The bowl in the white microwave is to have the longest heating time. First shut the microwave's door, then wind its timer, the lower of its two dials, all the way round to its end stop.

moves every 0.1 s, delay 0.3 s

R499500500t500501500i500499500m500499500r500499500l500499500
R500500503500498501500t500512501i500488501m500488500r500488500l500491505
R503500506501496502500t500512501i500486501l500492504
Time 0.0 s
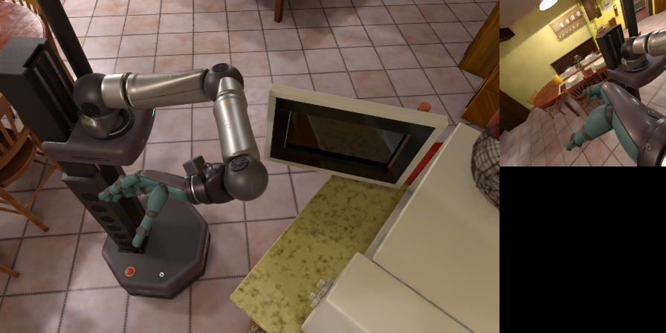C554 R441633321431540440434499575096t515488623i521606624m504606625r487607622l472604602e480638415

R509500514501490504500t500514501i500487500m500488500r500489500
R515500522502484507500t500513500i500488500m500488500r500488500l501489503
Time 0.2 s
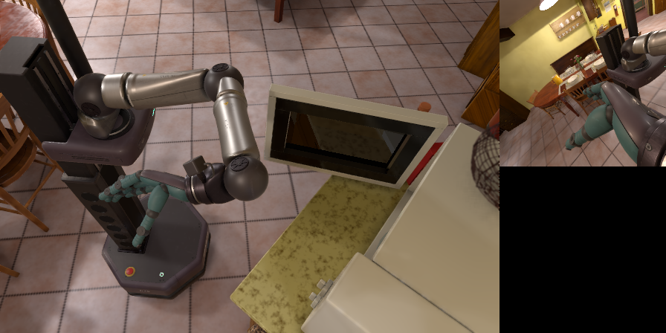C554 R441634321431540440434499575096t515489623i521604625m504605625r487606622l472603603e480638415

R520500529503479510500t500512500i500488500m500488500r500488500l500487502
R523500533504475513500t500512500i500488500m500488500r500489500l500488501
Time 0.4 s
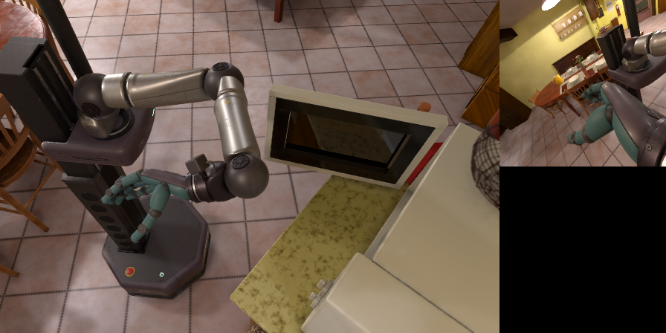C554 R441634322432539438432498573080t515499624i521593625m504595625r487596622l472596607e480639417

R524500534505473514500t500510500i500495500m500488500r500489500l500492499
R524501534506472515500t500503500i500495500m500495500r500495500l500499499
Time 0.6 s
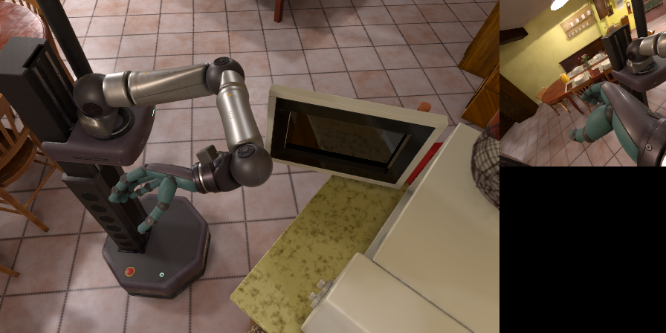C554 R444634326437537432425494566065t515507625i521585625m504588625r488588622l473588609e481640424

R523500533506472516500t500502500m500496500r500495500l500498500
R522500531506472516500t500499500i500499500m500499500
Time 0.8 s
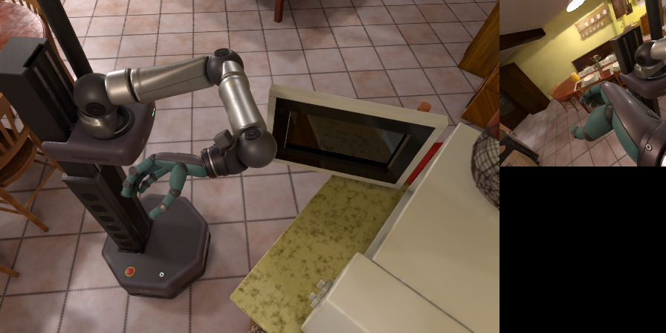C554 R449634331445534424417487554051t515514625i521578625m504581625r488582622l473580610e480642435

R522500530506473517500t500509498i500496499m500496499
R521500529507474517500t500501500i500499500m500499500
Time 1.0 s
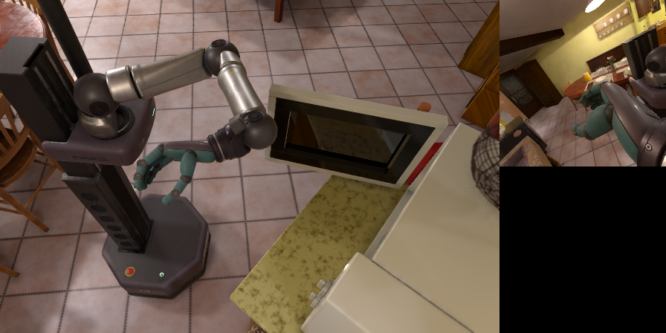C554 R454634337456533417411477539045t515517625i521576625m504576625r488577622l473579609e477645448

R521501528507474518500t500508499i500495500m500497500
R521500528507474518500t500498501i500501501m500501501
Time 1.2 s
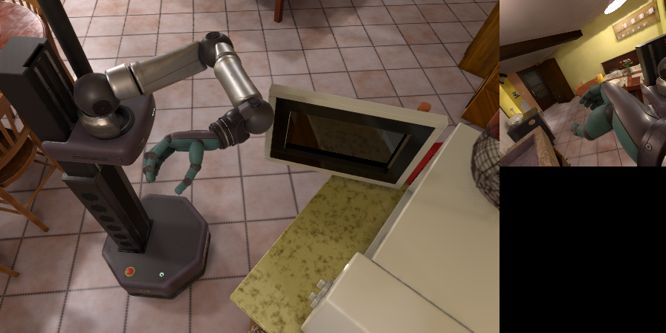C554 R458634342467532411408467523043t515517624i521575625m504575625r488575622l473577609e472647460

R521500527506474519500i500501500m500501500
R521500527505474519500
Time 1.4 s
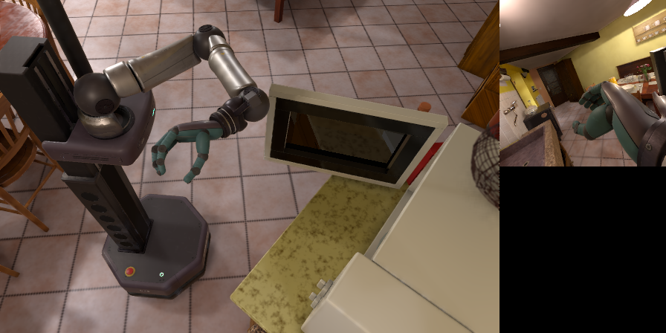C554 R462634347477533408410457507038t515520624i521573625m504574625r488575622l473577610e466648470

R520500526505474519500
R520500526505474519500
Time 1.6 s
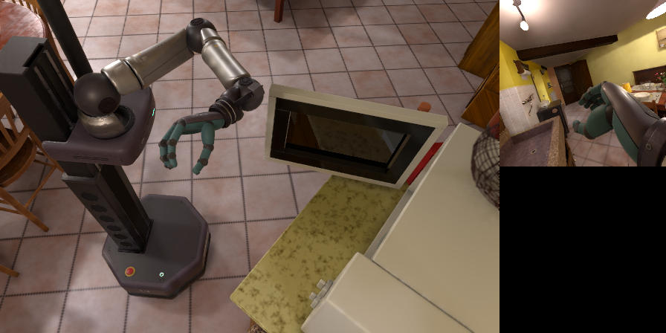C554 R467634352488534407415448491036t515522624i521573626m504573626r488575622l473577610e459648479

R521499526504474519500
R521500527504474519500
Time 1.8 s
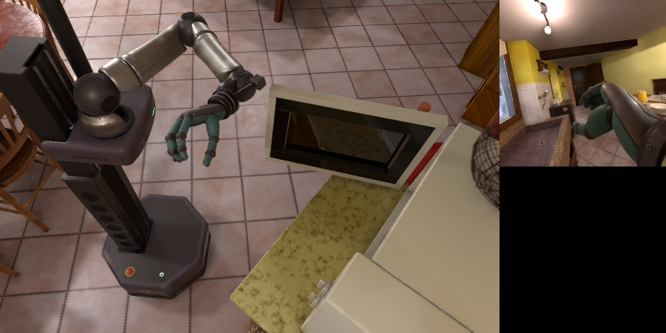C554 R471634357499536407424439477039t515520625i521574625m504574625r488575622l473577610e451648487

R522499527503475519500
R522499527502475520500e455478517
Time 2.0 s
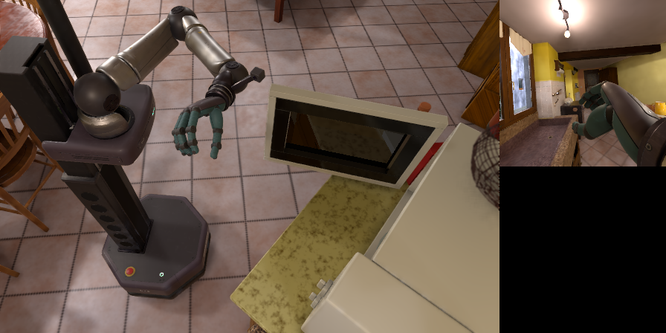C554 R475634361509540409436432464040t515520625i521574625m504574625r488575622l473577610e443647492

R522499527502474520500e456478514
R522500527502474519500e458476510
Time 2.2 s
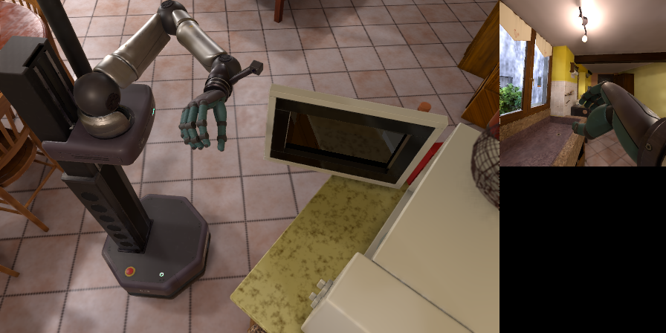C554 R479634366518543411451426454040t515520625i521574625m504574625r488575622l473577610e435645497

R523500527501473519500e461476507
R524500528500473519500
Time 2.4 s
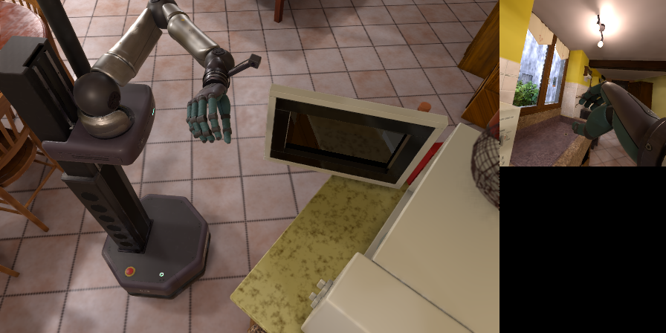C554 R483634371525546415467422447040t515520625i521574625m504574625r488575622l473577610e428642500

R525499528500473518500
R526499529500473518500
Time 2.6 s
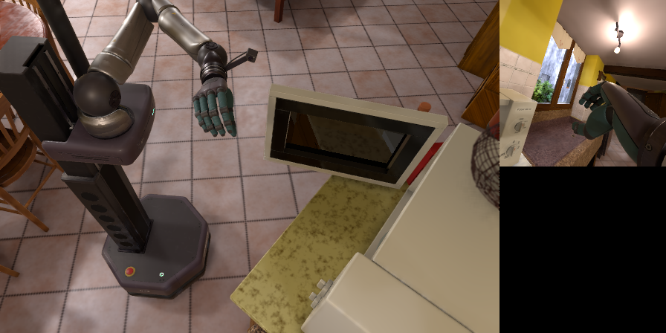C554 R488634376532551420485419443040t515520625i521574625m504574625r488575622l473577610e421638502

R527499530500473517500
R528500531499472517500
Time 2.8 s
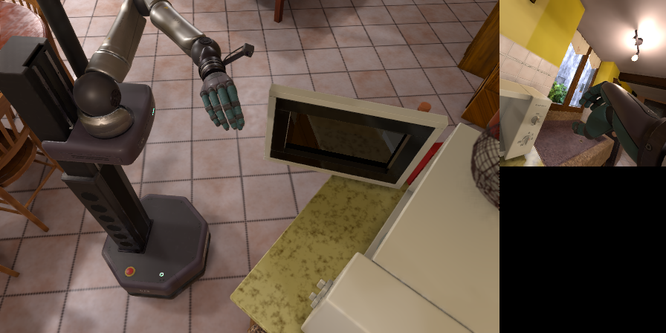C554 R492635381538555426504419442040t515520625i521574625m504574625r488575622l473577610e414633503

R529500532498472517500
R530500533498472516500
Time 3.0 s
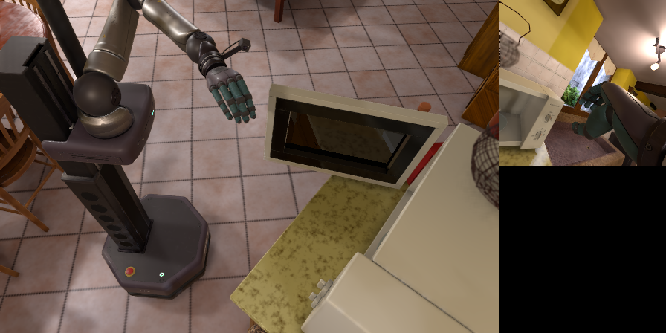C554 R497635387544559432521420444040t515520625i521574625m504574625r488575622l473577610e409628502

R532500535498472516500
R534500537497471515500
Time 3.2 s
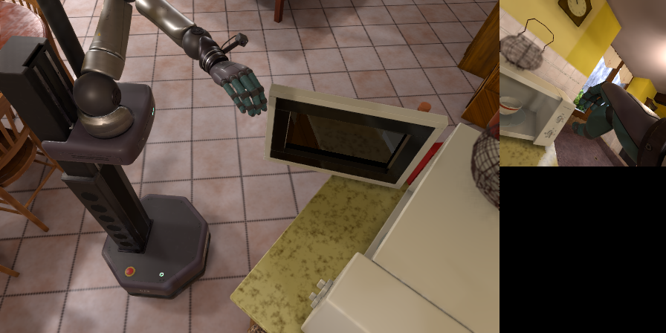C554 R502635393548563439538423449040t515520625i521574625m504574625r488575622l473577610e405621501

R535500539496471515500
R537501541496470514500e503461469
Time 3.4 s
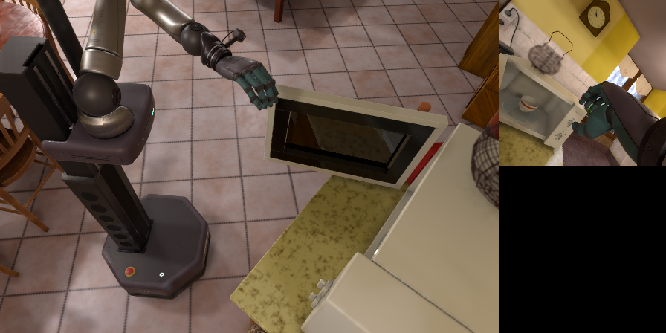C554 R507635399551567446553427458040t515520625i521574625m504574625r488575622l473577610e402614498

R539501543495470512500e509464468
R542502545495470511500e516469468
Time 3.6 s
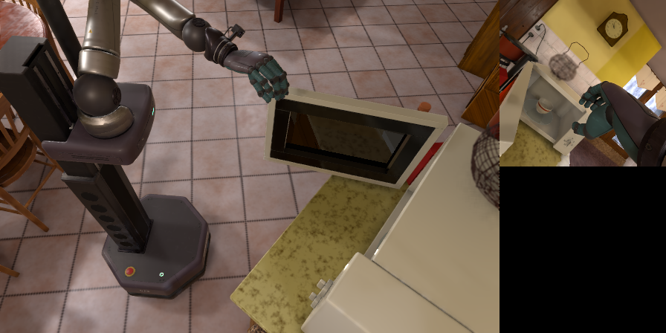C554 R514635406553571454566431469040t515520625i521574625m504574625r488575622l473577610e400606493

R544505547495470510500e524475471
R545510548496469509500
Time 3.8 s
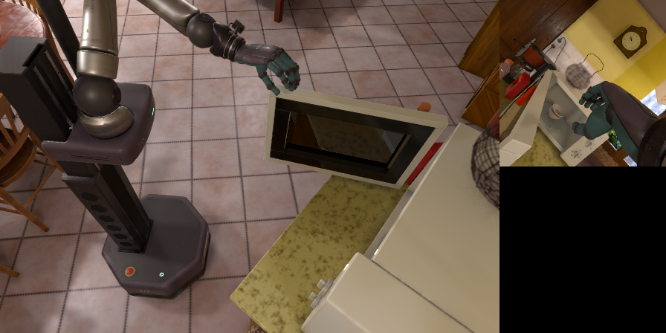C554 R520636413554575461576437484040t515520625i521574625m504574625r488575622l473577610e400599487

R542524544497470507500
R536540537498471506500
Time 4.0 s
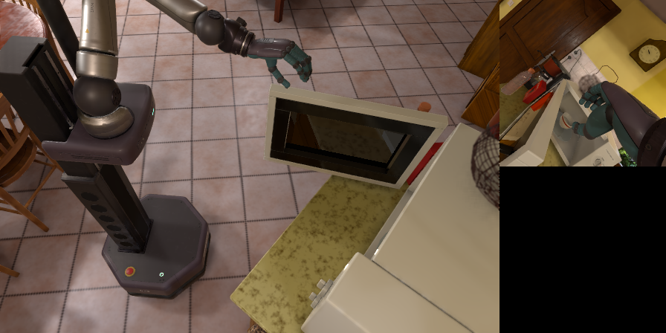C554 R527636422555577468581442500040t515520625i521574625m504574625r488575622l473577610e403593482

R526552525499478504500e551527508
R515557513500487502500e544534513
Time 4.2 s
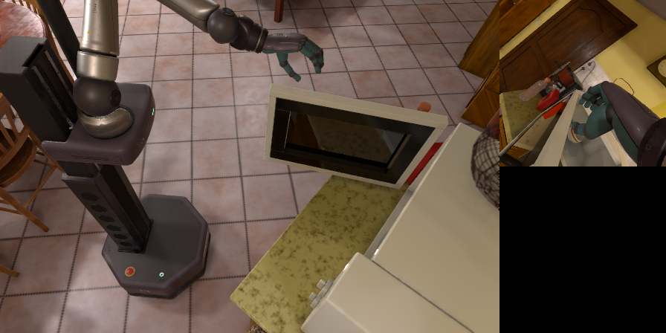C554 R535638431556579476583447516040t515520625i521574625m504574625r488575622l473577610e408589477

R506551503501494501500e532533515
R500538498
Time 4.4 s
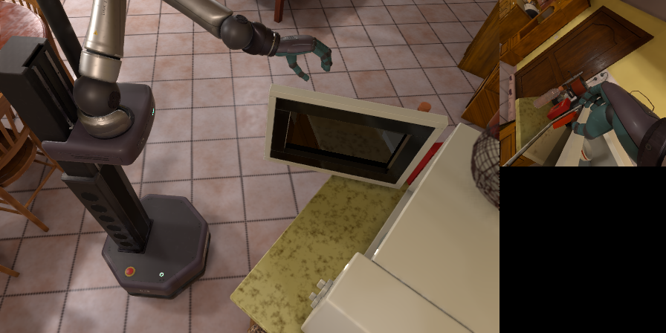C554 R541645438556581484581450531040t515520625i521574625m504574625r488575622l473577610e416591477

R499522497
R498510497
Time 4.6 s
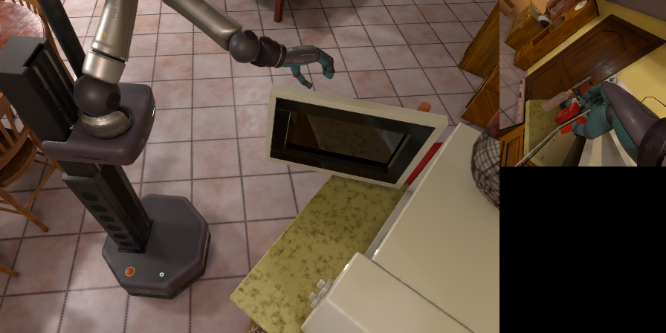C554 R544655440556582488579451537040t515520625i521574625m504574625r488575622l473577610e424596478

hold
hold
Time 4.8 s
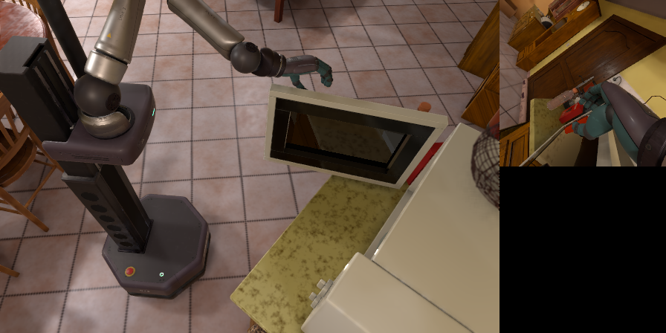C554 R544662440556582489579451537040t515520625i521574625m504574625r488575622l473577610e428601481

R499500499
hold
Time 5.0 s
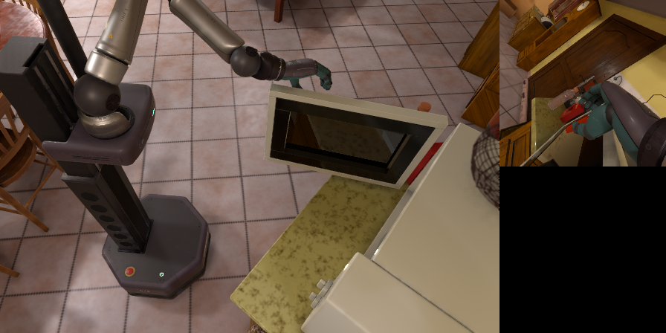C554 R544663440556582489579451537040t515520625i521574625m504574625r488575622l473577610e429602481

R499499498
R497499493
R495499487
R493499479500501500500
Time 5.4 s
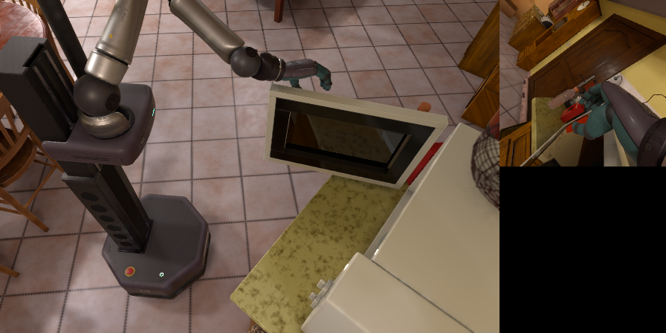C554 R544663440556582489579451537040t515520625i521574625m504574625r488575622l473577610e429603482

R492499474500502500500e508499495
R490499467500503500500e509499494
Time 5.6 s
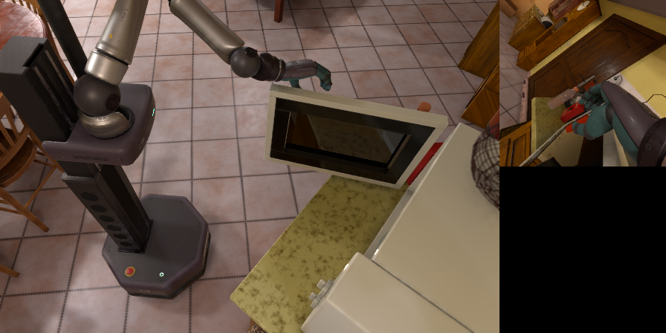C554 R544663439556582489579451537040t515520625i521574625m504574625r488575622l473577610e429602481

R488500461499504500500e511499492
R487500453499505500500e515498487
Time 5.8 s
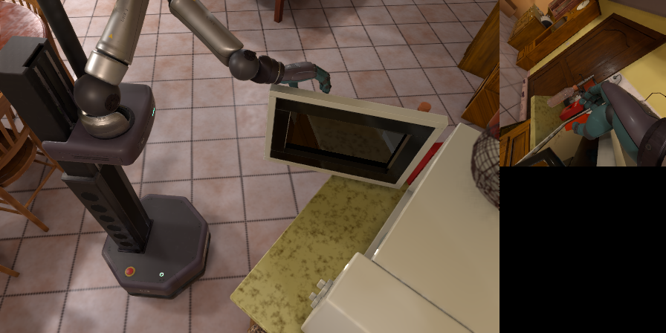C554 R543663435556582489579451537040t515520625i521574625m504574625r488575622l473577610e430602480

R488499444499506500500e521499483
R490500436499507498500l499499500e528502480
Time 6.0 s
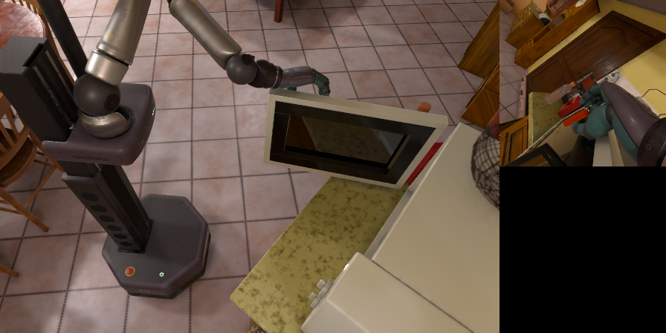C554 R542663430556582488580451535040t515520625i521574625m504574625r488575622l473577610e432602479

R493500432499507497500e534506477
R497502431498507494500e539513476
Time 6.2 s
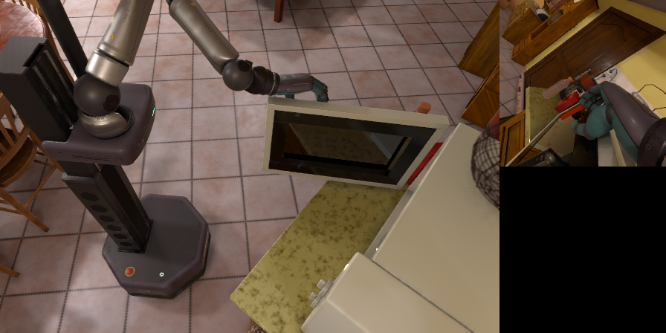C554 R540663422555582485581451534040t515520625i521574625m504574625r488575622l473578609e434601478

R501503431496507492500e542518474
R506505432495507490500e544524472
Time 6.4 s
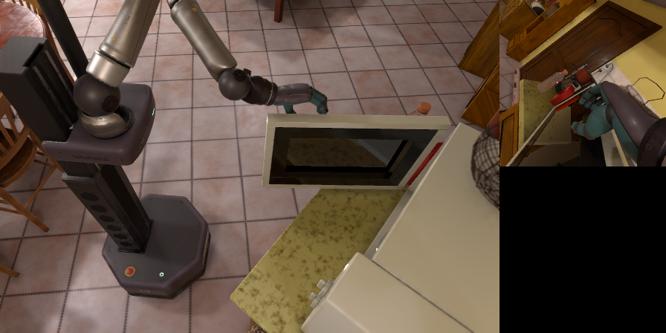C554 R538663411556581483581451531040t515520625i521574625m504574625r488575622l473577609e438601474

R511505433494507490500e544527469
R516505434494507489500e543531466
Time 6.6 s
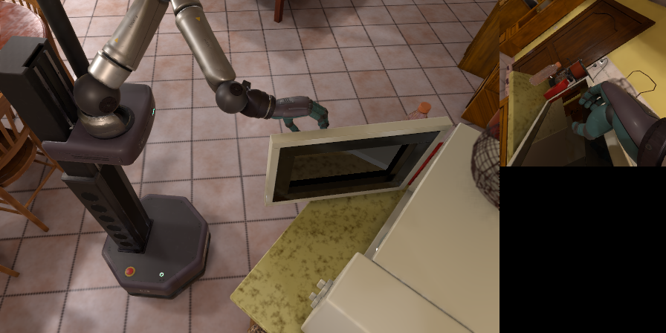C554 R538664399557579479581448528040t515519625i521574625m504574625r488575622l472577609e444603470

R519505436494507489500e540532464
R521505442494507490500e534531466
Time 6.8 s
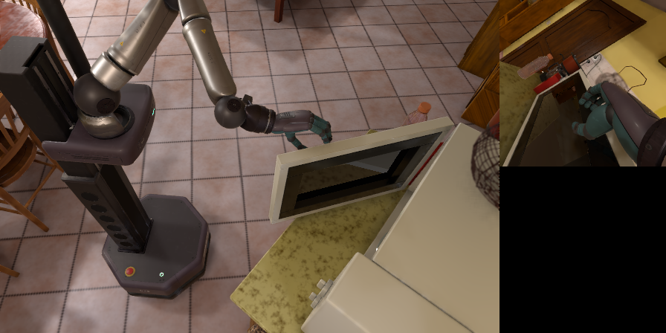C554 R540664388561575475579445526040t515519625i521574625m504574625r488575622l472577609e452606466

R522504448495506491500e529528468
R522503456496506493500e523525472
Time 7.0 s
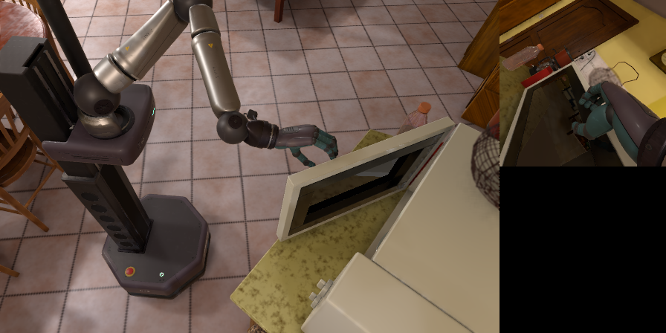C554 R543665377564570470576441525040t515519625i521574625m504574625r488575622l472577609e459611460

R521502462496505495500
R519502469497504496500
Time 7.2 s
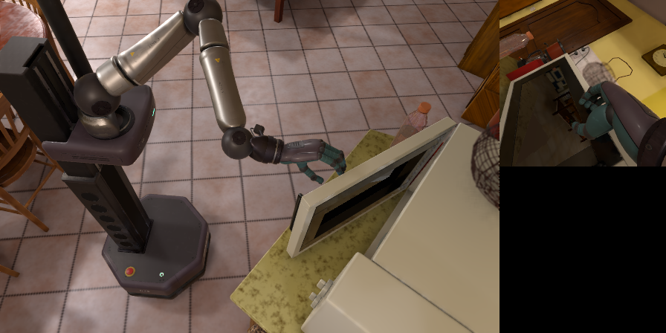C554 R547666366567565465574437524040t515519625i521574625m504574625r488575622l472577609e466617454

R517501474497503497500
R515500478498503498500
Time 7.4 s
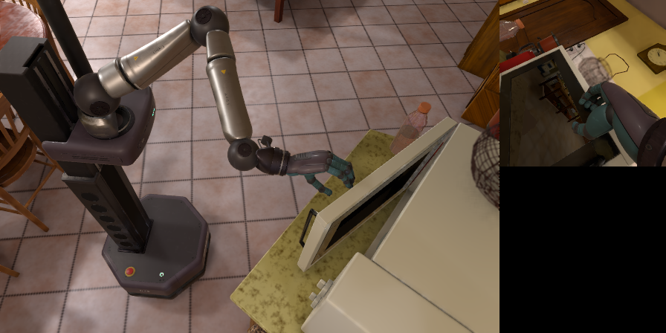C554 R551666359568562461572435523040t515519625i521574625m504574625r488575622l472577609e470621449

R513500482499503498500
R512500485
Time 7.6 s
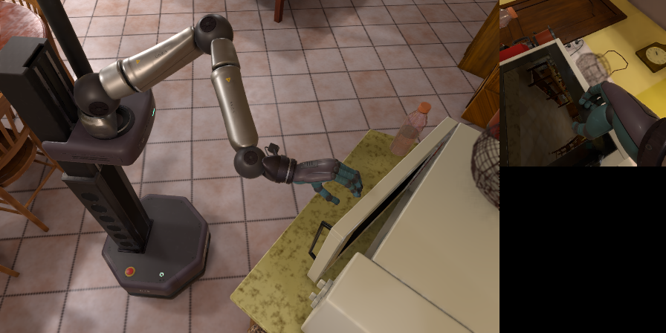C554 R555667354569560458571434523040t515519625i521574625m504574625r488575622l472577609e473624445

R510500486499502499500
R510499488499502500500
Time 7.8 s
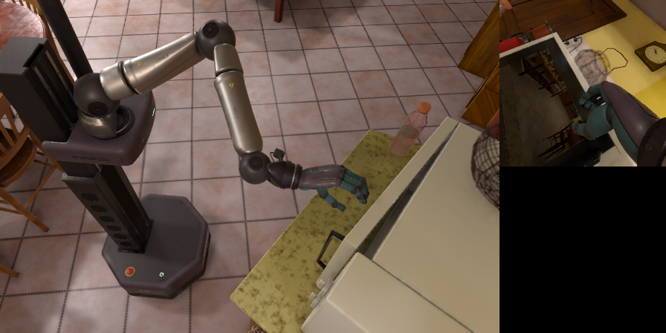C554 R558667350568559457571434523040t515519625i521574625m504574625r488575622l472577609e474626442

R509499489
R510499489
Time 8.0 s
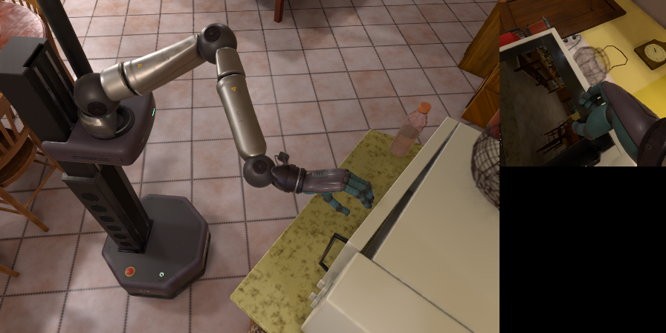C554 R560667347568558456571433522040t515519625i521574625m504574625r488575622l472577609e475627440

R510500488500501500500
R510501487r499505501e505510489
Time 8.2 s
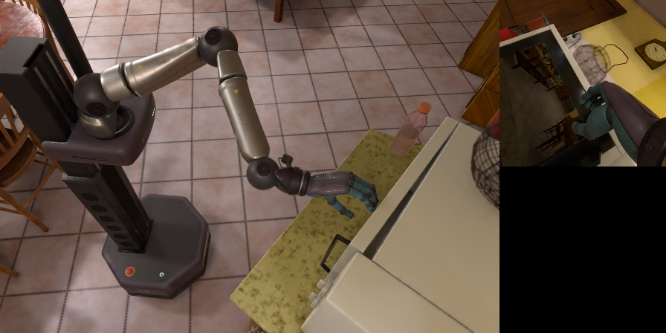C554 R562667346568558455571433522040t515519625i521574625m504574625r488573621l472577609e476628438

R509501488e504508491
Rr498507502
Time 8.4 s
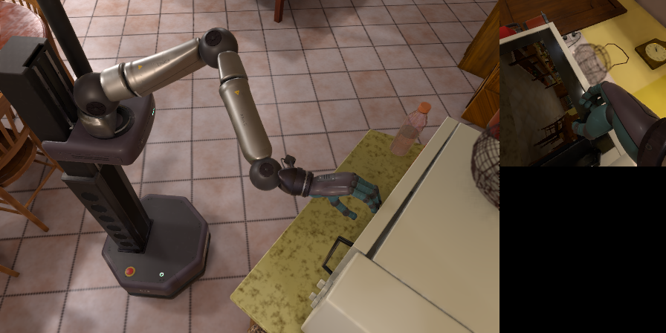C554 R563667345568557454571433521040t515519625i521574625m504574625r488571621l472576609e476628437

Rr498508502l499503500
Rr497510503
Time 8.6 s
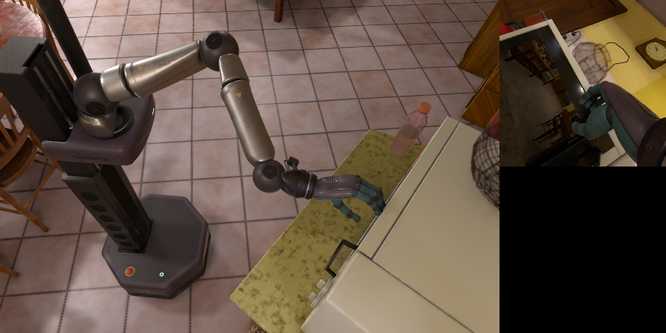C554 R565667344568557454571433522040t515519625i521574625m504574625r489570620l473575609e477629435

Rr497511503l498505500
Rm499503501r496513503
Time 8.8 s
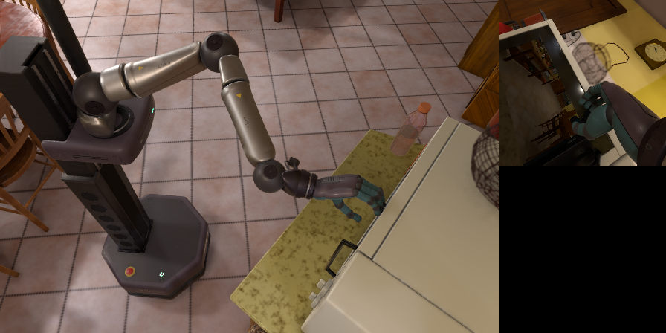C554 R565666343568556453570433522039t515519625i521574625m504573625r489569620l474574609e477631435

Rr496514503l498506500
R500502493m499504501r496515503
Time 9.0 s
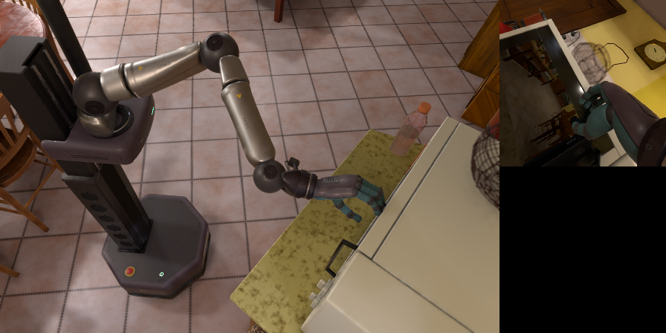C554 R565666343568556453570432522039t515519625i521574625m504573625r489569620l474574609e477631435

R495504496r495516503l498506499
R484509500499500502500r495516503l498506499
R469516504494499504500m500501501r495516503
R457523503488498506500m500499500l500498500
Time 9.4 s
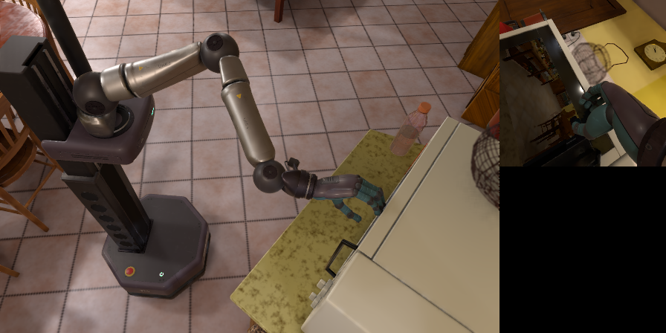C554 R565667344568556453570432522039t515519625i521574625m504574625r488570620l473575609e477631435

R450528501483496508500m501498500r501499500l501496501e502522515
R451531496480496508500r504490499e505532507
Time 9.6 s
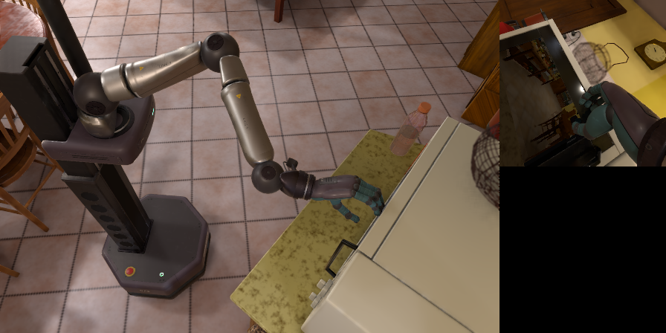C554 R564668343568556453571433522041t515519625i521574625m503576626r487576621l472580609e477631436

R455533489478495509500r504489499e507538501
R460534484478495509500r502493499e508543492
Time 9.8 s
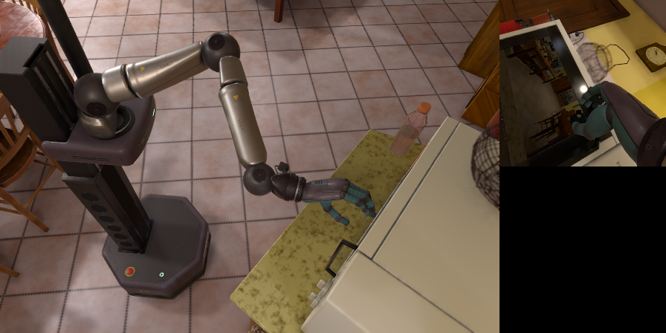C554 R557671343567555450572436527041t515519625i521574625m504576626r483587623l472581608e477632439

R463534479478495509500
R466535475478496508500
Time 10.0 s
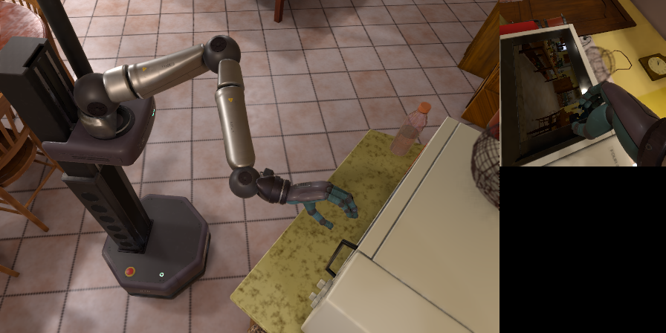C554 R549676343566552445574443535040t515519625i521574625m504575626r485582623l472578609e478637440

R469536472478496508500
R472537470477496508500
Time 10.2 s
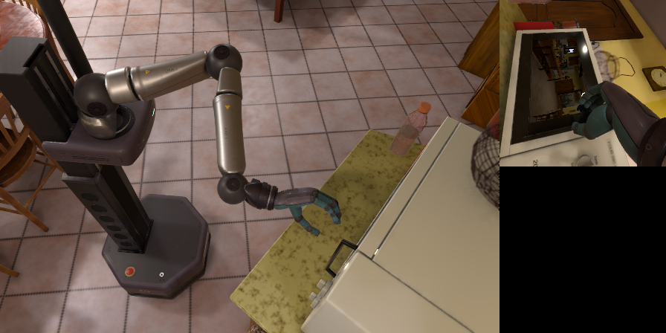C554 R542682341565548441576453545040t515519625i521574625m504575626r487576622l473577609e479644440

R474537468477496508500
R478538466478496508500
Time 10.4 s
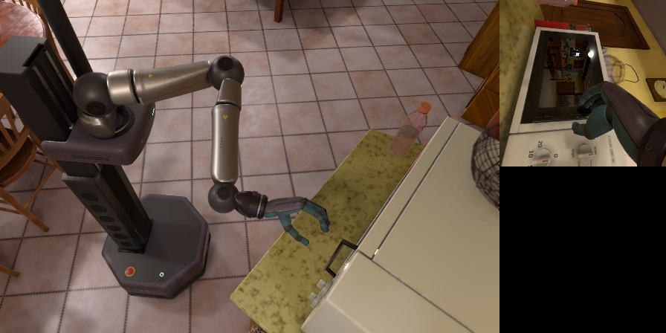C554 R536688337564543436577463552040t515519625i521574625m504575626r488575622l473577609e480651437

R483539464480496508500e495546468
R489534468483496507500
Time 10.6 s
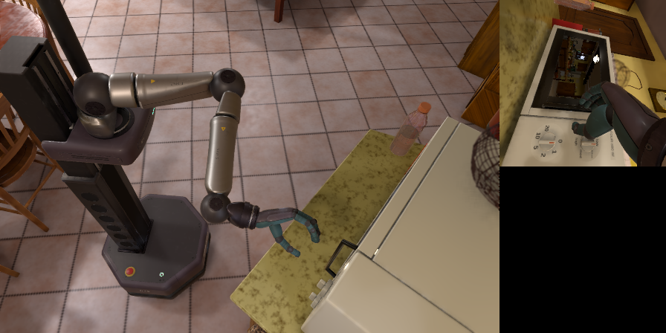C554 R531694332564537432577474558040t515519625i521574625m504575626r488575622l473577609e481659433

R495526475488498505500
R498515485493499502500
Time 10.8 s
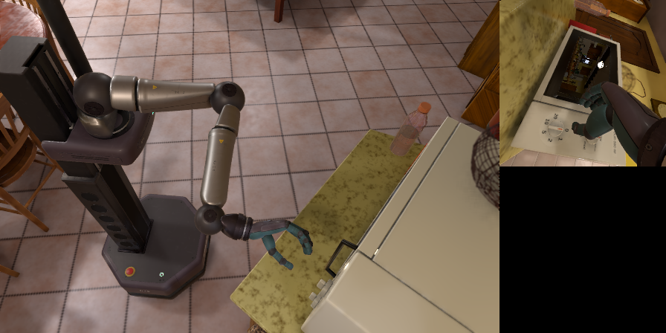C554 R528700326564531429576485563040t515519625i521574625m504575626r488575622l473577609e481667428

R499507493
hold
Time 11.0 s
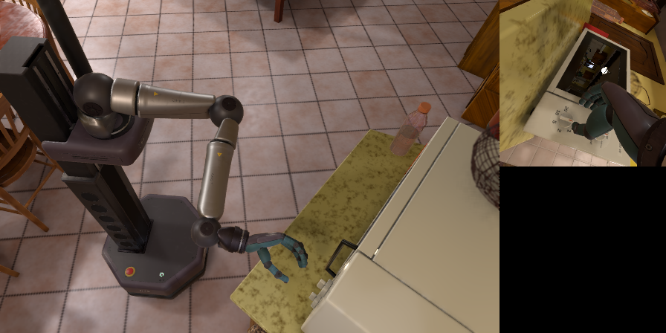C554 R526707320564526428575496566040t515519625i521574625m504575626r488575622l473577609e480674423

hold
hold
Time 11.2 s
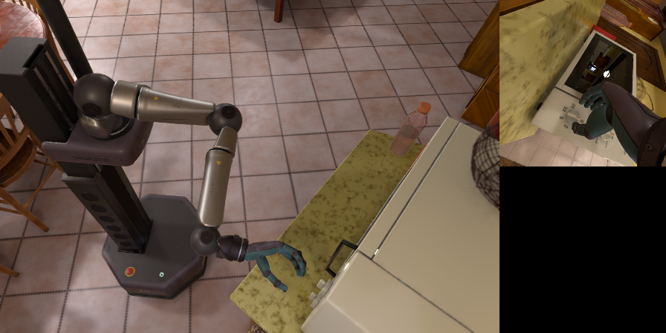C554 R526710316565523427575501566040t515519625i521574625m504575626r488575622l473577609e479677420

hold
hold
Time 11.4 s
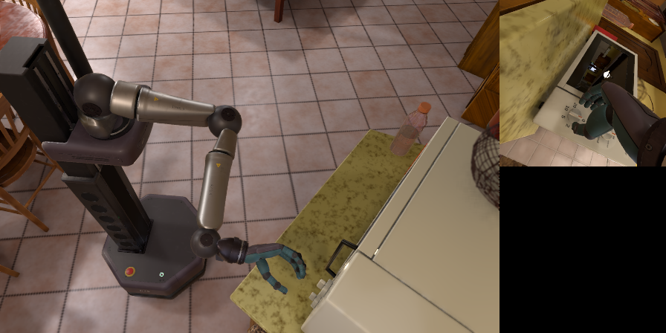C554 R525710316564522427575501566040t515519625i521574625m504575626r488575622l473577609e479678420

R499498500
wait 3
R502500499500499500500t500507500i500493500m500494500r500492500l500494500
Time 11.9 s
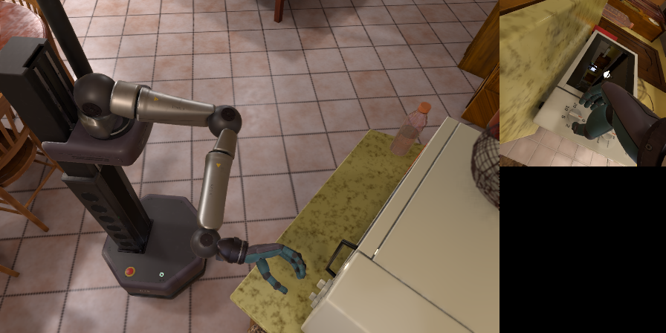C554 R525710316565522427575501566040t515519625i521574625m504575626r488575622l473577609e479678420

R506501496500498500500t500510500i500490500r500489500l500490500
R512503492500496500500t500505500i500495500m500494500r500494500l500496500
R516503489501494499500t500505500i500496500m500494500r500496500l500495500
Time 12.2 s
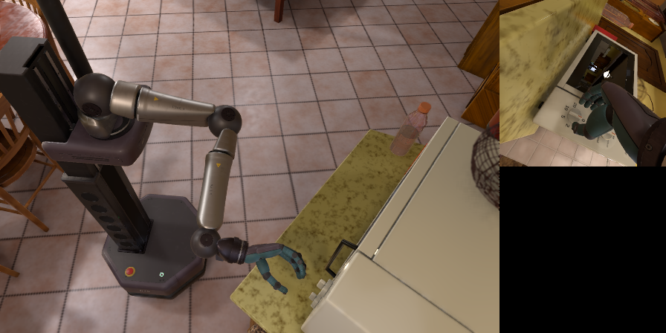C554 R525710316564522427575501566040t515519625i521574625m504575626r488575622l473577609e479678420

R517503488501494499500t500506498i500497499m500497499
R515501488501495499500t500502500i500498500m500497500
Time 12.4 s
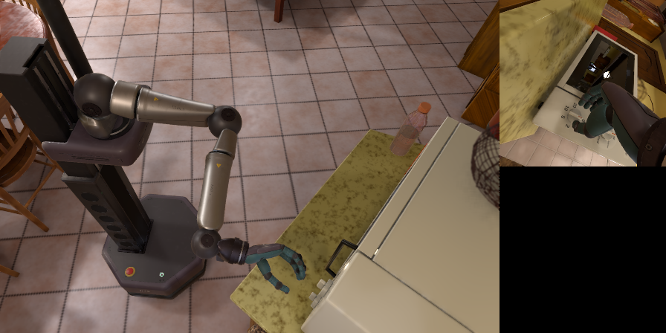C554 R526710315565522428574501567030t515525625i521568625m504570626r487569622l472571609e479678419

R513500490t500507498i500496499m500497499
R510499491t500502501i500497501m500496500r500494500l500495500
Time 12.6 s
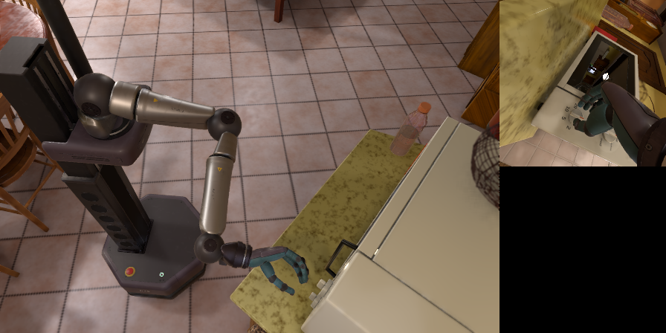C554 R529711314567523430572501569025t515527625i521566625m504567626r487566622l473570609e479678415

R509499493500499500500t500503501i500497501m500495500l500494500
R507499494t500501501i500497501r500494500l500494500
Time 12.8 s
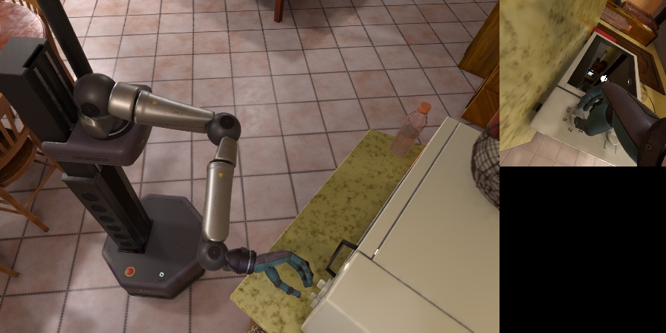C554 R532712312570523432570500572019t515531624i521564625m504565625r487565622l473567609e478678412

Rt500504500i500494500m500495500r500494500l500494500
R501499498t500506500i500493500m500495500r500494500l500494500
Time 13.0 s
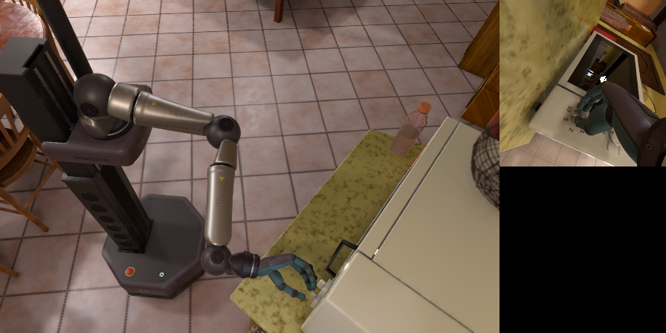C554 R534712310570523433569500572014t515533624i521562625m504563625r487564622l473566610e478678409

Rt500503500i500493500m500495500r500494499l500494500
Rt500500499i500494499m500495500r500499499
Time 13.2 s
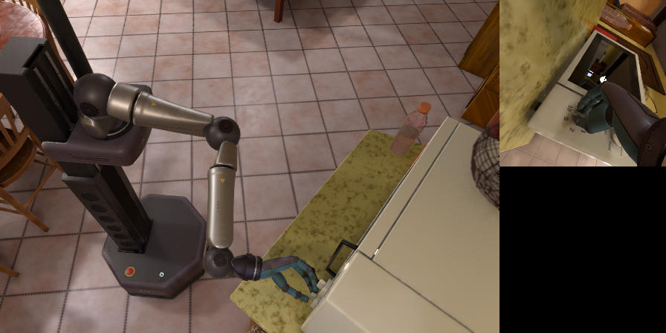C554 R536712309571523433569500573012t515534625i521560626m504560625r487559622l473561610e478677408

Rt500508497i500495498m500499499r500498499l500495500
Rt501519494i499492496m500498498r501497499
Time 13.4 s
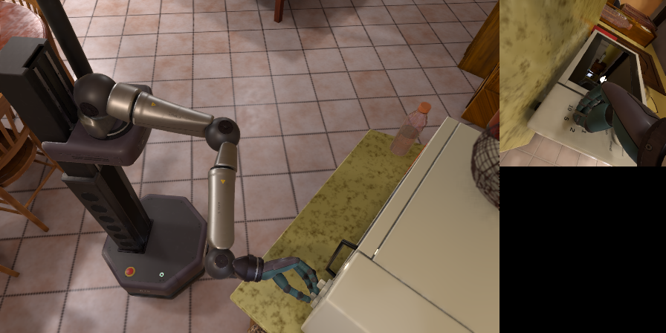C554 R536712308571523433569500573006t515535625i521556626m504557625r487556622l472557610e478677407

Rt502528489i499488494m500496497r501497499
Rt503528488i499486494m500494497r501496498
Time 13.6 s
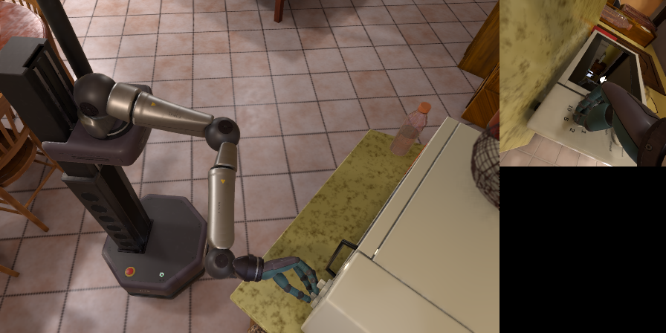C554 R537712309571523433568500573005t515534625i521554627m504555626r487555622l472554610e478677407

R499500500502500498500t503527489i499485494
R499499500504500496500
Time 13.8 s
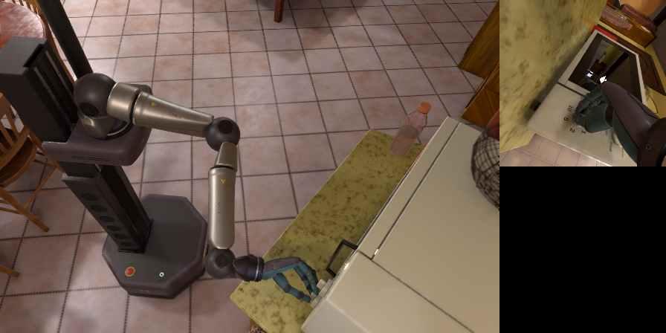C554 R537712309571523433568500573004t515536625i521554626m504555625r487555622l472551610e478677407

R499499500509501492500
R500499501515501488500e499497491
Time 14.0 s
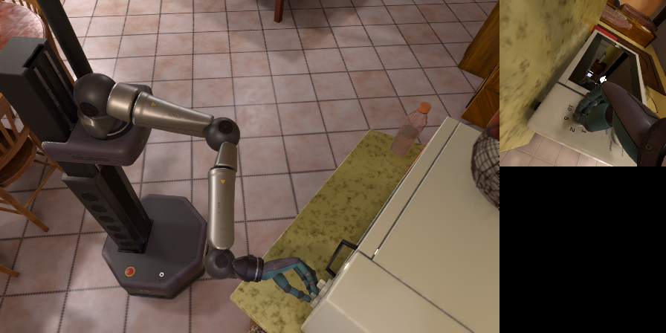C554 R536712308571523433569500573003t516537624i522554626m504555625r488555622l473551610e478677407

R500499501522503483500
R501498501527504478500
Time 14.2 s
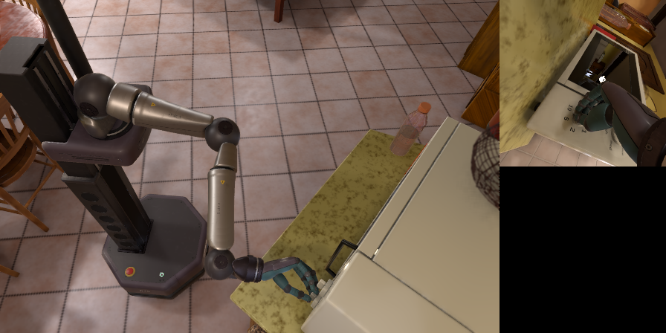C554 R536712308571523434568498573003t516537625i523554626m504555625r488556622l473551610e478677407

R501498502530506476500i497488495r501493497
R501498502531507475500
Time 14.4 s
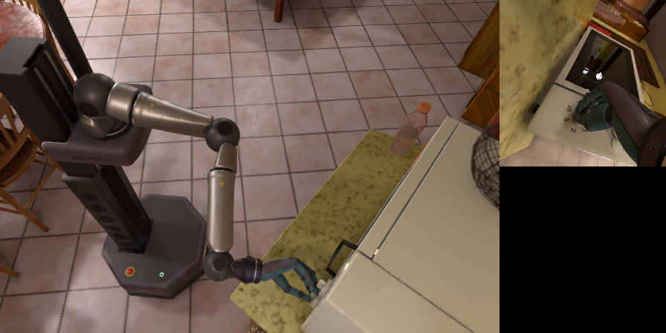C554 R536712309572523435569489572003t515537625i523553626m504556625r488557622l473551610e478676405

R501497502531508475500
R501497502532509475500t506528488i500489495
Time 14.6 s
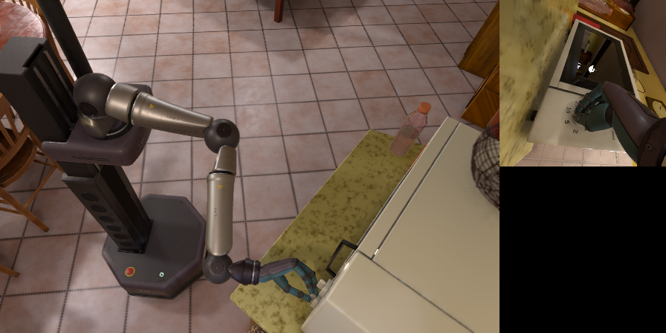C554 R537711309574524437568471568003t514536625i522552625m504556625r488558622l473551610e478675404

R501496501532509475500
R501496501532509476500e502482497
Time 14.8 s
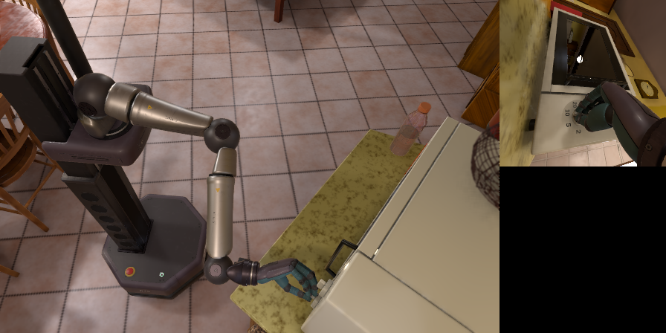C554 R537711309575525438564450558003t513536625i520552625m504556625r488558622l473551610e478672402

R500496501531508476500t508529488i499491496e502485499
R500496501531508476500e502485497
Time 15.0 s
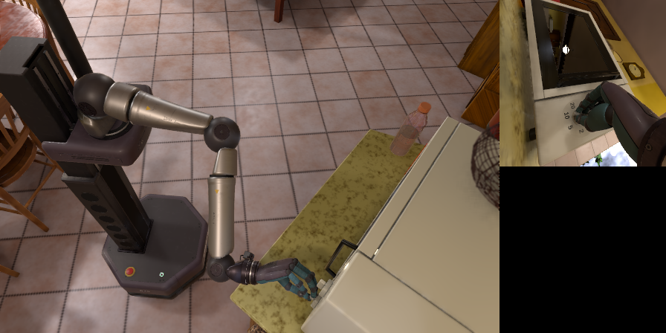C554 R537711309575525439558432544003t513536625i520552625m504556625r488559622l473551610e478669401

R500497501531507475500
R500497500531506475500
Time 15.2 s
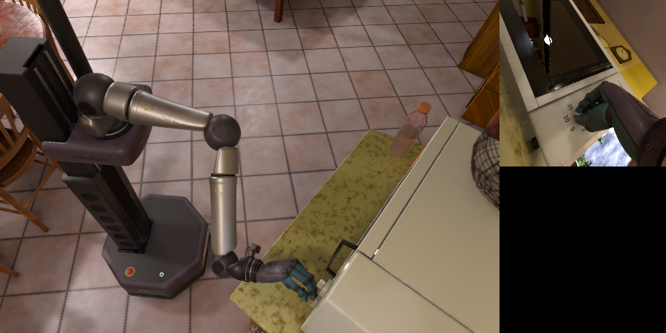C554 R538711310576525440549417527003t513535625i521551625m504556625r488559622l473551610e479666400

R500497500531505475500
R499497499531505475500
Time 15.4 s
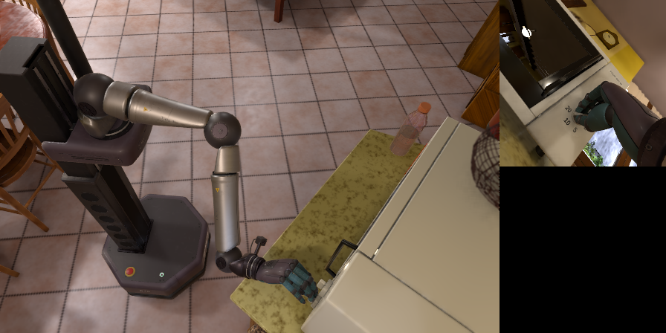C554 R538710310577526441538408509004t513535625i521551625m504556625r488559623l473551610e479664400

R499497499531504475500t510529488i499492497r500491496
R499497499531502475500
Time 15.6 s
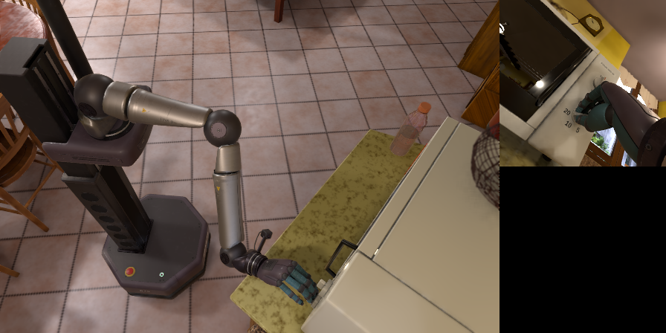C554 R538710310578525443524403491004t513535625i521551625m504556625r488559623l473551610e479661399

R498497498532501474500
R498497498532500474500
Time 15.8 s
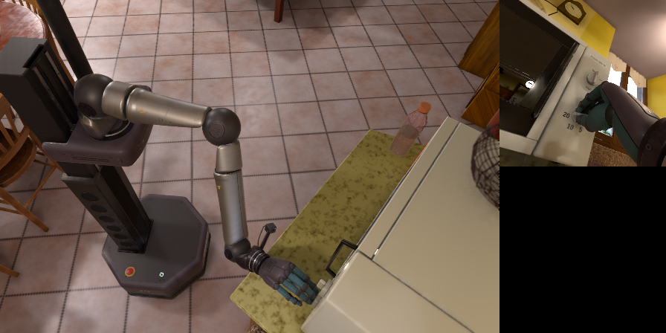C554 R538709310580523445510404473004t513535625i521551625m504557625r488560623l473551610e479657397

R498498498532500474500
R498498498532500474500t511530488r501489495
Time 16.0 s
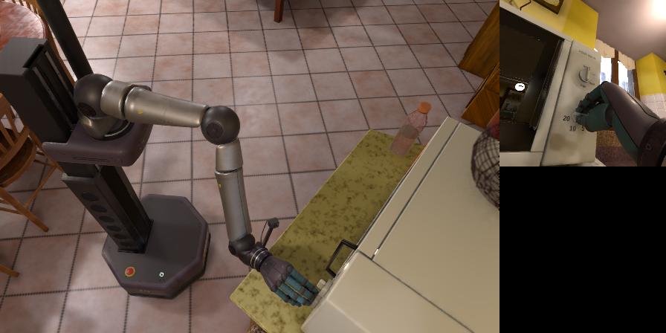C554 R537709309583521448495410456004t513535625i521551625m504557625r487560623l473551610e478654395

R498498498532500474500
R498499498532500474500e493477490
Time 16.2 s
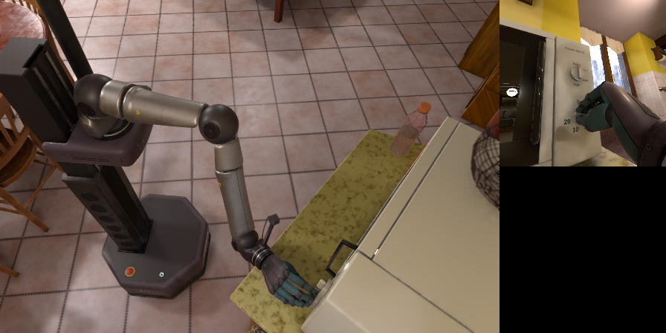C554 R537708309586518452483421441004t513535625i521551625m504557625r487560623l473551610e477650393

R498499498532500475500
R499499498532500475500
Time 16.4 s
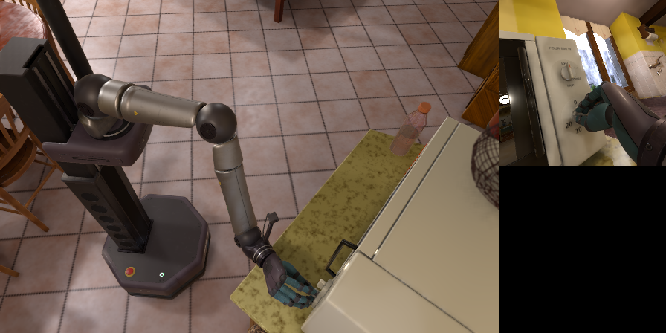C554 R537708309588513454472437428004t513535625i521551625m504557625r487560623l473551610e476647391

R499499499532500475500t512529487
R499500499532500474500
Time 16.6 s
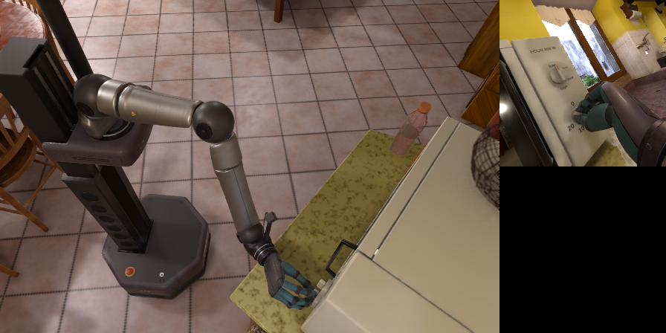C554 R537708308590508457464456418004t513535625i521552625m504557625r486560623l473551610e475643389

R499500499532500474500
R499500499532501474500
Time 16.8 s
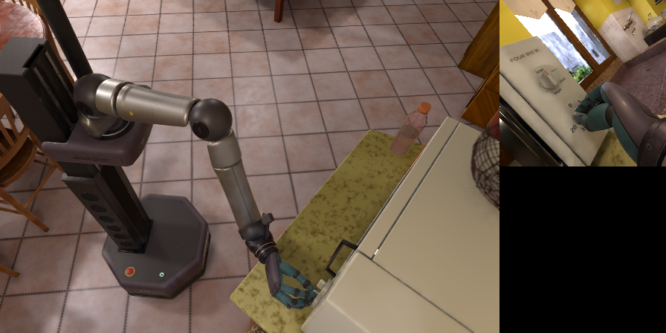C554 R536708308590502457459478412004t513535625i521552625m504557625r486560623l473551610e474639387

R499500499533501475500
R500500500533502475500
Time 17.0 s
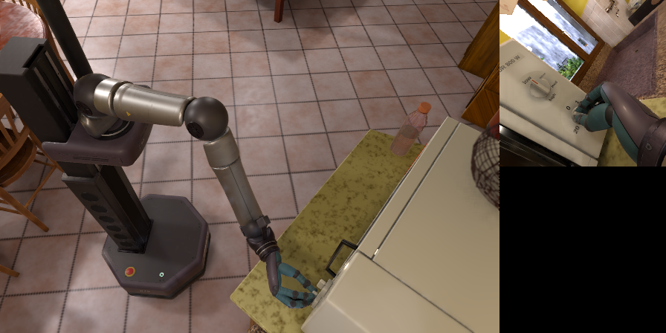C554 R536708308590496457457501410004t513536625i521552625m504557626r486560623l473551610e472636384

R500500500533502476500
R500500500533502476500
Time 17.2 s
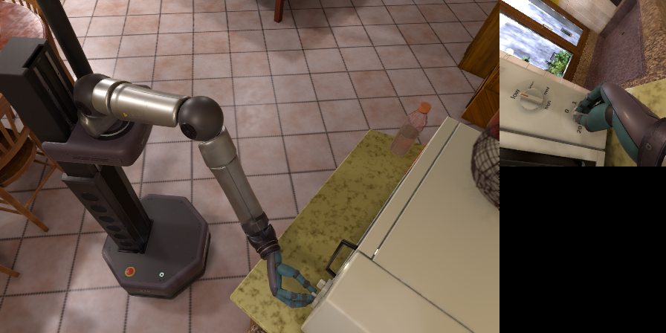C554 R536708307589491455458524412004t513536625i521552625m504557626r486560623l473551610e469632381

R500500500534501476500
R500500500534501476500
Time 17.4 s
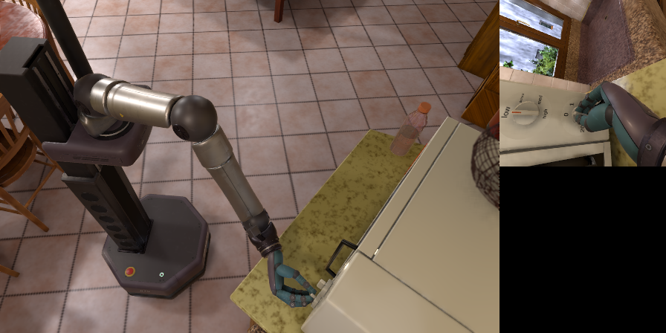C554 R535708307587487452462546420004t514536625i521552625m504557626r486560623l473551610e466628377

R500500500532500477500
R500500500529500479500
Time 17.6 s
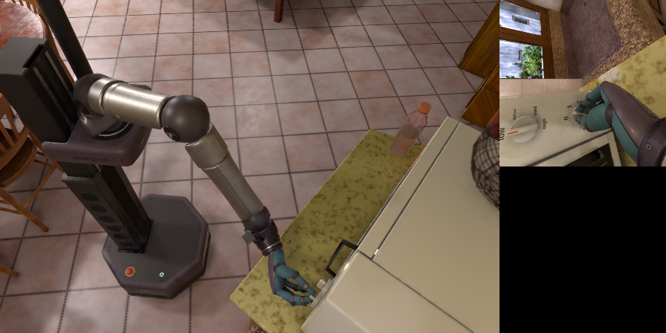C554 R535709307584484447469565431004t514536625i521552625m504557626r486560623l473551610e462625374

R500499500525499481500
R500499500521499484500
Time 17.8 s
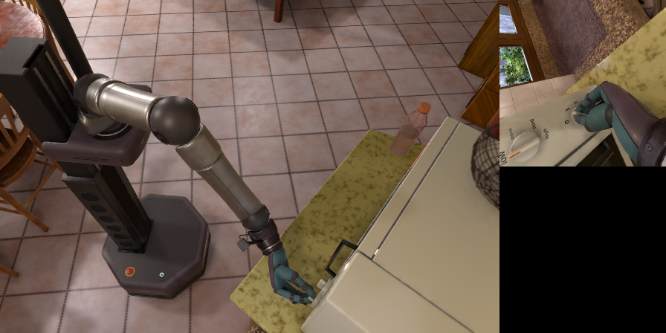C554 R535709307581483443478581446003t514536625i521552625m504557626r486560623l473551610e458622369

R500499500517499487500
R500499499512499490500t512527488m500491496r502488495
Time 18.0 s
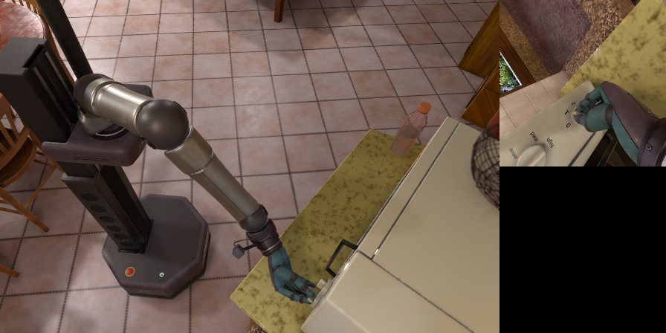C554 R535710306578483440489591461003t514537625i521553625m504557626r486560623l473551610e453621365

R500498499507499494500
hold
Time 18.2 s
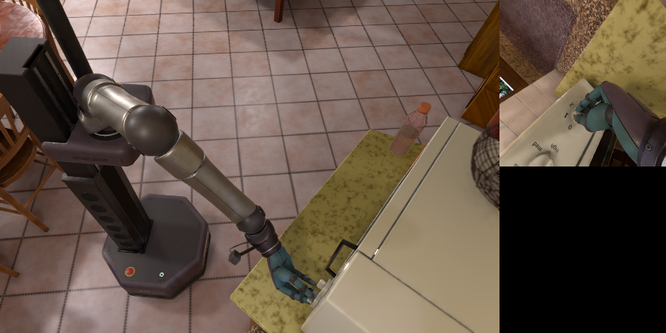C554 R535710306576484437499596473003t514537624i521553626m504557626r486560623l473551610e448620360

hold
R500498499501498499500
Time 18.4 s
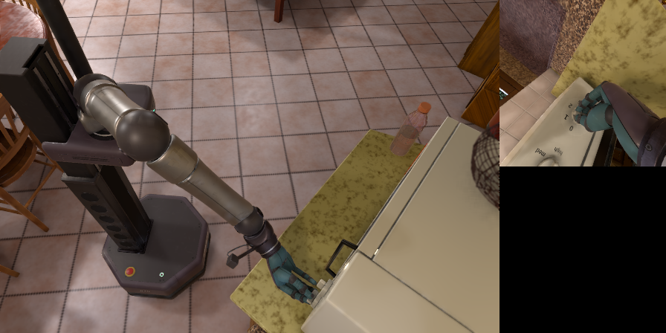C554 R535710306575484436505598482003t514537625i521553625m504557626r486560623l473551610e445621358

hold
hold
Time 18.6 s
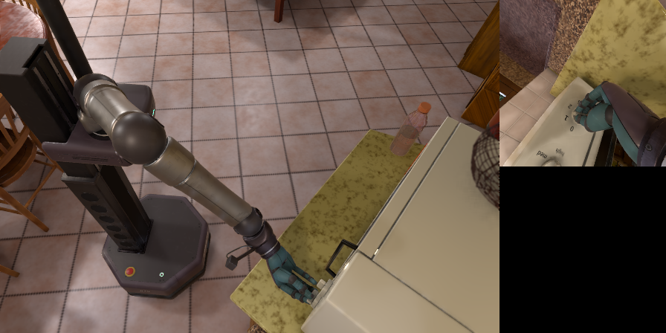C554 R535710306575485435507599484004t514536625i521552625m504557626r486561623l473551610e444621357

R500498499500499499500i499492497r502487494
hold
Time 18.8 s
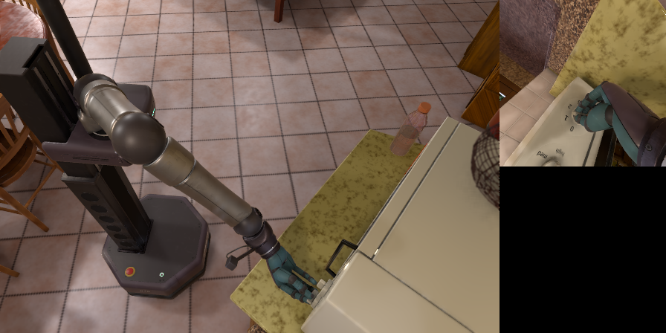C554 R535710306575485435507599484004t514536625i521552625m504557626r486561623l473551610e444621357

hold
hold
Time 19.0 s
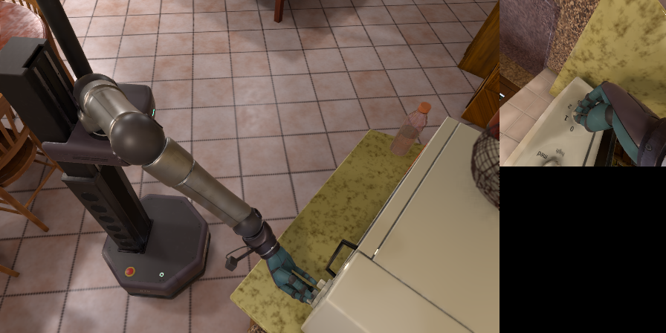C554 R535710306575485436507599485004t514536625i521552625m504557626r486561623l473551610e444621356

R499498500t510521492i500494498m500493497r502492497
R497498501t504507498i500498499m500498499r501497499
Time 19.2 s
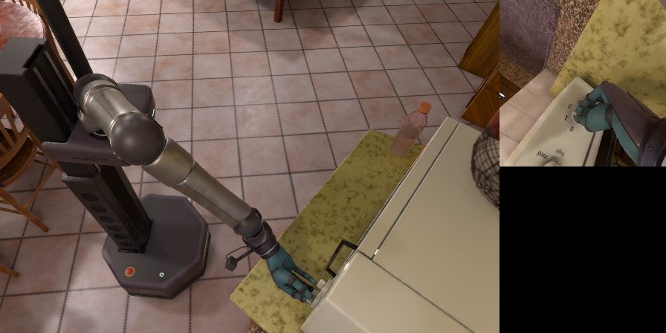C554 R535710306575485436507599485004t514536625i520552625m504557626r486561623l473551610e444621356

R494498504t500499500i500501500m500501500r500501500l500501500
R489497509t500497500i499503500m500503500r499503500l500504500
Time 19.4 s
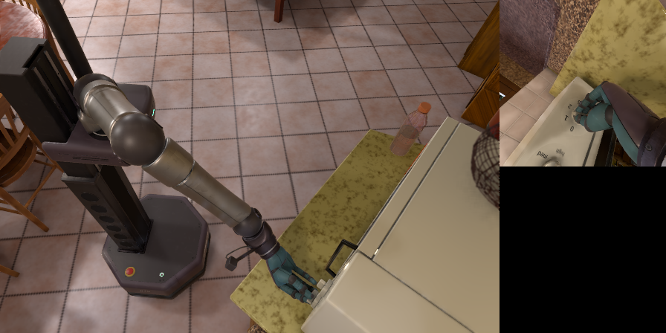C554 R535710306575485436507599484004t514536625i520552625m504557626r486561623l473551610e444621356

R479497518t501495500i500505500m500504500r500504499l500505500e492488500
R469496526t501485499i500517499m500511499r500510499l500521500
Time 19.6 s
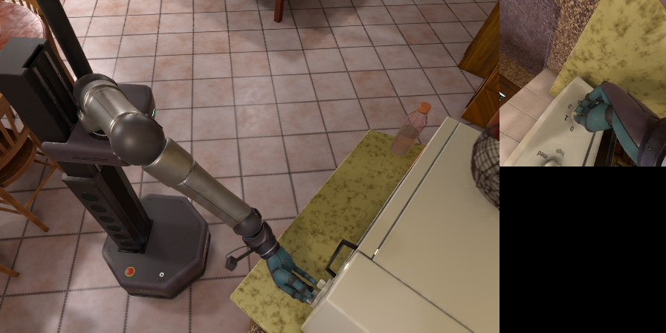C554 R535710306575484436507599484005t514536625i521553626m504558626r487562623l473551610e443621356

R462493531t501478500i500527500m500523499r501521498l500529500
R461491532i500522500m500518499r501515499
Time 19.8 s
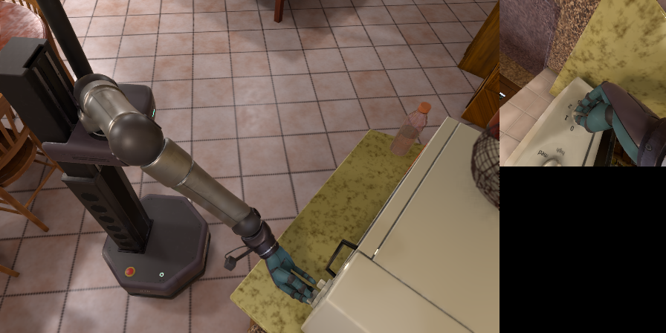C554 R534710307575484436508599485008t513535625i521555626m504560627r486564623l473552610e442620356

R466490528i500511500l501513499
R473491522l500505499
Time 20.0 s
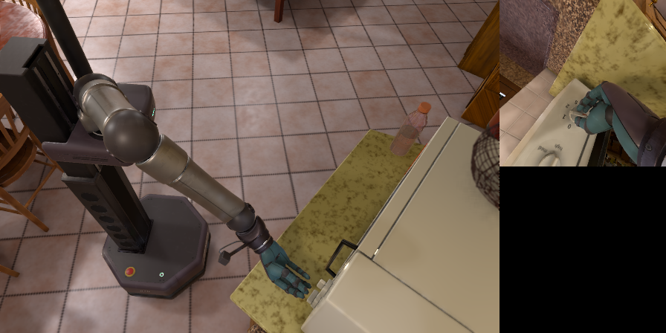C554 R529709311575484436508599485018t514529625i521560626m504564626r486568623l472559610e441617356

R484494513
R492497507
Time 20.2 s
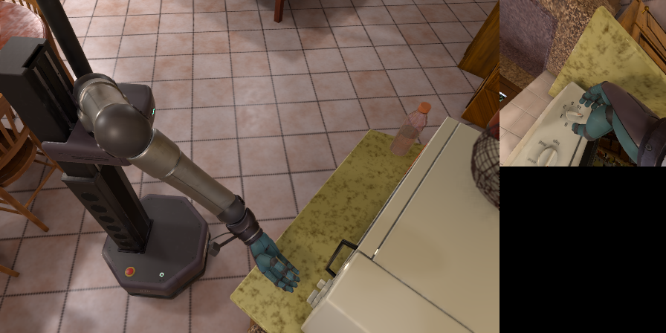C554 R523708316576484436508599485050t515515625i520579626m504580626r487582622l473580610e438614356

hold
Rt500501500
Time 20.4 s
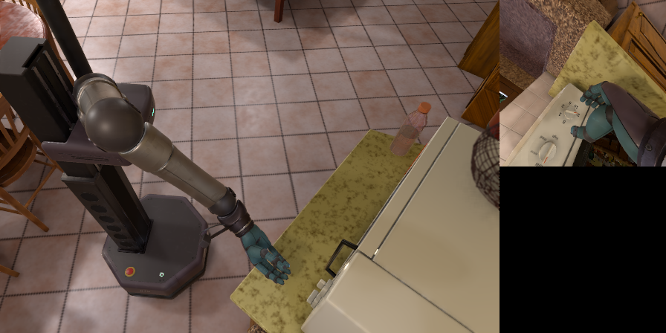C554 R518706320576484437508599485055t515512625i521582626m504582625r487583622l473584609e435611356

hold
hold
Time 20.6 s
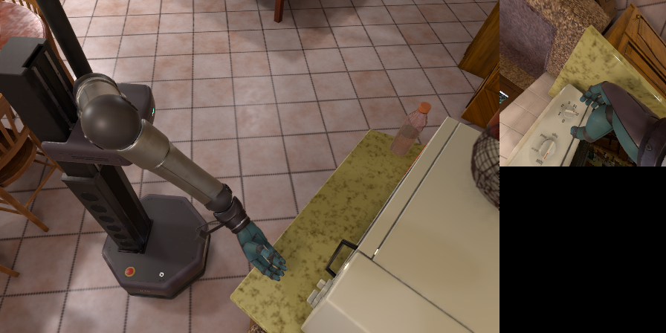C554 R516706322576484436508599485056t515511625i521582626m504582625r487583622l473585609e435610357

hold
hold
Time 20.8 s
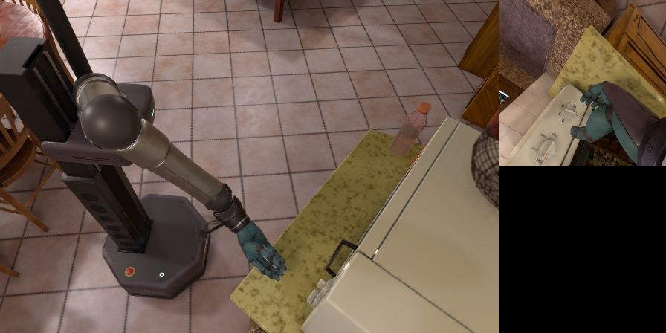C554 R516706322576484436508599485056t515511625i521582626m504582625r487583622l473585609e435610357

hold
hold
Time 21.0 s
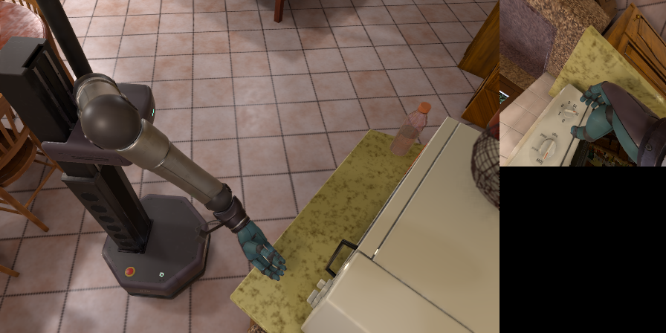C554 R516706322576484436508599485055t515512625i521582626m504582625r487583622l473585609e435610357

hold
hold
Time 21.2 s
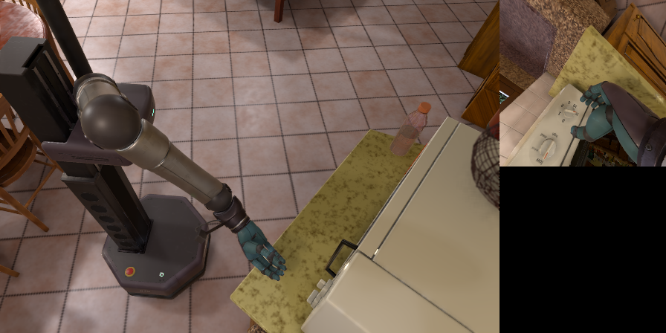C554 R516706322576484436508599485055t515512625i521582626m504582625r487583622l473585609e435610357

hold
hold
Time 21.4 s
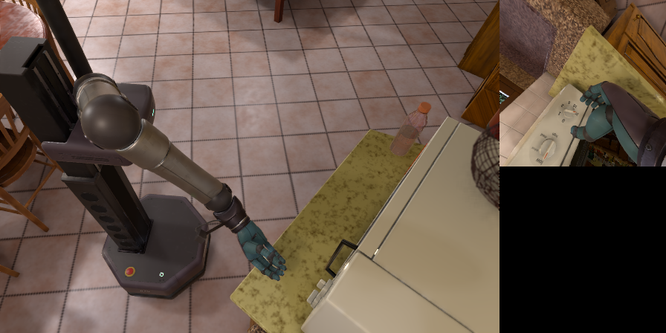C554 R516706322576484436508599485055t515512625i521582626m504582625r487583622l473585609e435610357

hold
hold
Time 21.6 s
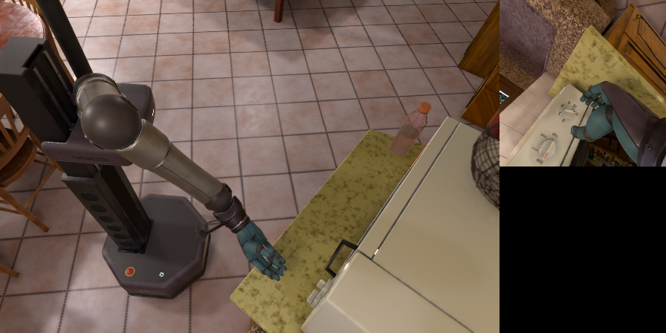C554 R516706322576484436508599485055t515512625i521582626m504582625r487583622l473585609e435610357

hold
hold
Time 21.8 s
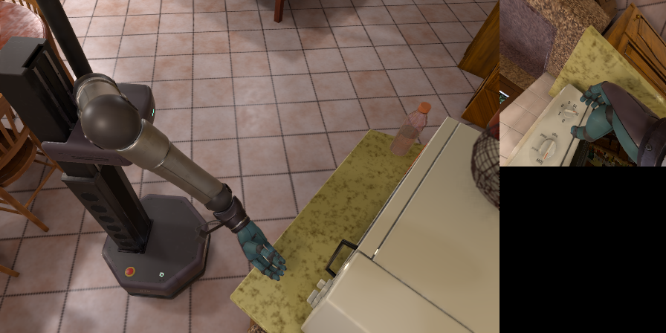C554 R516706322576484436508599485055t515512625i521582626m504582625r487583622l473585609e435610357

hold
hold
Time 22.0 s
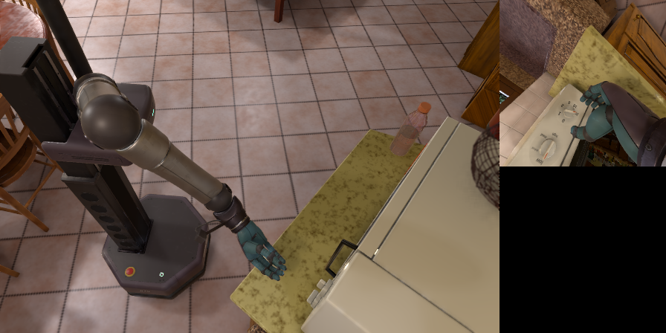C554 R516706322576484436508599485055t515512625i521582626m504582625r487583622l473585609e435610357

hold
hold
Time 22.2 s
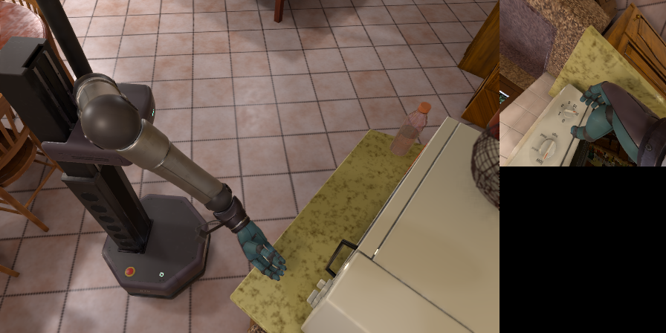C554 R516706322576484436508599485055t515512625i521582626m504582625r487583622l473585609e435610357

done
